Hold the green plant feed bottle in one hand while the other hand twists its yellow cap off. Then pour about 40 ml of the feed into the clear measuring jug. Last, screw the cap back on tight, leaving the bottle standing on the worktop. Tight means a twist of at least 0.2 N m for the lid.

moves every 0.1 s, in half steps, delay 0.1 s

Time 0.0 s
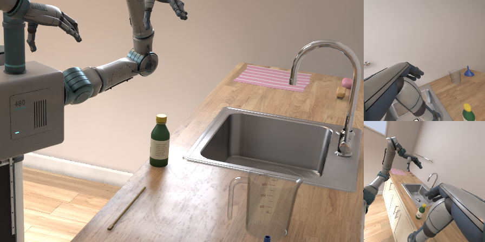C521 R424598637516590540590470532093t515490622i521603619m504605623r487605619l472601598e330617595 L494594704519579442416543532093t515510622i521397619m504395623r487394619l472398598e476646775

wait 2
Ri501500500r500493502l500498501
Ri502500500m501500500r500464501l501481507
Rm502500500r501442485l504457503
Rm502500500r503439464l509440482
Ri501500500r504461462l509451468
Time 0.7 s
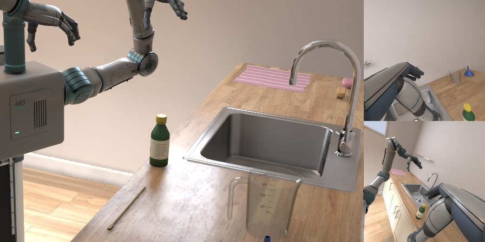C521 R424598637516590540590470532093t515490622i523603619m505605623r487559615l474571605e330617595 L494594704518579442416543532093t515510622i521397619m504395623r487394619l472398598e476646775

Rr503483472l507474470
Rl503492483
Rt500501500i500499500m500499500 Lt500499500i500501500m500501500r500501500l500501500
R508502498498508501500t500512500i500490503m500488500r500500497 L503512496497502504500t500495500i500504501m500505500r500505500l500503502
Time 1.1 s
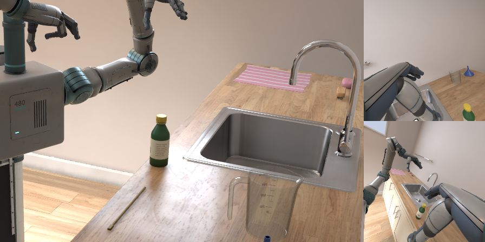C521 R424598637516590540590469532093t515490622i524603619m506605623r491531580l481533572e330617595 L494594704518579442416543532093t515510622i521397619m504395623r487394619l472398598e476646775

R523506492495522503500i500490503l501500499 L507530487493504508500r500505500
R539508488491536505500t500511500m500489500e504482512 L515546481491506514500t500495500m500505500r500505500
R551512484488548507500t500512500i500490502m500489500e516478512 L519558476488508516500t500496500m500504500r500504500l500502501
R564516480487556509500t500511500i500488501m500488500e528470514 L522570470485508519500l500502501
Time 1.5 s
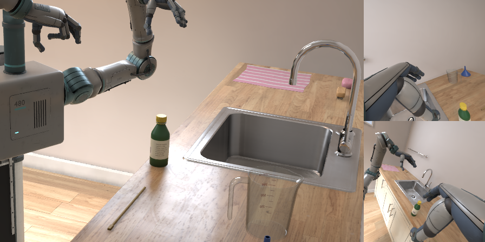C521 R430599634521592532595473514075t515503622i524593622m506592623r491532579l482532571e331614597 L496601700511577437414538533089t515504622i521400620m504401623r488400620l472401600e474654778

R575520476488564511500t500510500i500488501m500488500e542458523 L525578466484508522500t500499500i500497499m500501500l500502501
R585522473489568513500t500506500i500491500m500495500e555448532 L529586464483510523500t500491501i500501501m500502500
R587524472490568515500t500505500i500498500m500496500e569446540 L529588464481512524500t500499500i500501501m500501500
R587528472491570516500t500504500i500499500e580446553 L529590462482512526500t500501500
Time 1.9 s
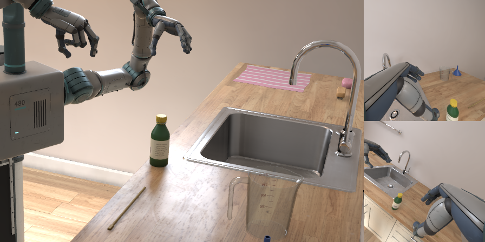C521 R447604628523596514594482471051t515514622i524580623m506581623r491532579l482532571e343603603 L501618692494569428411528535082t515499623i521400620m504403623r488403620l472404601e467667784

R585532473492570515500t500499500i500499500e593452559 L529592462482510526500i500503501
R579534474495570516500t500501500e596458569 L528590463481510524500
R574538474498570517500e601464580 L527590461482510526500
R566540479500568516500t500502499i500501499m500497499r500500499e601476584 L522588461480510526500
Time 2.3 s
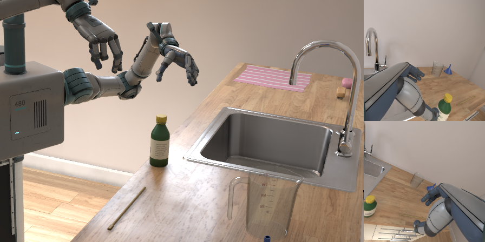C521 R464611622513599501569492428048t515516622i524579623m506579623r491532579l482532571e364594618 L506638683475556421410516540083t515502622i521403621m504403623r488403620l472404601e460676786

R556544482501566515500t501509498i500497500m500494499r500499496l501499497e603494583 L519586463480512526500
R540544486502560512500t500503500i500499500m500498500r500500499l501500500e589508570 L514574470481510524500
R527542490503554510500t500498500m500502500l500500501e575516555 L508564473483508523500
R513536495501544506500i500501500 L503550480485508519500
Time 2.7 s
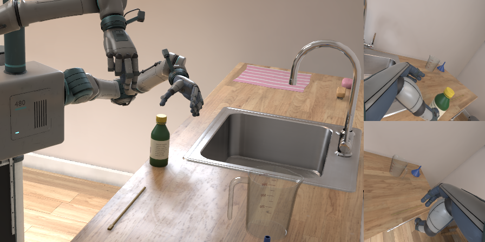C521 R475621618502600500529499404040t516521621i524577623m506575623r491531577l482532569e383595633 L509655676459538417411505546083t515502622i521403621m504403623r488403620l472404601e457681786

R505528497501534502500 L499536485490506515500
R502518499499520498500 L498520492494504510500
R500508500499508498500 L498506496
hold
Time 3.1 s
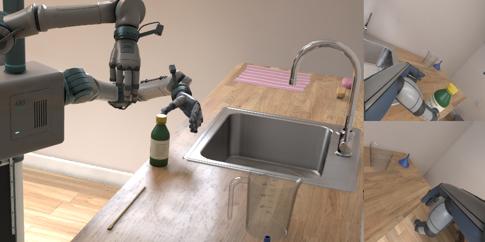C521 R476626618500600500508500400046t515517622i524578623m506578622r491532578l481532571e388596637 L509661673453528416413500549083t515502622i521403621m504403623r488403620l472404601e457682785

L498500501500500500500
hold
hold
L494504489498500501500
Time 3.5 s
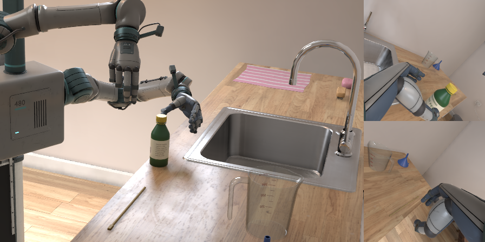C521 R476626618500600500507500400046t515517622i524578623m506578622r491532578l481532571e388596637 L509661673453528416413500549083t515502622i521403621m504403623r488403620l472404601e457683786

L487510475495500503500
L481522465488500504500
L478534459482500505500
L475540457476502506500e492540486
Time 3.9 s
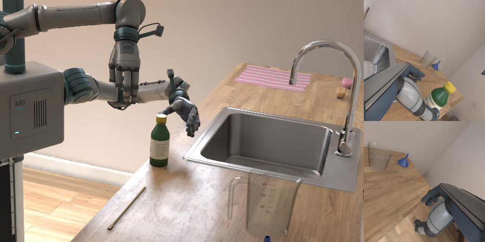C521 R476626618500600500507500400046t515517622i524578623m506578622r491532578l481532571e388596637 L506665667452521415413501550083t515502622i521403621m504403623r488403620l472404601e456684785

L473538453472502506500i500501500m500501500r500501500l500499500e490552478
L473528449476500506500t500496500i500505501m500505500r500504500l500506503e499540478
L469516446487500505500i500503501r500504500e516514483
L472506447495500503500i500506501m500505500r500504500l500503502
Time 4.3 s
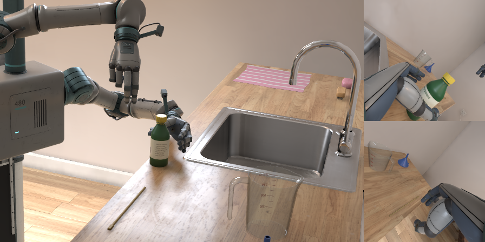C521 R476626618500600500507500400046t515517622i524578623m506578622r491532578l481532571e388596637 L499671656450504413414506550079t515500622i521406622m504406623r488405620l472406602e457692780

L478500450t500496500i500506501m500505500r500504500l500503501
L486500460i500510501m500505500r500504500l500504501
L489500467t500497500i500509501m500505500r500504500l500503501
L493502479t500497500m500505500r500504500
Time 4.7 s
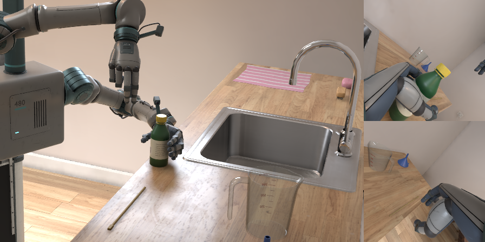C521 R476626618500600500507500400046t515517622i524578623m506578622r491532578l481532571e388596637 L495671646450502413414507550067t515496622i521415623m504412623r488410620l472412604e466685778

Lt500497500i500504500m500505500r500504500l500499500
Lt500496500i500501500m500505500r500504500l501500500
Lt500496500m500505500r500504500l500502501
Lt500495500i500501500m500505500r500505500l500503501
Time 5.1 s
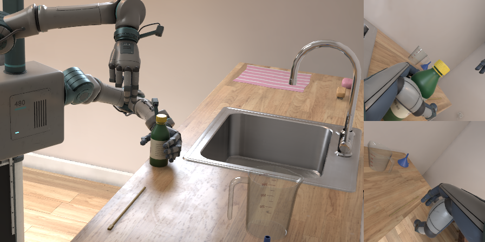C521 R476626618500600500507500400046t515517622i524578623m506578622r491532578l481532571e388596637 L494671644450502413413507550058t515492622i521420623m504418623r488415620l472411604e467684778

Lt500495500m500505500r500505500l500503501
Lt500496500m500505500r500505500l500504501
Lt500496500m500505500r500505500l500504501
Lt500497500i500501500m500505500r500505500l500504501
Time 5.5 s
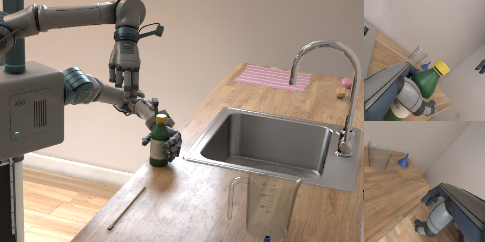C521 R476626618500600500507500400046t515517622i524578623m506578622r491532578l481532571e388596637 L494671644450502413413507550049t515487622i521421623m504424623r488420620l472416606e467684778

Lt500496500m500505500r500505500
Li500496500m500505500r500505500l500502501
Lt500496500m500505500r500506500l500503501
Lt500496500m500505500r500505500l500504501
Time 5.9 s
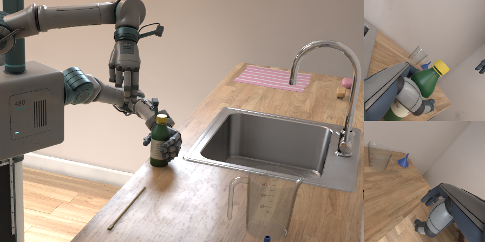C521 R476626618500600500507500400046t515517622i524578623m506578622r491532578l481532571e388596637 L494671644450502413413507550043t515483622i521419623m504431623r488427620l472419607e467684778

Lt500495500i500497500m500505500r500506500l500505501
Lt500495500i500497500m500505500r500506500l500505501
Lt500500499m500505500r500506500l500506500
Li500497500m500505500r500506500l501500500
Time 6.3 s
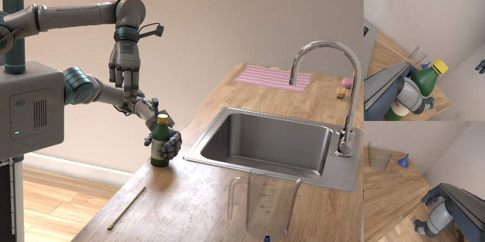C521 R476626618500600500507500400046t515517622i524578623m506578622r491532578l481532571e388596637 L494671644450502413413507550038t516479623i521415623m504437623r488434620l472425608e467684778

Li500497500m500505500r500506500l500498500
Lm500505500r500506500
Lm500505500r500506500
Lm500505500r500506500
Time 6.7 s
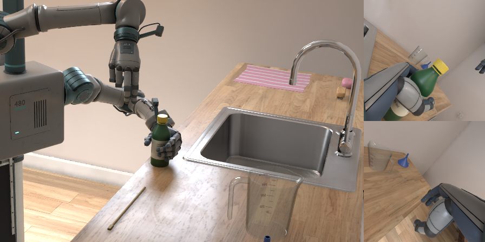C521 R476626618500600500507500400046t515517622i524578623m506578622r491532578l481532571e388596637 L494671644450502413413507550038t515480622i521412623m504443623r488441620l472424607e467684778

Lm500505500r500506500
Lt501485497i500507501m500503498r500489500l500501500
Lt502471491i499515500m500505496l500502500
Lt503464486i499520500m500507495l500503500
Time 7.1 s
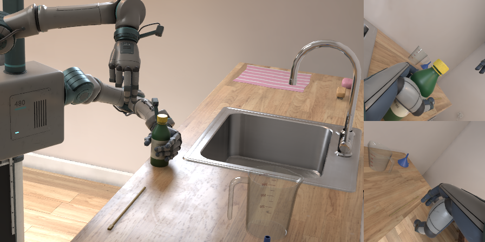C521 R476626618500600500507500400046t515517622i524578623m506578622r491532578l481532571e388596637 L494671644450502413413507550027t516474621i521415623m504448622r488440620l472424608e467684778

Lt502475490m501509495l501507500
L500500500t501476491i500516497m501516494r500506498l501508500
L497488495500498500500t501478492r500506498l501508500
L493472488500496500500i500512498l500506500
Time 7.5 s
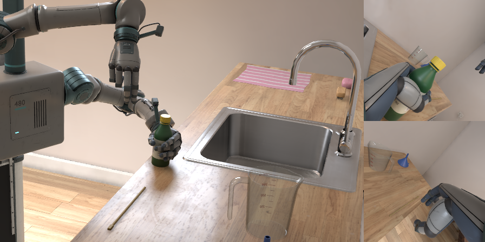C521 R476626618500600500507500400046t515517622i524578623m506578622r491532578l481532571e388596637 L494671644451502413413506549009t518464618i520429623m505450621r488437619l473430607e468682778

L486464478500494500500t500476491i500503500m500516492r500502500l500505500
L478468467499492498500t500478491m500511494l500505500
L468476453500490500500
L461486435501488502500i501505499m500510495r500502500l501503500
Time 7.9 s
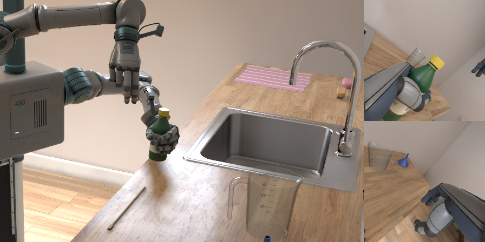C521 R476626618500600500507500400046t515517622i524578623m506578622r491532578l481532571e388596637 L491664639455502411411508545005t518463618i520431622m505454620r488440618l472433608e477661775

L456492422500488500500
L452496419500488500500
R499502498 L454500422502488499500t499479492i500503500r500502500l502504500
R499512498 L460504433502488499500
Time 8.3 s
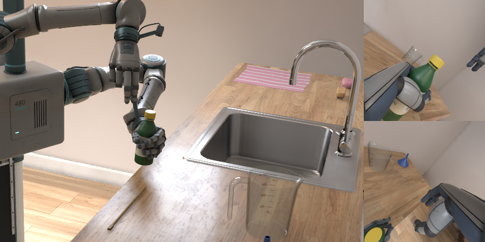C521 R476626618500600500507500400046t515517622i524578623m506578622r491532578l481532571e388596637 L481663622462502407408507538005t518463618i521433622m505453621r488442618l472433608e490644754

R500526500 L465504444500490500500
R500534500 L474502455500492500500t498479491i500505499r500502500
R500538500e495500487 L479502466500494500500r500501500l502501500
R500534500 L488500482500496500500
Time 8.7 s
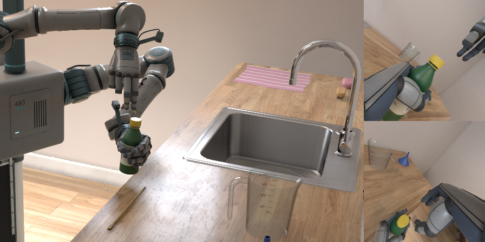C521 R476632617500600500507500400046t515517622i524578623m506578622r491532578l481532571e387596636 L474663610468502405405507532005t518463618i521432622m505454621r488444618l472432608e492636736

R498530501 Lt497479492i500503500r500497501l502500500
R499518503
hold
Lt497479492l502501500
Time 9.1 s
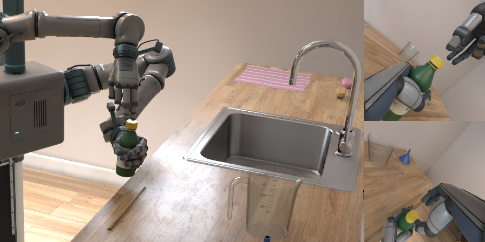C521 R476637617500600500507500400046t515517622i524578623m506578622r491532578l481532571e386596635 L473664609469502405405507531006t517464618i521431622m505454621r488442619l472428608e493636735

hold
R500502500
R507510510 L503500501502500495500
R511520517t500501500m500501500 L505500502502500492500t498479492i501504499m500509495r500501499l502503500
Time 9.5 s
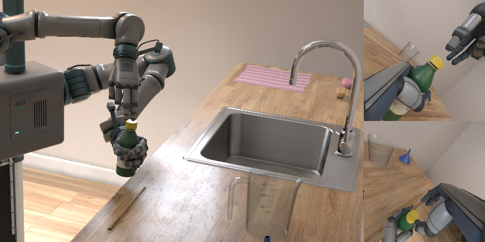C521 R476638618501600500507500400046t515517622i524578623m506578622r491532578l481532571e387596635 L473664608469502405405507531006t517464618i521431622m505454621r488441619l473427608e492635735

R508528514t500506500i500497500m500498500r500499499l501500499 L507500501502500492500
R502530504t500504500m500496500r500499500l501501500 L505500502502500492500
R499528498t500509499i500495500r500499499l501500499e502504490 Lt498480493i500502500m500509496r500502499l501504500
R499522498t500502500i500495500m500497500r500501500l500501501e503504489
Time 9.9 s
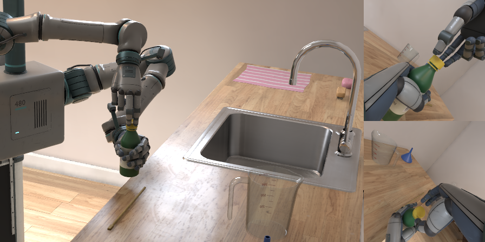C521 R478643620500600500507500400039t515521622i524576623m506576622r491531578l482532570e388597635 L475664609470505405406513531005t516463618i521433622m505454620r488442618l473428608e492635735

R500514500t500502501i500494500m500496501r500501500l500500501
R500504500t500501501i500494500 Li500503500l501504500
Rt500503500i500494500m500496500 L500500500
Rt500504500i500494500m500494500r500499500
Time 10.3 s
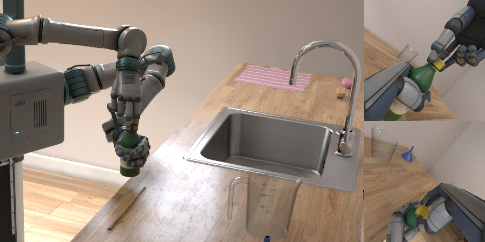C521 R478646620500600500507500400031t515524622i524568623m506571623r491532578l482532571e388597634 L475664609470505405406513531007t516464618i521431622m506453621r488444618l473430608e492635735

Rt500505500i500494500m500494500
R500500500t500499500i500494499m500495500
Ri500499500m500494500
Rt500510497i499495499m500496498r500500499l501500500
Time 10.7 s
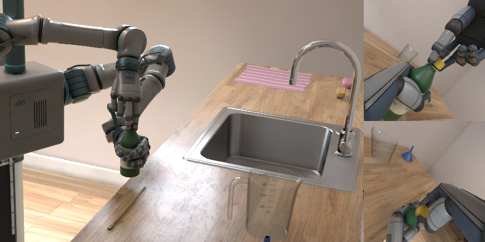C521 R478646620500600500507500400025t515524623i524563623m506565623r492531579l482532571e388597634 L475664609470505405406513531007t516464619i521431622m506453621r488444618l473430608e492635735

Rt502526491i498489497m500491495r500499496l501500497
Rt503530488i498486496m500489494l502499496
Rt503528490m500488495r500499496
Rt503526490m499487495r500499496l502499496
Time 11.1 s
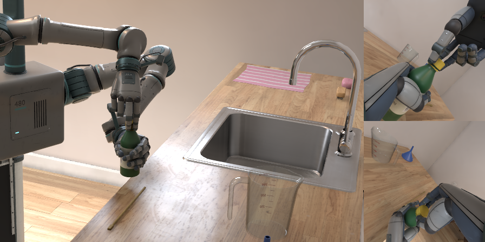C521 R478646620500600500507500400021t515528621i524562623m506565623r492530576l483531567e388597634 L475664609470505405406513531007t516464619i521431622m506453621r488444618l473430608e492635735

Rm499486495r500499496l501499496
Rt503527489i497487496m499486494r500499496l501499496 Lt500479492i500504499m500511494
R500500500500498500500i497486496r500499496l501499496
R500500500501488502500i497487496r500499496l501500497
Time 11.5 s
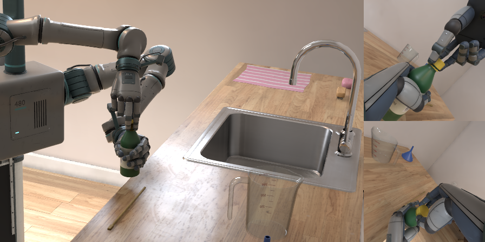C521 R478646620500600500507500400020t515528622i524562623m505565623r492529572l483530563e388597634 L475664609470505405406513531007t516464618i521432622m505453621r488444618l473430608e492635735

R500500500501476502500t503525490r500499496l501500497 Lt500480493m501509496l500504500
R500500500500466500500t502524491m501488495r500499496
R498500501500458500500t501527489i497485496m501486494r500499496l500501498e468500453
R498500501500454500500t500530487i497483495m500485494 Li500502500l501504500
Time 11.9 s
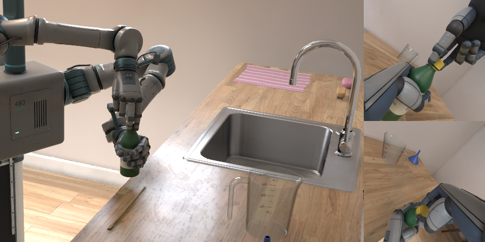C521 R478646620500600500527500404020t519528622i524563623m506564622r492528568l484530559e383597627 L475664609470505405406513530006t516464619i521432622m504453621r488444618l472432608e492635735

R500500500500456500500t498530487i497481495r500500497l500501499
R500500500500464500500t495529487
R501500502500472500500t493528487m501487494e482510462 Li500503500m502510495l502505500
R499500503500476500500
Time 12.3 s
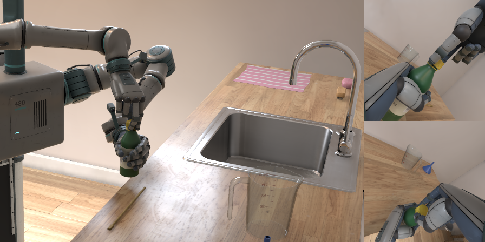C521 R478646620500600500554500416018t524529622i523563623m505562622r492528565l483531557e378598618 L475664609470505405405513530007t516465619i521431622m504453621r488444618l472433608e492635735

R498500501500480500500t490529487m501489495r500501498 Ll502506499
R498500501500480500500t488529487m500490496 Lt498479492i500504499m502508496
R501500502500480500500 Ll502507499
R501500502500480500500t486530486i498482495m500491496r499501498 Ll502502500
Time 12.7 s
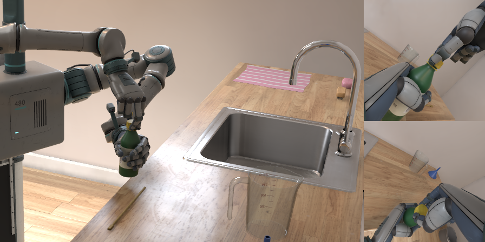C521 R478646620500600499566500425019t525528622i523563623m506561622r492528565l483531557e376600614 L475664609471505404405513530007t516465619i521432622m503454621r488444618l472436607e492635735

R500500500500478500500
R498500501500476500500
R498500501502472499500t486530486e489522467
R498500501500466500500
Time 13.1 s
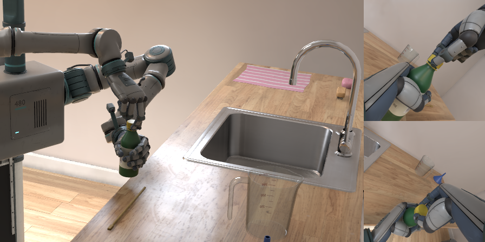C521 R478646620500600499577500436020t521528622i523563623m506562622r492529564l483531557e374603609 L475664609471505404405513530006t516465619i521433622m503454621r488444618l472434608e492635735

R499502498500466500500t490530486i498483495
R499502498500478500500t502528489i498488496m499482492 L503498501t499479493i500502500l501504499
Rt510526490i498491497m498480491
Rt514526491
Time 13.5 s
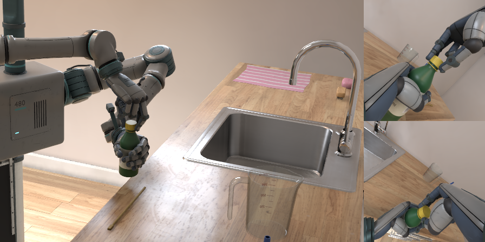C521 R478646620501600500588499452017t501530620i524557622m508567623r492529564l483531557e372606604 L474664608470506405406513530007t515465619i521432622m503454621r488444618l473436607e492635735

Rt515527490 Li500504500l500501500
R499500498501498502500t513526491i498492498m499484494
R498500501501490502500t511523492i498492498m500486494
R499500503501480502500t509520493i497492498m500487495
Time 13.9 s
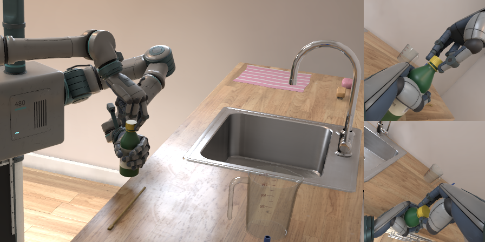C521 R478646620500600500589500454019t508529621i525561623m506567623r492529564l483531557e372606604 L475664609470505405406513531008t515465619i521431622m503454621r488444618l473436607e492635735

R498500505501474502500t507512497i498495499m500491497r500500498e500522475
R499500507500470500500t507513496m499489496 Lt501478492l499501500
R498502505500462500500t507515496
R497502504501454502500t505516495i498493498m499489496
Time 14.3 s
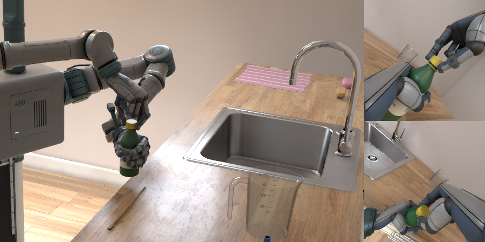C521 R478646621500600499596500473021t513528622i524562623m506566623r492529564l483531557e372612598 L475664609470505405406513530008t515465619i521431622m503454621r488444618l472436607e492635735

R497502504501448502500e503544467
R497502504503446501500t502515495i498491498m500490496
R496502502503446501500
R495502503500446500500
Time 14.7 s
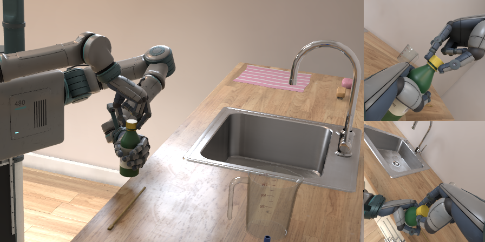C521 R477646621500600500599500511021t515528622i524563623m506566623r492529564l483531556e373620592 L475664609470505405406513530008t515465619i521431622m503454621r488444618l472435607e492635735

R496502505500446500500e522538486
R496502502501446502500
R496502502501446502500
R496502502501446502500t504515495i499493498m500492497
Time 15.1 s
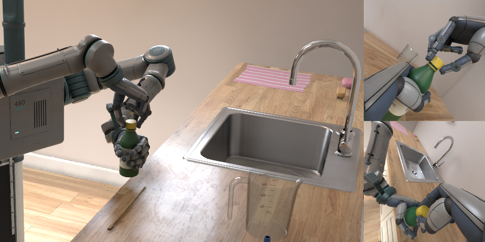C521 R477645621501600500587500549021t514527622i524562623m506565623r492529564l483531556e378627590 L474664609470505405406514530008t515465619i521431622m503454621r488444618l472435607e492635735

R496500502501446502500e540524508
R496500502501446502500
R496502502501448502500
R496502502499446503500
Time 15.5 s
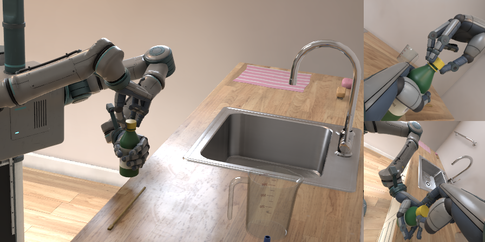C521 R476645620501600500561499579021t515527622i524562623m506565622r492529564l483531556e386631592 L474664609470505405406514530008t514466619i521431622m503454621r488444618l472435607e492635735

R498500501499446503500
R498500501498448501500 Lt503478492l499503500
R497500499498450501500
R497500499499456503500t502512497i499495499m500495498r500500499
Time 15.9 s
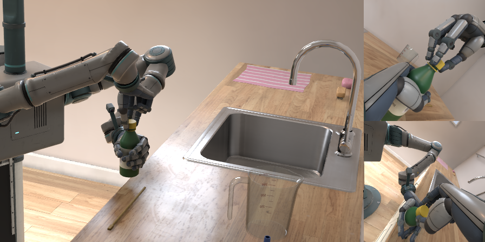C521 R476645620501600500526500596021t515527622i524562623m506565622r492529564l483531556e396632599 L474664609470505405406514530008t515466619i521431622m503454621r488444618l471435608e492635735

R498500501499476503500t501504499i500498499m500498499
R498500501498496501500t500499500i500501500m500501500r499500500l500500499
R501500502498510501500t500497500i500503500m500504500r499500500l500500499e496508493
R507500501500518500500t500495499i500506500m500505500r500500499l500500501
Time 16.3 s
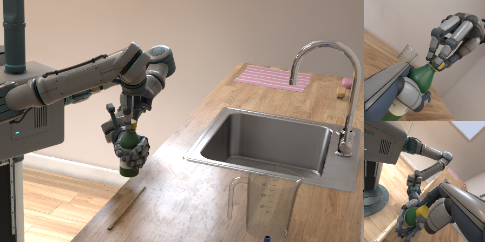C521 R476645620500600500513500599024t515525622i524562622m506566622r492529564l483531556e399632602 L475664609470505405406514530007t516465619i521431622m503454621r488444618l471436608e492635735

R508502502500540500500t500494499i500509500m500507500r500500503l500500502
R504500500498570501500t500496500i500508501r500501510l500500507
R499498498500588500500t500500501m501503501l500501511
R499498498501596497500r499502509l500501507e418482457
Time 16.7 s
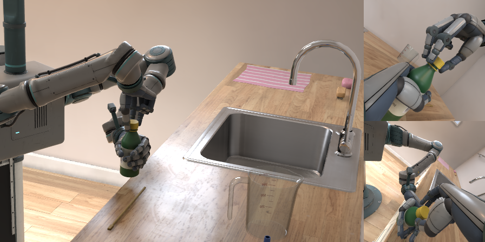C521 R477646620499600499550501587038t515520622i524572623m506573622r492529570l483531560e388630594 L475664609470505405406513531007t516465619i521431622m503454621r488444618l471436608e492635735

R500500500499594498500l500501507
R503500501499596498500t500501500l500501502e436458491 Lt500479492i500505499l501502500
R503498501499594498500r500501502l500501502
R500498500499594498500l500501502e460438523
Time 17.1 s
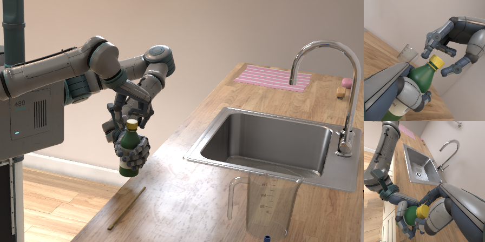C521 R478646620499600500594501533037t515521622i524573624m507574623r491531577l482532567e375622592 L475664609470505405406513531007t516465619i521431622m503454621r488444618l471436608e492635735

R499498498499596498500l500500503
R499498498499594498500e491428555
R500498500499594498500 Ll501504500
R500498500499594498500t500502500i500498500m500498500
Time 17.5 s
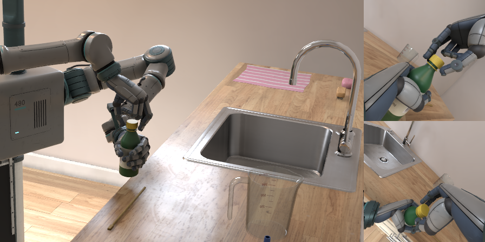C521 R478646620499600500593501464037t515522622i524573624m507574623r491531578l482532570e372606603 L475664609470505405406513531006t516465619i521432622m503454621r488444618l471436608e492635735

R499498498499584498500t500506500i500490500m500494500e528448582
R500496500499562498500
R502498499500536500500t500505500i500490499m500494500 Lt498479493m502507497l502505499
R499500498500512500500t500505500i499497500m500494500
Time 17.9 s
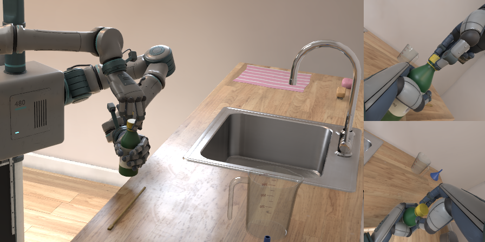C521 R478645620501600500561500421026t515526622i525567623m507568623r491531578l482532570e377598617 L475664609470505405406513531006t517465619i521432622m503455621r488444618l471435608e492635735

R498500501500498500500t500500499m500494500
R498500501500494500500t501503499i499496499m500498499
R500500500498492501500t501509498i499492499m500496498r500499498l500500499 Lt499478492m502508496l502502500
R501500502500492500500t501514496i499490498m499494497r500499496l501499497
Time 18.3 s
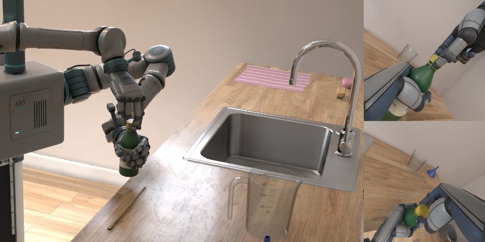C521 R478646619500600500561500421024t515526622i524565623m507565624r491531578l482532570e377598617 L475664609470505405406513531007t516465619i521432622m503454621r488444618l472437608e492635735

R501500502501482502500i499492499m499495498l502499496
R498500501501462502500t501512496i499492498r500499496l502499496e485522456
R498502501500436500500i498491498r500499496l502500496 Li500503500m501507497l501506499
R500502500502412499500r500499496l501499496e476562413
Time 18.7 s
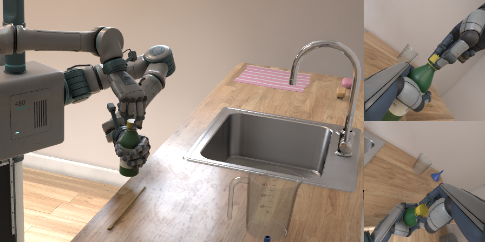C521 R478645620499600500577500436022t515528622i525565623m506565623r491530575l483531565e373603608 L475664609470505405406513531007t516465619i521432622m504454621r488444618l472435608e492635735

R499502503503400501500t500512497i498490498m500494498r500499496l501499496
R499502503501394502500t501514496i499489498r500499496l500499496e502584427 Lm501508495l501502500
R500502504501394502500t501516495m501493497r500499496
R499502503501394502500r500499496e538576466
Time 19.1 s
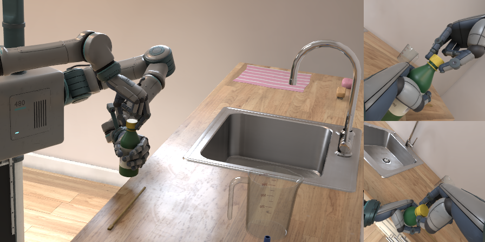C521 R478645620500600500600500505022t514527622i524564623m505565623r492529570l484530560e374620593 L475664609470505405406513530008t516465619i521431622m505454621r488444618l473436608e492635735

R499502503501392502500i498491498r500499496l500501499 Li499505499m500504499
R499502503501394502500r500500496l500501499
R499500503500394500500e580536527
R497500504500394500500 Li500502500m500506497
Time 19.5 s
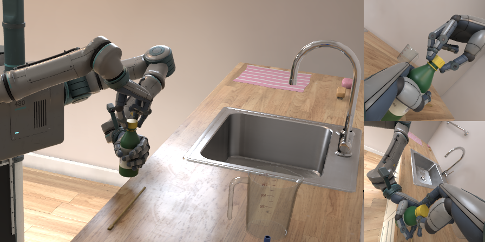C521 R477645620500600500567500574022t513527622i525563623m506565622r492528567l483531558e388631593 L474664609470505405406513530007t516465619i520432622m505453622r488444618l472435608e492635735

R499500503501410502500t503517495r500500497l501500500
R499500503499436503500
R498498501498462501500
R498494501498484501500t505517495i498493498m499494498
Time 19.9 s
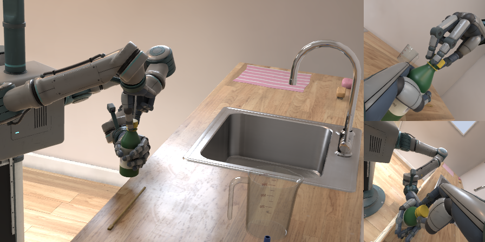C521 R477645620500600501513499599022t512526622i524562623m507564622r492528565l484531557e401631604 L475664609470505405406513530008t516465619i521431622m506453621r488444618l472435608e492635735

R498490501
R498488501
R498488501
R498488501
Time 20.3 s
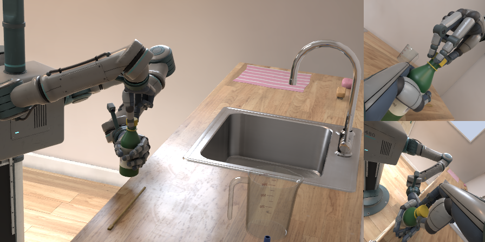C521 R477643620500600500510500600022t513526622i524563623m506564622r492528565l484531557e402630607 L475664609470505405406513531008t516465619i521431622m506453621r488444618l472435608e492635735

R500490500
Rt505518494 Li500505499
R500500500
hold
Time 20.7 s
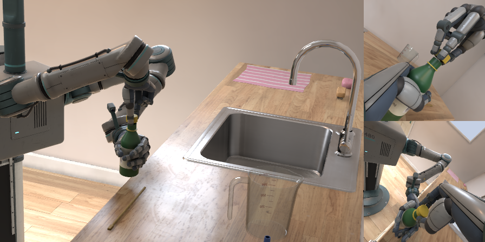C521 R477642620500600500510500600022t514526622i524563623m506564622r492528565l484531557e403629608 L475664609470505405406513531007t516465619i521432622m506453621r488444618l472435608e492635735

hold
R494482501t502517495i498491498 Li500502500
R484458504
R463446511 L504488498500498500500
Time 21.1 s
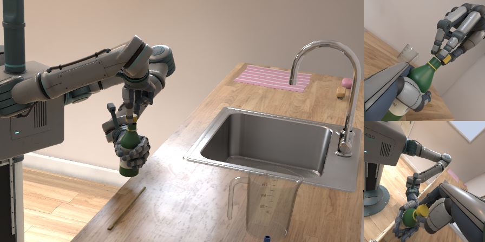C521 R476639620500600500510500600022t515527622i524564623m506564622r492528565l484531557e402627608 L475664609470505405406513531007t516465619i521432622m506453621r488444618l472435608e492635735

R434450517e443488453 L510470497500494500500
R415464518e427498435 L526458493505488497500
R408480519e421506436 L544456488511482494500
R422492519 L567460485515478494500
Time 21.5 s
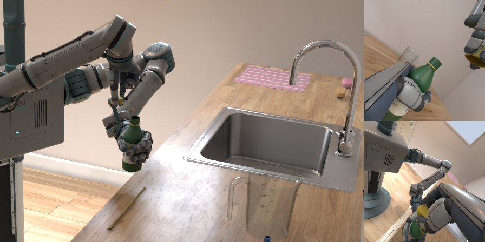C521 R462630624500600499510500600022t514527622i524564623m506564622r492528565l484531557e388625597 L479657607476508403404513525008t516465619i521431622m506453621r488444618l472435608e490630736

R440498516 L588464483519474492500
R464500510 L598468480521476489500
R486502503 L601472478523476488500
L603476477521478489500
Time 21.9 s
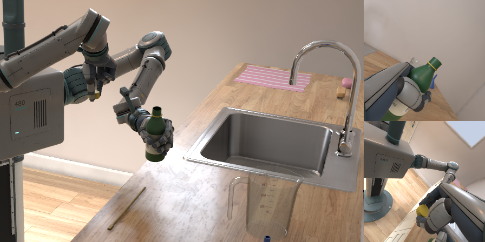C521 R450629627500600499510501600022t514527622i524564623m506564622r492528565l484531557e380626592 L499651603494522403402518510008t516465619i521431622m506453621r488444618l472435608e486620732

L603480477520480487500
L602482475520480487500
L602484475522480486500
L601486473521480484500
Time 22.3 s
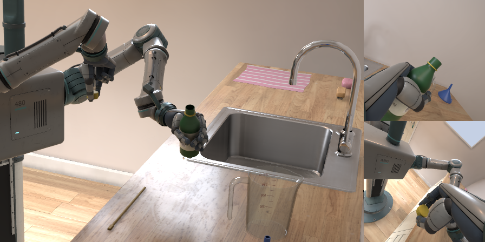C521 R450629627500600500510500600022t514527622i524564623m506564622r492528565l484531557e380626592 L522647598511536407404526499008t516465619i521431622m506453621r488444618l472435608e482615722

L603488472520480482500
L606490473522480482500
L603490472524482481500
L599490472523482479500
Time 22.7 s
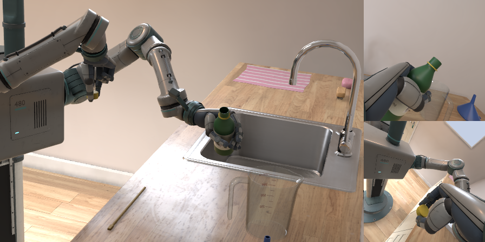C521 R450629627500600500510500600022t514527622i524564623m506564622r492528565l484531557e380626592 L545644592529547417409539491008t516465619i521431622m506453621r488444618l472435608e479615706

L591492474524480476500
Rt502517495i499491498m500495499 L582492475525480475500
L568492475524482473500
L551494482524486473500
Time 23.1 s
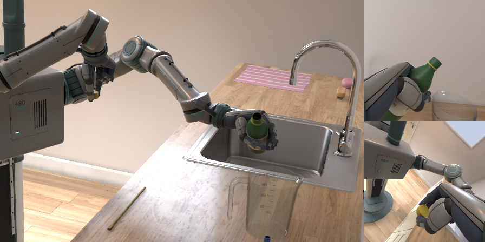C521 R450629627500600500510500600022t514527622i524564623m506565623r492528565l484531557e380626592 L565642587548554431418556487008t516465619i521431622m506453621r488444618l472435608e476624688

L535496488526488477500
L522498495526492481500
L513502500526496486500
L511504503522498490500
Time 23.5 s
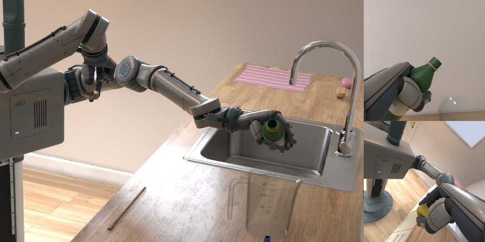C521 R450629627500600500510500600022t514527622i524564623m506565623r492528565l484531557e380626592 L573641585561557445429570494008t516465619i521431622m506453621r488444618l472435608e475633680

L507504505517500493500
L504502503512500496500
hold
L498500501502500499500
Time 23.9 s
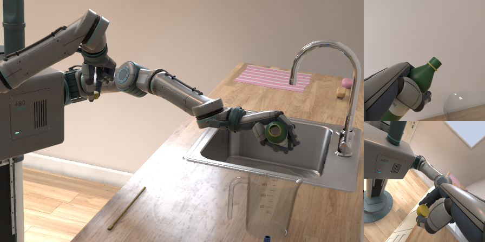C521 R450629627500600500510500600022t514527622i524564623m506565623r492528565l484531557e380626592 L574642586564560452432573502008t516465619i521431622m506453621r488444618l472435608e475635679

hold
hold
L500504500502500499500
L501522502515500494500
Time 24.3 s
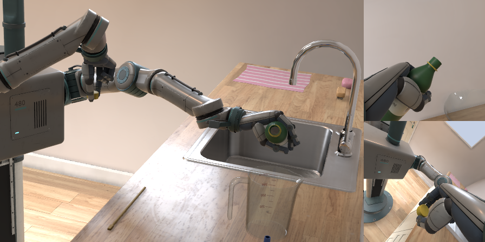C521 R450629627500600500510500600022t514527622i524564623m506565623r492528565l484531557e380626592 L574642586564560452433574502008t516465619i521431622m506453621r488444618l472435608e475635679

L501540502529500491500
L503540501535500488500t500479492i501504500
L503528501532500488500
L502514504531500490500t504470485i499512497m500510495l500503500
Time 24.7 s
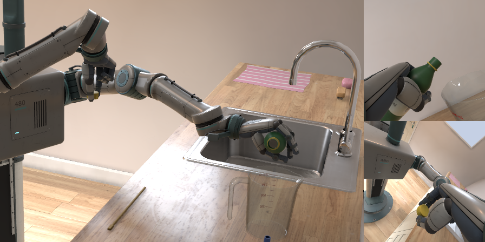C521 R451629627500600500510500600022t514527622i524564623m506565623r492528565l484531557e380626592 L575650587569563465438577518008t516465619i521431622m506453621r488444618l472435608e474638678

L501502506529500491500
L498498505517500493500
L499498503505500497500t501473488l501505499
hold
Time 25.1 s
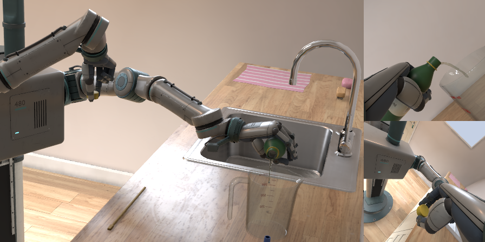C521 R450629627500600500510500600022t514527622i524564623m506565623r492528565l484531557e380626592 L576651588573564475443576530001t519462617i520435621m504455621r488444618l471436608e474638677

Rt503516495i498489497m500493497
Li501507499m501508496l501500500
hold
hold
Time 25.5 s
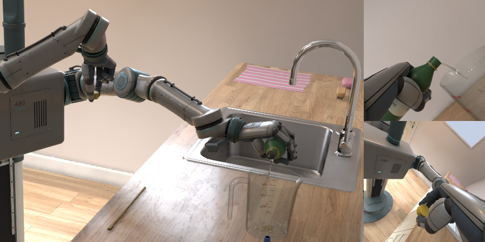C521 R450629627500600500510500600022t514527622i525564623m506565623r492528565l484531557e380626592 L576651588573564475443576531002t519462618i520435621m505455621r488444618l473438607e474638677

hold
hold
hold
hold
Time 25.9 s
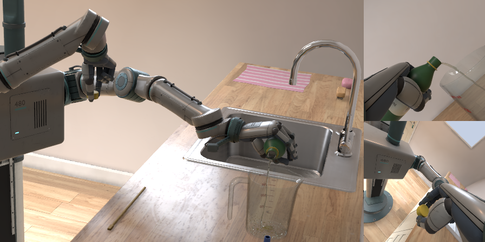C521 R450629627500600500510500600022t514527622i525564623m506565623r492528565l484531557e380626592 L576651588573564475443576530002t519462618i521435621m505454621r488444618l473437608e474638677

hold
hold
hold
hold
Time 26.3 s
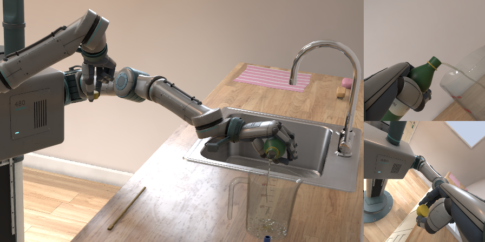C521 R450629627500600500510500600022t514527622i525564623m506565623r492528565l484531557e380626592 L576651588573564475443576530002t519462618i521435621m505454621r488444618l473437608e474638677

hold
hold
hold
hold
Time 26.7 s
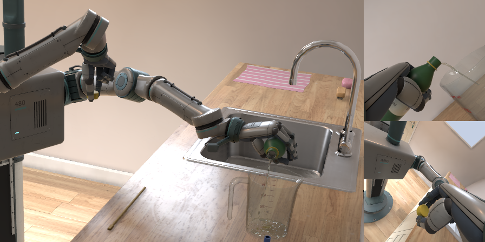C521 R450629627500600500510500600022t514527622i525564623m506565623r492528565l484531557e380626592 L576651588573564475443576530002t519462618i521435621m505454621r488444618l473437608e474638677

hold
hold
hold
Rt504516495
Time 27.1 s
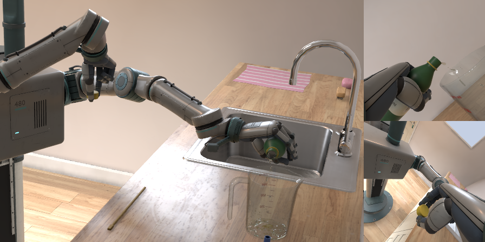C521 R450629627500600500510500600022t514527622i525564623m506565623r492528565l484531557e380626592 L576651588573564475443576530002t519462618i521435621m505454621r488444618l473437608e474638677

hold
hold
hold
hold
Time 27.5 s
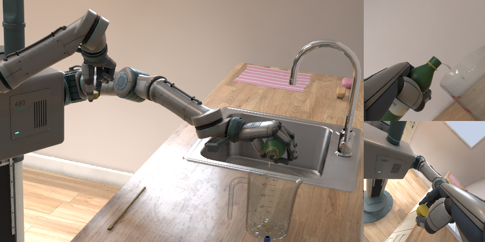C521 R450629627500600500510500600022t515527622i525564623m506564623r492528565l484531557e380626592 L576651588573564475443576530002t519462618i521435621m505454621r488444618l473437608e474638677

hold
hold
hold
hold
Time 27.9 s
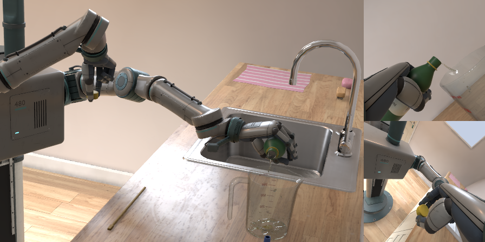C521 R450629627500600500510500600022t515527622i525564623m506564623r492528565l484531557e380626592 L576651588573564475443576530002t519462618i521435621m505454621r488444618l473437608e474638677

hold
hold
hold
hold
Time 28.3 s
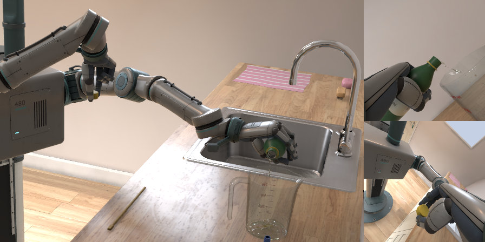C521 R450629627500600500510500600022t515527622i525564623m506564623r492528565l484531557e380626592 L576651588573564475443576530002t519462618i521435621m505454621r488444618l473437608e474638677

Rt502516495m501495498
hold
hold
hold
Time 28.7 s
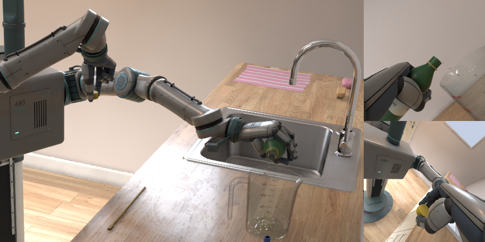C521 R450629627500600500510500600022t514527622i525564623m507565623r492528565l484531557e380626592 L576651588573564475443576530002t519462618i521435621m505454621r488444618l473437608e474638677

hold
hold
hold
hold
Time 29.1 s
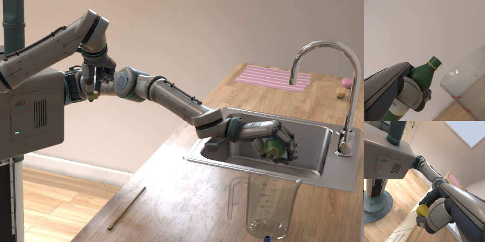C521 R450629627500600500510500600022t514527622i525564623m507565623r492528565l484531557e380626592 L576651588573564475443576530002t519462618i521435621m505454621r488444618l473437608e474638677

hold
hold
hold
hold
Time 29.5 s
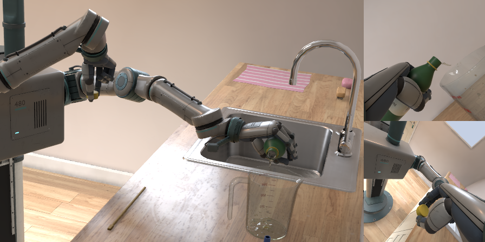C521 R450629627500600500510500600022t514527622i525564623m507565623r492528565l484531557e380626592 L576651588573564475443576530002t519462618i521435621m505454621r488444618l473437608e474638677

L498498501502500499500
L498498501504500498500
hold
L500498500
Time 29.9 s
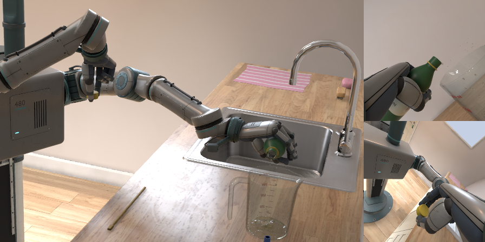C521 R450629627500600500510500600022t514527622i525564623m507565623r492528565l484531557e380626592 L576651588573564476444576532002t519462618i521435621m505454621r488444618l473437608e474638677

hold
hold
hold
hold
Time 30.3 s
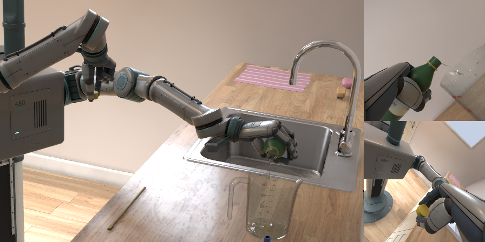C521 R450629627500600500510500600022t514527622i525564623m507565623r492528565l484531557e380626592 L576651588573564476444576532002t519462618i521435621m505454621r488444618l473437608e474638677

hold
hold
hold
hold
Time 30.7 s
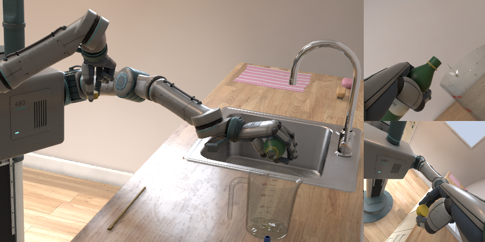C521 R450629627500600500510500600022t514527622i525564623m507565623r492528565l484531557e380626592 L576651588573564476444576532002t519462618i521435621m505454621r488444618l473437608e474638677

hold
hold
hold
hold
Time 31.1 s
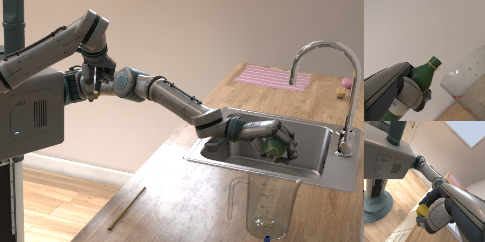C521 R450629627500600500510500600022t514527622i525564623m507565623r492528565l484531557e380626592 L576651588573564476444576532002t519462618i521435621m505454621r488444618l473437608e474638677

Rt504516495
hold
hold
L498500496488500507500
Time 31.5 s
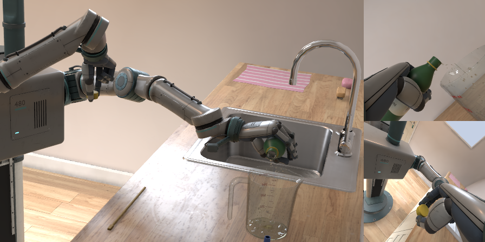C521 R450629627500600500510500600022t515527622i525564623m507565623r492528565l484531557e380626592 L576651588573564476444576532002t519462618i521435621m505454621r488444618l473437608e474638677

L497500495474500511500
L498492496468500512500
L497478499465500512500
L496462500465500512500
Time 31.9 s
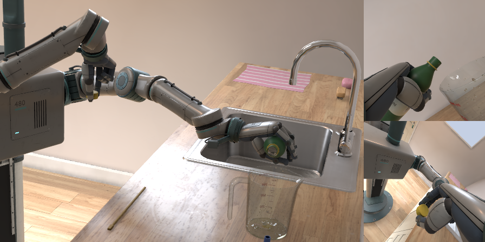C521 R451629627500600500510500600022t515527622i525564623m507565623r492528565l484531557e380626592 L575650587568564464438576517002t519462618i521435621m505454621r488444618l473437608e474637678

L495452498466500513500
L491466496466500513500
L488486495466500513500
L484500500470502516500
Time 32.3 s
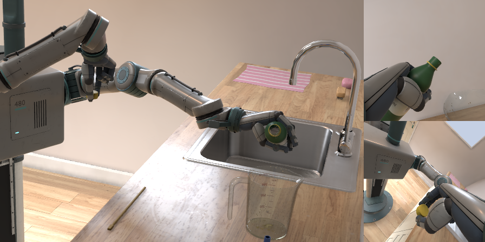C521 R450629627500600500510500600022t515527622i525564623m507565623r492528565l484531557e380626592 L573642585562558448430572497002t519462618i521435621m505454621r488444618l473437608e475633680

L478502505471506518500
L465504514475510520500
L451506519476512524500e514444565
L437506522477516526500
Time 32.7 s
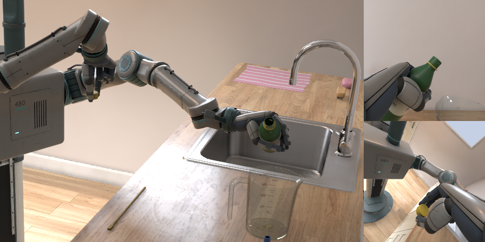C521 R450629627500600500510500600022t515527622i525564623m507565623r492528565l484531557e380626592 L567643586551554433421559487002t519462618i521435621m505454621r488444618l473437608e477623690

L425508524479518525500
L412510526479518525500
L406510527480518522500
L399512527481518519500
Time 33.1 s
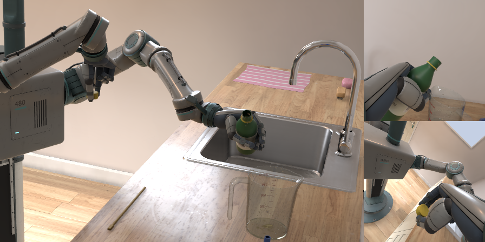C521 R450629627500600500510500600022t515527622i525564623m507565623r492528565l484531557e380626592 L549644591533549419410542489002t519462618i521435621m505454621r488444618l473437608e479614707

L399512527481518519500
L399514527482520517500
L400514526482518517500
L402516525482518514500
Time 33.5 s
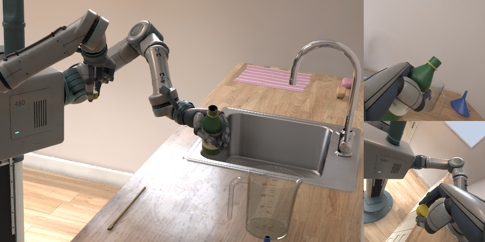C521 R450629627500600500510500600022t515527622i525564623m507565623r492528565l484531557e380626592 L526646597515539409404529496002t519462618i521435621m505454621r488444618l473437608e481613722

L401516523482520514500
L401520523482520514500e522532545
L404520524482520512500
L405526521482522512500
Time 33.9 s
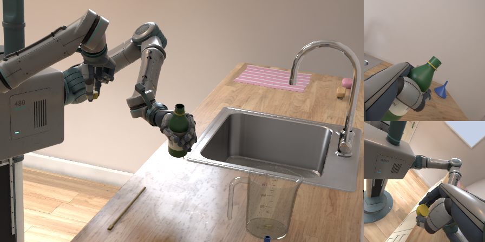C521 R450629627500600500510500600022t515527622i525564623m507565623r492528565l484531557e380626592 L504649602499526404402519506002t519462618i521435621m505454621r488444618l473437608e485619732

R503500501 L407530520481522510500
R518500495 L412534517482522509500
R540500490 L424536515484524508500
R565504486 L443538512488522507500
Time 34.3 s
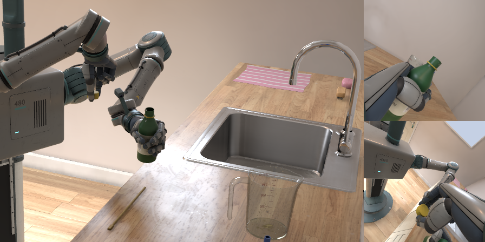C521 R453629626500600500510500600022t515527622i525564623m507565623r492528565l484531557e384625594 L483655606481512403403513520002t519462618i521435621m505454621r488444618l473437608e489627735

R581510482t502516495 L464538510493518504500
R589524480 L479536507498512501500
R583536481 L490528503500506500500
R558546485e554524542 L496516500
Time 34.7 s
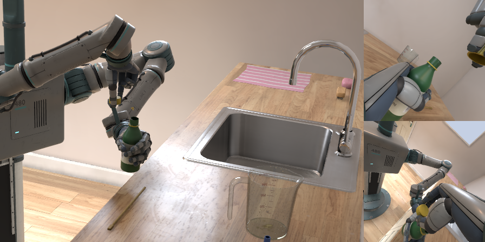C521 R470633622499600500510500600022t515527622i525564623m507565623r492528565l484531557e400625607 L475662608470507405405512530002t519462618i521435621m505454621r488444618l473437608e491633735

R534546491
R514530492
R504510498
hold
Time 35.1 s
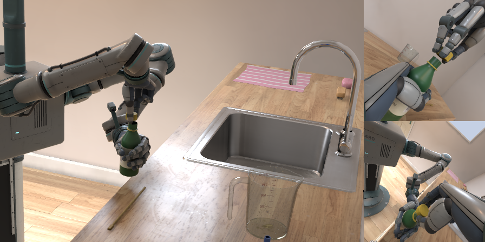C521 R477641620499600500510500600022t514527622i525564623m507565623r492528565l484531557e403629609 L475664608470507405406512531002t519462618i521435621m505454621r488444618l473437608e492633735

hold
R500500500497500499500
R504502498491500500500 L500500500
R507502501483500502500
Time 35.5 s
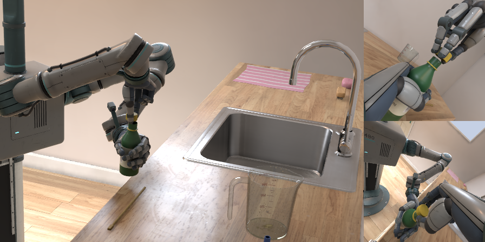C521 R477641620500600499510501600022t514527622i525564623m507565623r492528565l484531557e404628609 L475664608470507405406512531002t519462618i521435621m505454621r488444618l473437608e492633735

R506504503479500502500
R503506505480500501500
R501504502488500499500
R499502498
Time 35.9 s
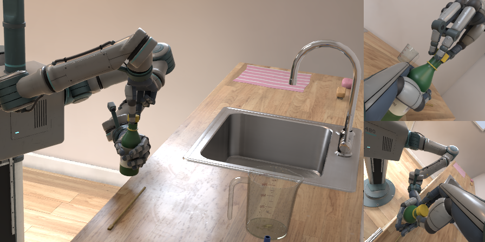C521 R478642620498599485510515598022t514527622i525564623m507565623r492528565l484531557e404626611 L475664609470507405406512531002t519462618i521435621m505454621r488444618l473437608e492633735

R500504496
R500504496
R500502496504500500500
R497502495509500500500
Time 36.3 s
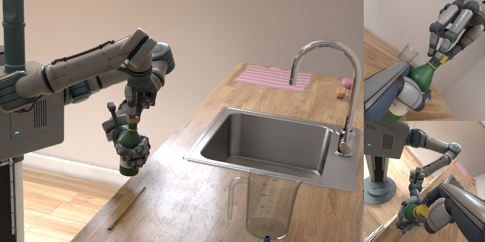C521 R478643619499599484510516598022t514527622i525564623m507565623r492528565l484531557e404627611 L475664608470507405406512531002t519462618i521435621m505454621r488444618l473437608e492633735

R497504495513500500500
R500506496515500499500
R501508497515500499500
R500508500515500499500
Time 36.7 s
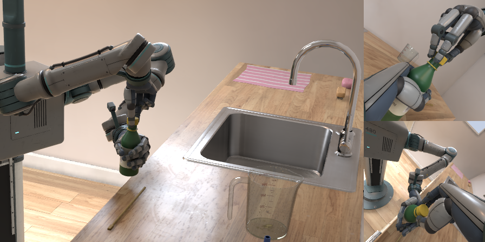C521 R478643619500600495510506599022t514527622i525564623m507565623r492528565l484531557e404629608 L475664608470507405406512531002t519462618i521435621m505454621r488444618l473437608e492633735

R500506500
hold
hold
hold
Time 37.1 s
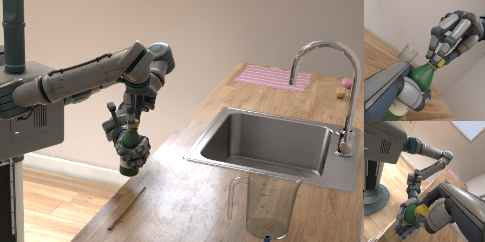C521 R478644619500600500510500600022t514527622i525564623m507565623r492528565l484531557e403630607 L475664608470507405406512531002t519462618i521435621m505454621r488444618l473437608e492633735

R500500500500524500500
R500500500500550500500e449508443
R499502498500576500500
R499502498499596498500
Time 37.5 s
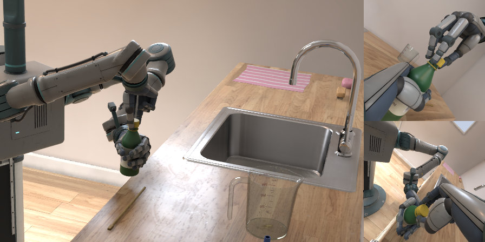C521 R478644619499600500534501594022t514527622i525564623m507565623r492528565l484531557e394631598 L475664608470507405406512531002t519462618i521435621m505454621r488444618l473437608e492633735

R500500500499606498500e406478451
R500500500499608498500
R502500499498608496500e430448496
R499500498498606496500
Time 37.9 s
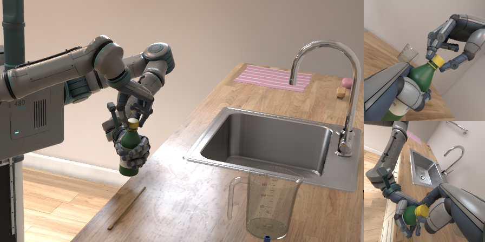C521 R478645619499600500591501542022t514527622i525563623m507565623r492528565l484531557e376622592 L475664608470507405406512531002t519462618i521435621m505454621r488444618l473437608e492633735

R499500498499606498500e464426539
R499498498499606498500t504516496m499495499
R502498499499608498500e505418581
R500498500499604498500
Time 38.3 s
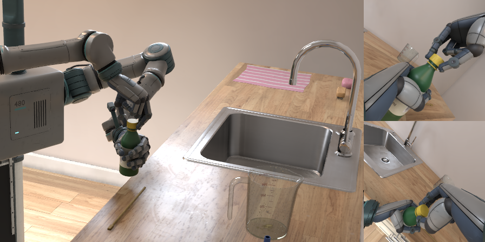C521 R478645619499600500594501465022t514527622i525564623m507565623r492528565l484531557e373606604 L475664608470507405406512531002t519462618i521435621m505454621r488444618l473437608e492633735

R499498498499584498500
R499498498499556498500t503512496i498492498m500496498e524474558
R501498497499526498500t501504499i499497499m500498499r500500499l500501500
R501500497500504500500t500499500i500501500m500501500r500500501l500500501
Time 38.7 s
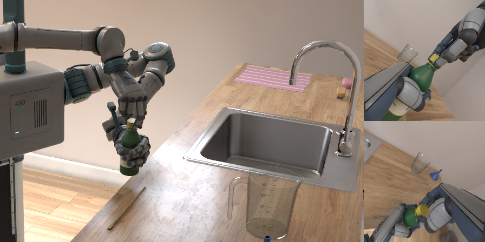C521 R478645619500600500562500422022t514527622i525564623m506565623r492528565l484531556e377598617 L475664608470507405406513531002t519462618i521435621m505454621r488444618l473436608e492633735

R499500498500494500500t500497500i500503500m500503500r499500500l500500501
R500500500500492500500t500496500i500505500m500506500r500500499l500499500
R501500502500490500500t500494499i500509500m500508500r500500503l500500502
R501500502500490500500i499507500l500500509
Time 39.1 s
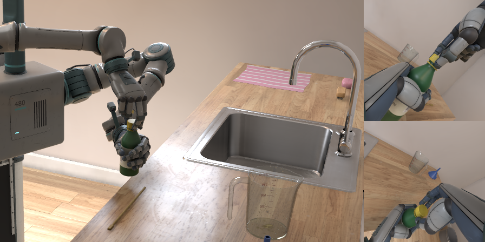C521 R478645619500600500565500424031t514523622i525568623m506569623r492528566l483530556e376599616 L475664608470507405406512531002t519462618i521435621m505454621r488444618l473436608e492633735

R498500501500492500500t501499500m500503500r500502507l500500507
R498500501500486500500r500502506l499501510
R501500502500456500500
R501502502501422502500t500501500r499501503e477552419
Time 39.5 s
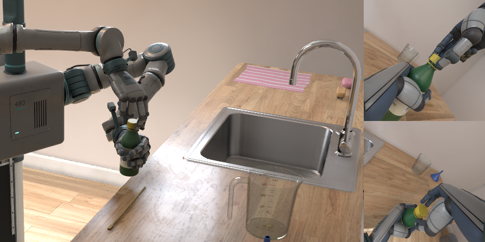C521 R478645619500600500574500432038t515520622i524574623m506574623r492530574l482531566e374601611 L475664609470507405406512531002t519462618i521435621m505454621r488444618l473436608e492633735

R500504500501408502500r499501503
R499504498502404499500l500501502e493576422
R501500502502404499500r500501502
R501500502503404501500l501501502e524574456
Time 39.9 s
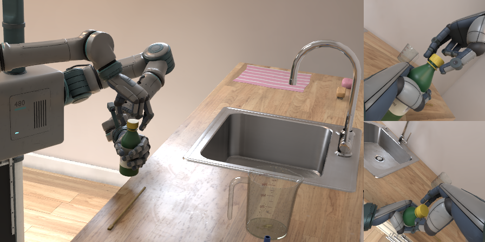C521 R478645619500600500600500494038t515521622i524574623m506574623r491531577l481531569e373616595 L475664608470507405406512531002t519462618i521435621m505454621r488444618l473436608e492633735

R501500502501404502500
R500502500500404500500e553558490
R498502501500404500500
R498502501501406502500
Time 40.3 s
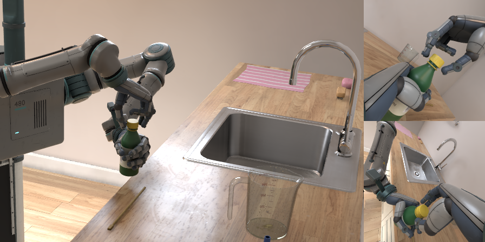C521 R478645619500600500579500561038t515521622i524574623m506574623r491532579l482532570e383629592 L475664608470507405406512531002t519462618i521435621m505454621r488444618l473436608e492633735

R499500503501406502500e588520546
R499500503501408502500t500505500i500496500m500495500
R501500502498424501500
R501498502498446501500t500505500i500496500m500494500
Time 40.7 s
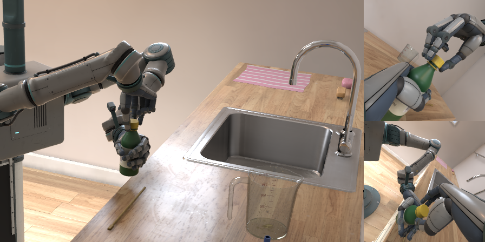C521 R478645619500600501522499598033t515523622i524572623m506571623r491532579l482532571e401631604 L475664608470507405406512531002t519462618i521435621m505454621r488444618l473436608e492633735

R498498501498472501500t500504500i500496500m500494500
R498500501498496501500t500499500i500496500m500495500
R497500499498506501500t500499500i500496500
R499500498498506501500i500496500m500500499
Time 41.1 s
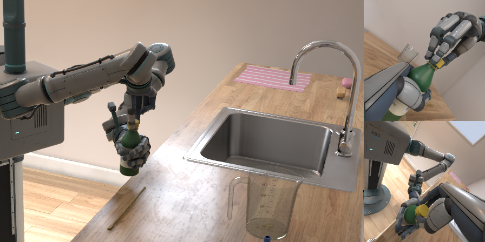C521 R478645619500600501506499600026t515525622i524567623m506566623r491532579l482532571e404631608 L475664609470507405406512531002t519462618i521435621m505454621r488444618l473436608e492633735

R500500500498506501500i500495500
R501500502498510501500t500504499i500499500m500497499
R500500500500524500500t501510498i499497499m500494499r500499497l501500498
R499500498500542500500m500494499r500499496l501499496e459508452
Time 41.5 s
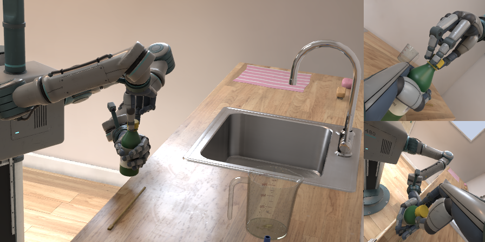C521 R478645619500600500513500599025t515525622i524565623m506566623r491532579l482532570e401630605 L475664609470507405406512531002t519462618i521435621m505454621r488444618l473436608e492633735

R499502498500564500500t501510497i499496499m500494498r500499496l502499496
R500502500499582498500t502511497i499495499m500493498r500499496l502499496
R500500500499592498500t502512496i499494498m499492497r500499496l502500496e415484450
R500500500499592498500t502514496i499493498m499491497r500499496l501499496 Lt502473488m500509496l500501500
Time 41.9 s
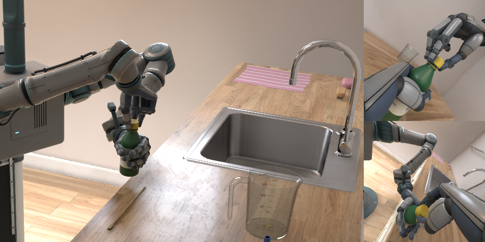C521 R478645619499600499560501580023t515527622i524565623m507565623r492530574l483531565e386629593 L475664608470507405406512531002t519462618i521435621m505454621r488444618l473436608e492633735

R502500499499592498500r500499496l501499496
R502500499501592497500r500499496l500499496e444454501
R500500500501592497500r500499496
R499500498499592498500r500499496e470436532
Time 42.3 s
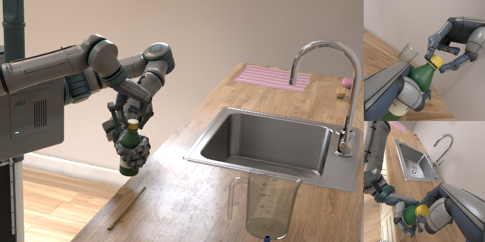C521 R478645619499600500597501523022t514527622i524564622m506565623r492529570l484530560e374619593 L475664608470507405406512531003t519462618i521435621m504454621r488444618l472436608e492633735

R499498498499592498500t503514496m500491496r500499496l500501499
R500498500499588498500e499432562
R500498500499570498500t503509498i499496499m500493497r500500496l501501499
R501498497499550498500 Lm502511495
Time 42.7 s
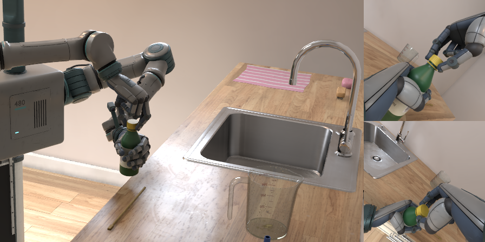C521 R478645619499600500591500459022t515527621i524565622m506565623r492528567l483530558e372605605 L475664608470507405406513531003t519462618i521435621m504454622r488444618l472436608e492633735

R501498497499524498500i499495499
R499498498500508500500t501509498r500500497
hold
Li499507499m502512493
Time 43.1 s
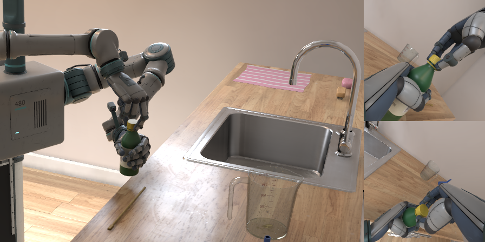C521 R478645619500600500583501444023t515527622i524565623m506565623r492528565l484531557e373603608 L475664608470507405406512531003t519462618i521435621m503453622r488444618l472436608e492633735

Rt501512497i499494499m500492497r499501498l500500501
R501500502499506498500t502519494i499490498m499488495
R501500502499512498500t502520493i499489497m499487495
R500498500500522500500t503521493i498489497m499487495e509488520 Li500509498m501509496
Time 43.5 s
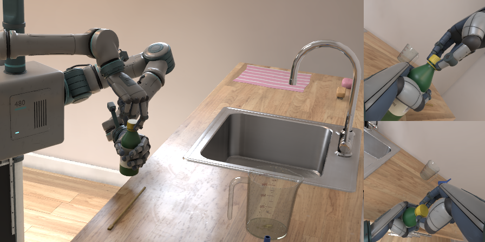C521 R478645619500600500581500442022t515527622i524564623m506564623r492529564l483531557e373602610 L475664608470507405406512531003t519462618i520434622m504455621r488444618l472436608e492633735

R500498500500532500500
R500498500499538498500
R500498500497538499500
R499498498498536501500e520488537 Lt501474488i500507499m501512494
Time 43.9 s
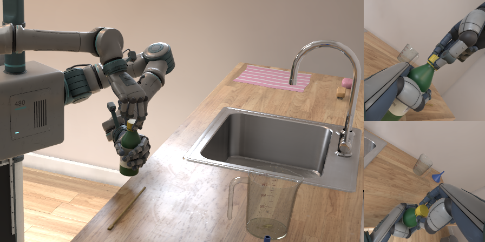C521 R478645619500600500565500424021t515527622i523564623m505564623r492529564l483531557e377598618 L475664608470507405406512531003t519462618i520435621m504454622r488444618l472436608e492633735

R499498498500532500500
R499498498499530498500t505524491i499488497m500485493l501500500
R499498498499528498500t506527489i498486496m500484492
R500496500500520500500t507530488i498485496m500482492
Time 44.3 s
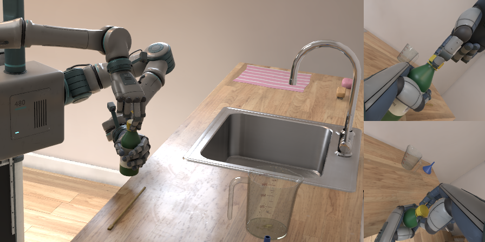C521 R478646619500600500545500411021t513528621i524563622m506564623r492529564l483531556e380596625 L475664608469507405406513531003t519462618i520434621m505454622r488444618l472436608e492633735

R500498500498512501500
R499498498498508501500m498482491
R499498498500508500500t509530487i497487496
R500498500499508498500
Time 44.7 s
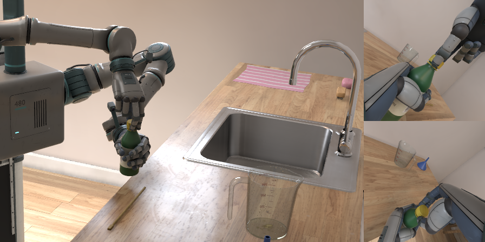C521 R478645619500600500537500407020t512528622i525562623m506564623r492529564l483531556e382596627 L475664608469507405406513531003t518462617i520434621m505454622r488444618l473436608e492633735

R500498500499508498500
R500498500500508500500
R499498498498508501500
R499498498498508501500t511530487i497486495
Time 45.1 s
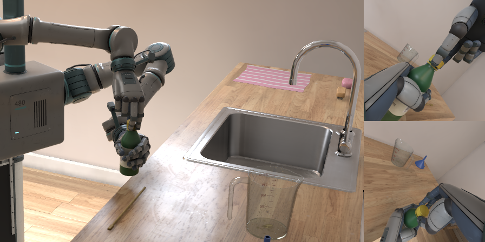C521 R478646619500600500532500405020t512528621i524563623m505564623r492529564l483531556e383596629 L475664608469507405406513531003t519462617i520434621m505454622r488444618l473436608e492633735

R500498500500506500500
R500496500499506498500 L501500502498498501500m501513493l499501500
R497496499499508498500e504502503
R497498499500508500500
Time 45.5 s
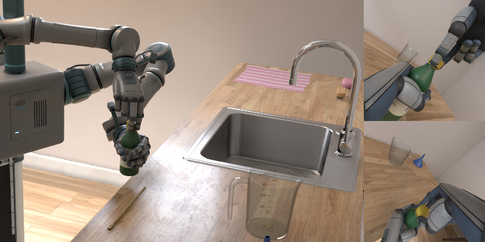C521 R478645619500600500528500404020t512528622i524563622m505564623r492529564l483531556e384596630 L475664608469507405406513531003t519462617i520434621m504454622r488444618l472436608e492633735

R500500500500498500500 L500500500500500500500
hold
hold
hold
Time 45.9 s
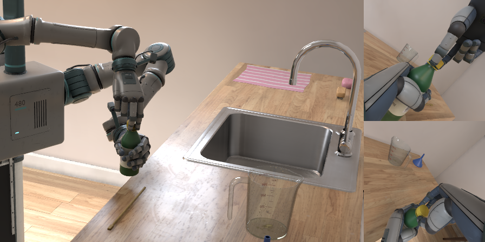C521 R478646619500600500529500404020t513528621i524563622m504564623r492529564l483531556e384596629 L475664608469507405406513532003t518462617i520434621m504454621r488444618l472436608e492633735

Rt511530487m501482491 Lt500474489l501502500
R500498500500504500500
R500496500498510501500
R500496500497514499500
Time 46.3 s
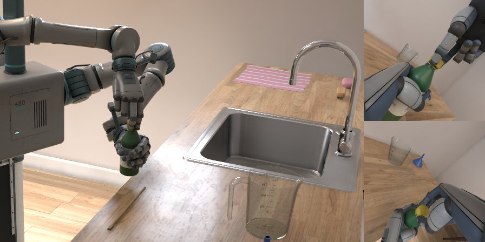C521 R478646619500600501527501404021t513528622i524563622m507564623r492529564l483531556e385596631 L475664608469507405406513532003t518462618i520434621m504454621r488444618l472436608e492633735

R501496502 Ll501504500
hold
Rt512530487i497485496m497480490
Ll502508499
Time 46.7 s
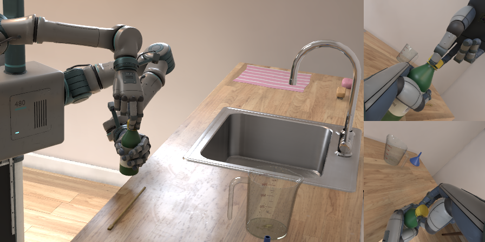C521 R478645619500600500523500403021t513528622i524563622m507564623r492529564l483531556e385596632 L475663608469507405406513532003t519463618i520435621m504455621r488444618l471435608e492633735

R500498500500506500500
R500498500500512500500t512530487i497483495m503484492
R500496500499514498500 Ll502503500
R498496501499510498500
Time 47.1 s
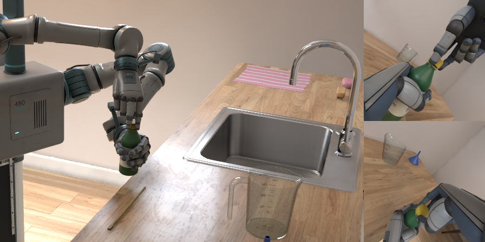C521 R478645619500600500518500402019t514528622i525564623m504561622r492529564l483531556e386596634 L475663608469507405406513532002t519463618i520435621m504455621r488444618l472439608e492633735

R500498500
R500498500 Lt498474488m501510494l503506499
hold
R500498500498504501500t510530487i495482494
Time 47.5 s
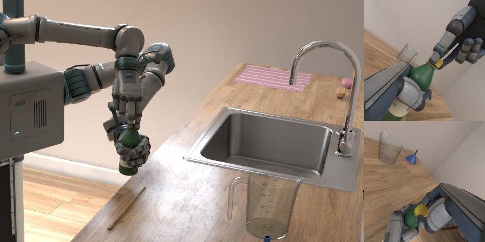C521 R478645619500600500516500401020t515528622i525564623m506562622r492529564l483531556e386596634 L475663608469507405406513532002t519462618i520435621m505456620r488444618l472438608e492633736

R501498502500512500500 Ll502503500
R501498502500516500500
hold
Lt497475489m501508496l503507499
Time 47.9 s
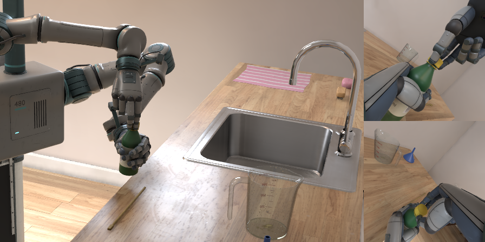C521 R478645619500600500509500400020t515528622i522565623m507562622r492529564l483531556e388597636 L475663608469507405406512532001t519462617i520435621m505457620r488444618l472436608e492633736

hold
R500498500
R500498500500500500500t507521493i499488497m499490496r500500499l500500501 Li501508498l502504499
R501498502500492500500t502505499i500497499m500498499r500500499l500500501
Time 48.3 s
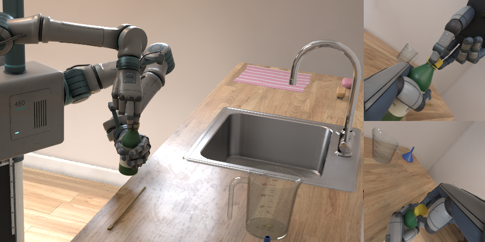C521 R478645619500600500509500400020t515528622i522565623m507562622r492529564l483531556e388597636 L475663608468507405406512532001t519462617i520435621m504456620r488444618l472438608e492633736

R501498502500486500500t500499500i500502500m500502500r499500500l501500500
R500496500500484500500t500497500i499504500m500503500r499500500l501500500 Ll501500500
R500496500500482500500t501494500i499506500m500507500r500500501l500500501
R500492500500482500500t501482499i500518500m500518500r500501505l500499505
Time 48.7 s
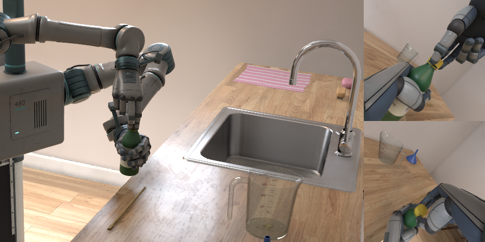C521 R478645619500600500519500402027t514525622i522568623m507566623r491529565l483531556e385596633 L475664608469507405406512532001t518462617i521436621m504456620r488444618l473438608e492633735

R500486500500484500500t501484500i501516500m500522500r500501506l500501507
R499476498t500490500m500515500l500501510
R496470497499496498500m500505500r500501503l500502508 L504498507
R493464495498496496500r500501503l500501505e485494492 L515496524500504500500
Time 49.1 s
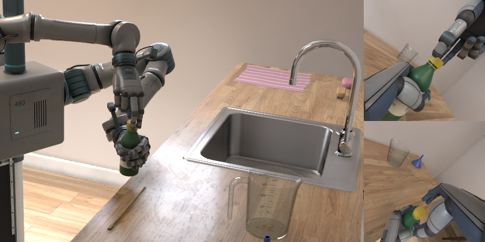C521 R478641618500600500528500404061t515510622i523584623m507586623r492530571l482531564e383595632 L475664608469507405406513531001t517462617i521436621m504455620r488444618l473437608e492633736

R488462490495494491500r500501503l500502504e474492485 L524494541500508500500
R484462486493490488500r500501503l500501502e458488481 L535494556500508500500i500505500m501510495
R478462480494488485500r500501503l500501502e447486476 L541496569500510500500
R471462470492486481500e436490466 L545502580500512500500
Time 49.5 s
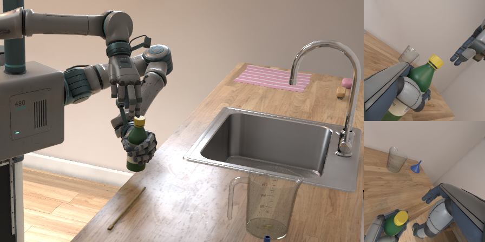C521 R476633616507600496534494406060t515510622i523585623m507585623r492531576l482532568e375593628 L481663618465507407408513536002t517462617i521435621m504455621r488444618l473437608e489642755

R464466462492486481500l501500501e431502446 L547506584499512498500t500475490i500509498
R461472457492486481500r500500501l501500502e430518428 L544510574497512499500
R459476454493486483500e435528424 L539514565499512498500
R466484457495490487500e445526443 L531520549502510499500
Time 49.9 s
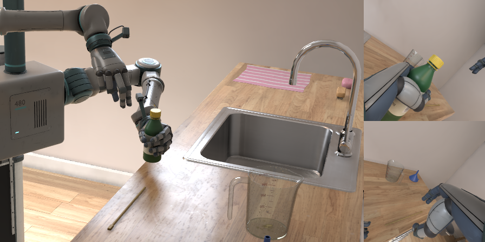C521 R469625608522597492542483411060t515510622i523585623m507585623r492532578l482532570e360595614 L490664635457506410411514544002t517463618i521435621m505455621r488444618l473437608e477662775

R473488467495492491500e456520464 L519522526
R477490474495494491500e461516473 L512520514501504502500t501474488i499506499m501510495l500502500
R474492473495494491500e459518474 L508518511500506500500
R468492465497492490500e456530464 L502518508e468586487
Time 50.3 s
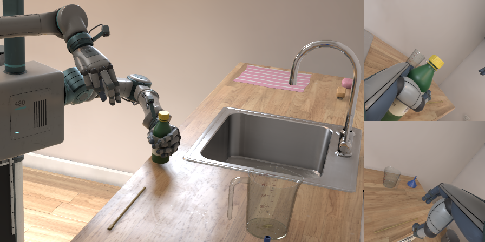C521 R463622600531595490546476414060t515510622i523585623m507585623r492532578l482532570e350600607 L494669642453507412413513547002t517462618i520435621m504455621r488444618l472436608e469684776

R464492458497492490500e457544453 L500518504500504500500e481542494
R464494458495492491500e460542458 L501512502t500475490i501508499m502511494l501504500
R472496465496494493500e463534472
R480498475497496495500
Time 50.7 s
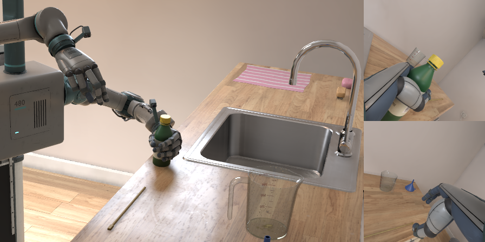C521 R455620591538592489549470418060t515510622i523585623m507585623r492532578l482532570e341608599 L494672643451506413414514549003t518462618i520434622m504455621r488444618l471436608e466689775

R485500481498496496500 Lt500474489i500509498m501509495l502507499
R492500489
L500506500
Lm501508496l502503500
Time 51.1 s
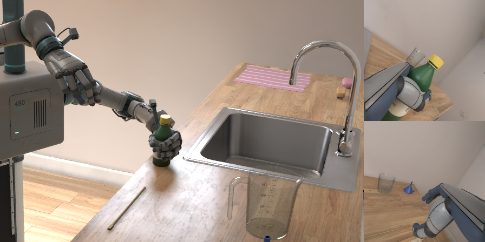C521 R452620588541591489550468420060t515510622i523585623m507585623r492532578l482532570e338611597 L494672643451507413414514550002t519463618i521435621m505456620r488444618l472439608e467689775

Ll501501500
hold
Lt500475489i500506499l501505499
Lt499487495i500503499m501504498l501504500
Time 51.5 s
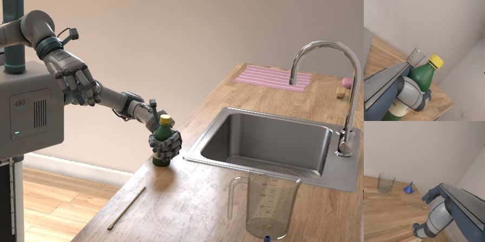C521 R453620588541591489550468419060t515510622i523585623m507585623r492532578l482532570e338611597 L494672643451507413414514550002t519463618i521435621m504456620r488444618l471435608e467689775

L501502502t500501500i500499500m501500500l501500500
L500500500t500502500i500498500m500498500r500497500l500496500
L502500499t499503500i500496501m499496500r500495500l500495500
Lt498510501i500486502m499482500r500489501l501488499
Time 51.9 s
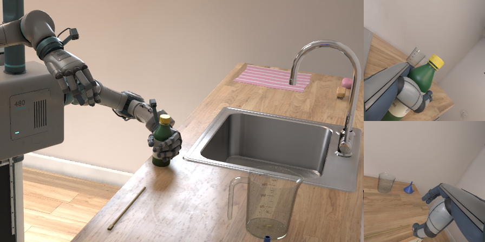C521 R453620588541591489550468419060t515510622i523585623m507585623r492532578l482532570e338611597 L494672643451507413414513550010t520468619i521433621m505453621r488443618l471433608e467688776

Lt496526503i500471500m498456501r500475502l501476495
Lt495543500i500463494m500457501r500470503l502466488
L500500500m500465500r500475501l500478492
L498500501t499516499i500490497m501484500r500484499l500492496
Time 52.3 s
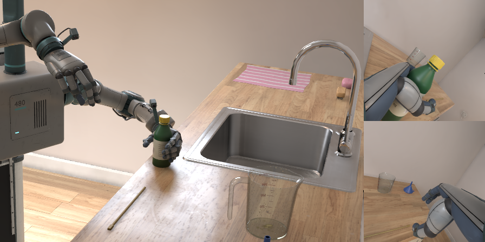C521 R453620588541591489550468419060t515510622i523585623m507585623r492532578l482532570e338611597 L495672643451507413414513549081t515501622i521400620m503411623r488415621l473404601e467688776

L496500502t500500501i500501501r500489499
L497500504t500494502i500507502r500492499
L498500508t500496501i500506502l500501501
L498502510r500498500
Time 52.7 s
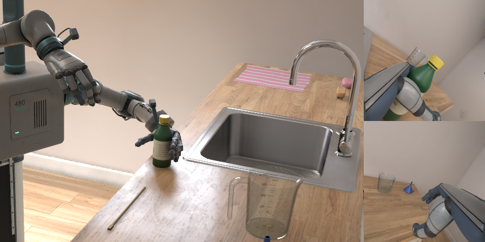C521 R453620588541591489550468419060t515510622i523585623m507585623r492532578l482532570e338611597 L494672643451506413414513549092t515506622i521398620m504400623r488401619l472402600e466689776

L499502512
L502500512
L506500515
L511498521
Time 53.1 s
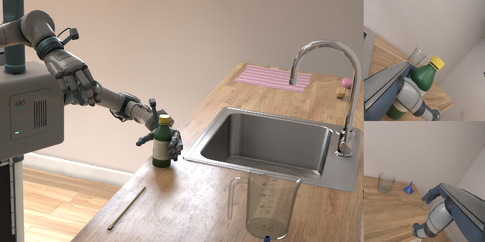C521 R453620588541591489550468419060t515510622i523585623m507585623r492532578l482532570e338611597 L494672646451507413414513549089t515505622i521401620m504400623r488399620l472402600e462692777

L520496533
L527492547502500499500
L535484561506500499500e470510512
L539470570516498500500e484482520
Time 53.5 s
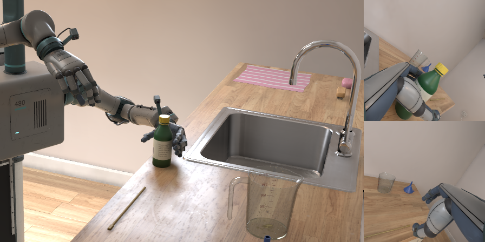C521 R453620588541591489550468419060t515510622i523585623m507585623r492532578l482532570e338611597 L499671654451508413414513549089t515505622i521401620m504400623r488399620l472402600e456695779

L541454573525498500500e501458527
L539446570527498499500e512450523
L534444559524500498500e518458513
L525450543520500499500
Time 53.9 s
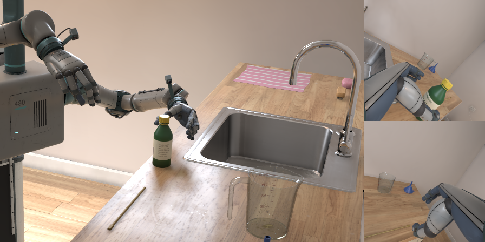C521 R453620588541591489550468419060t515510622i523585623m507585623r492532578l482532570e338611597 L508661670453523415413504549089t515505622i521401620m504400623r488399620l472402600e457687783

L519462531513500500500
L510474519509500500500
L505488509
hold
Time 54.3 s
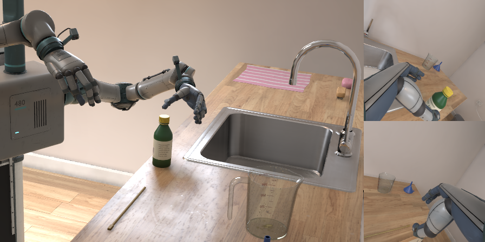C521 R453620588541591489550468419060t515510622i523585623m507585623r492532578l482532570e338611597 L511654676453531417413500549089t515505622i521401620m504400623r488399620l472402600e460682784

hold
hold
hold
hold
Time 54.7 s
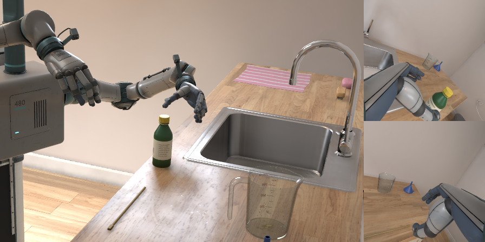C521 R453620588541591489550468419060t515510622i523585623m507585623r492532578l482532570e338611597 L511654676453531417413500549089t515505622i521401620m504400623r488399620l472402600e460682784

hold
hold
hold
hold
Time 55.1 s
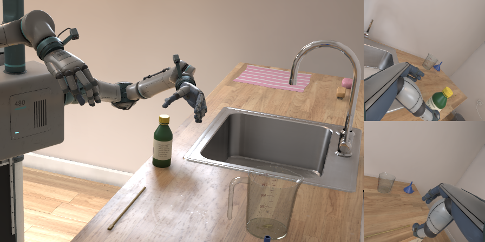C521 R453620588541591489550468419060t515510622i523585623m507585623r492532578l482532570e338611597 L511654676453531417413500549089t515505622i521401620m504400623r488399620l472402600e460682784

hold
hold
hold
hold
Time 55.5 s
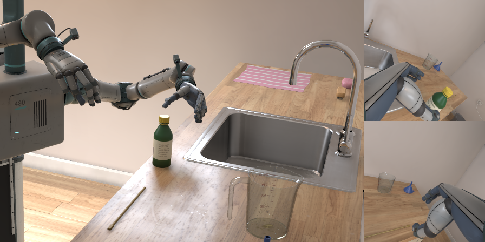C521 R453620588541591489550468419060t515510622i523585623m507585623r492532578l482532570e338611597 L511654676453531417413500549089t515505622i521401620m504400623r488399620l472402600e460682784

hold
hold
hold
hold
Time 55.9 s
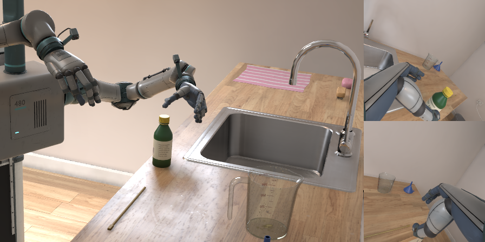C521 R453620588541591489550468419060t515510622i523585623m507585623r492532578l482532570e338611597 L511654676453531417413500549089t515505622i521401620m504400623r488399620l472402600e460682784

done
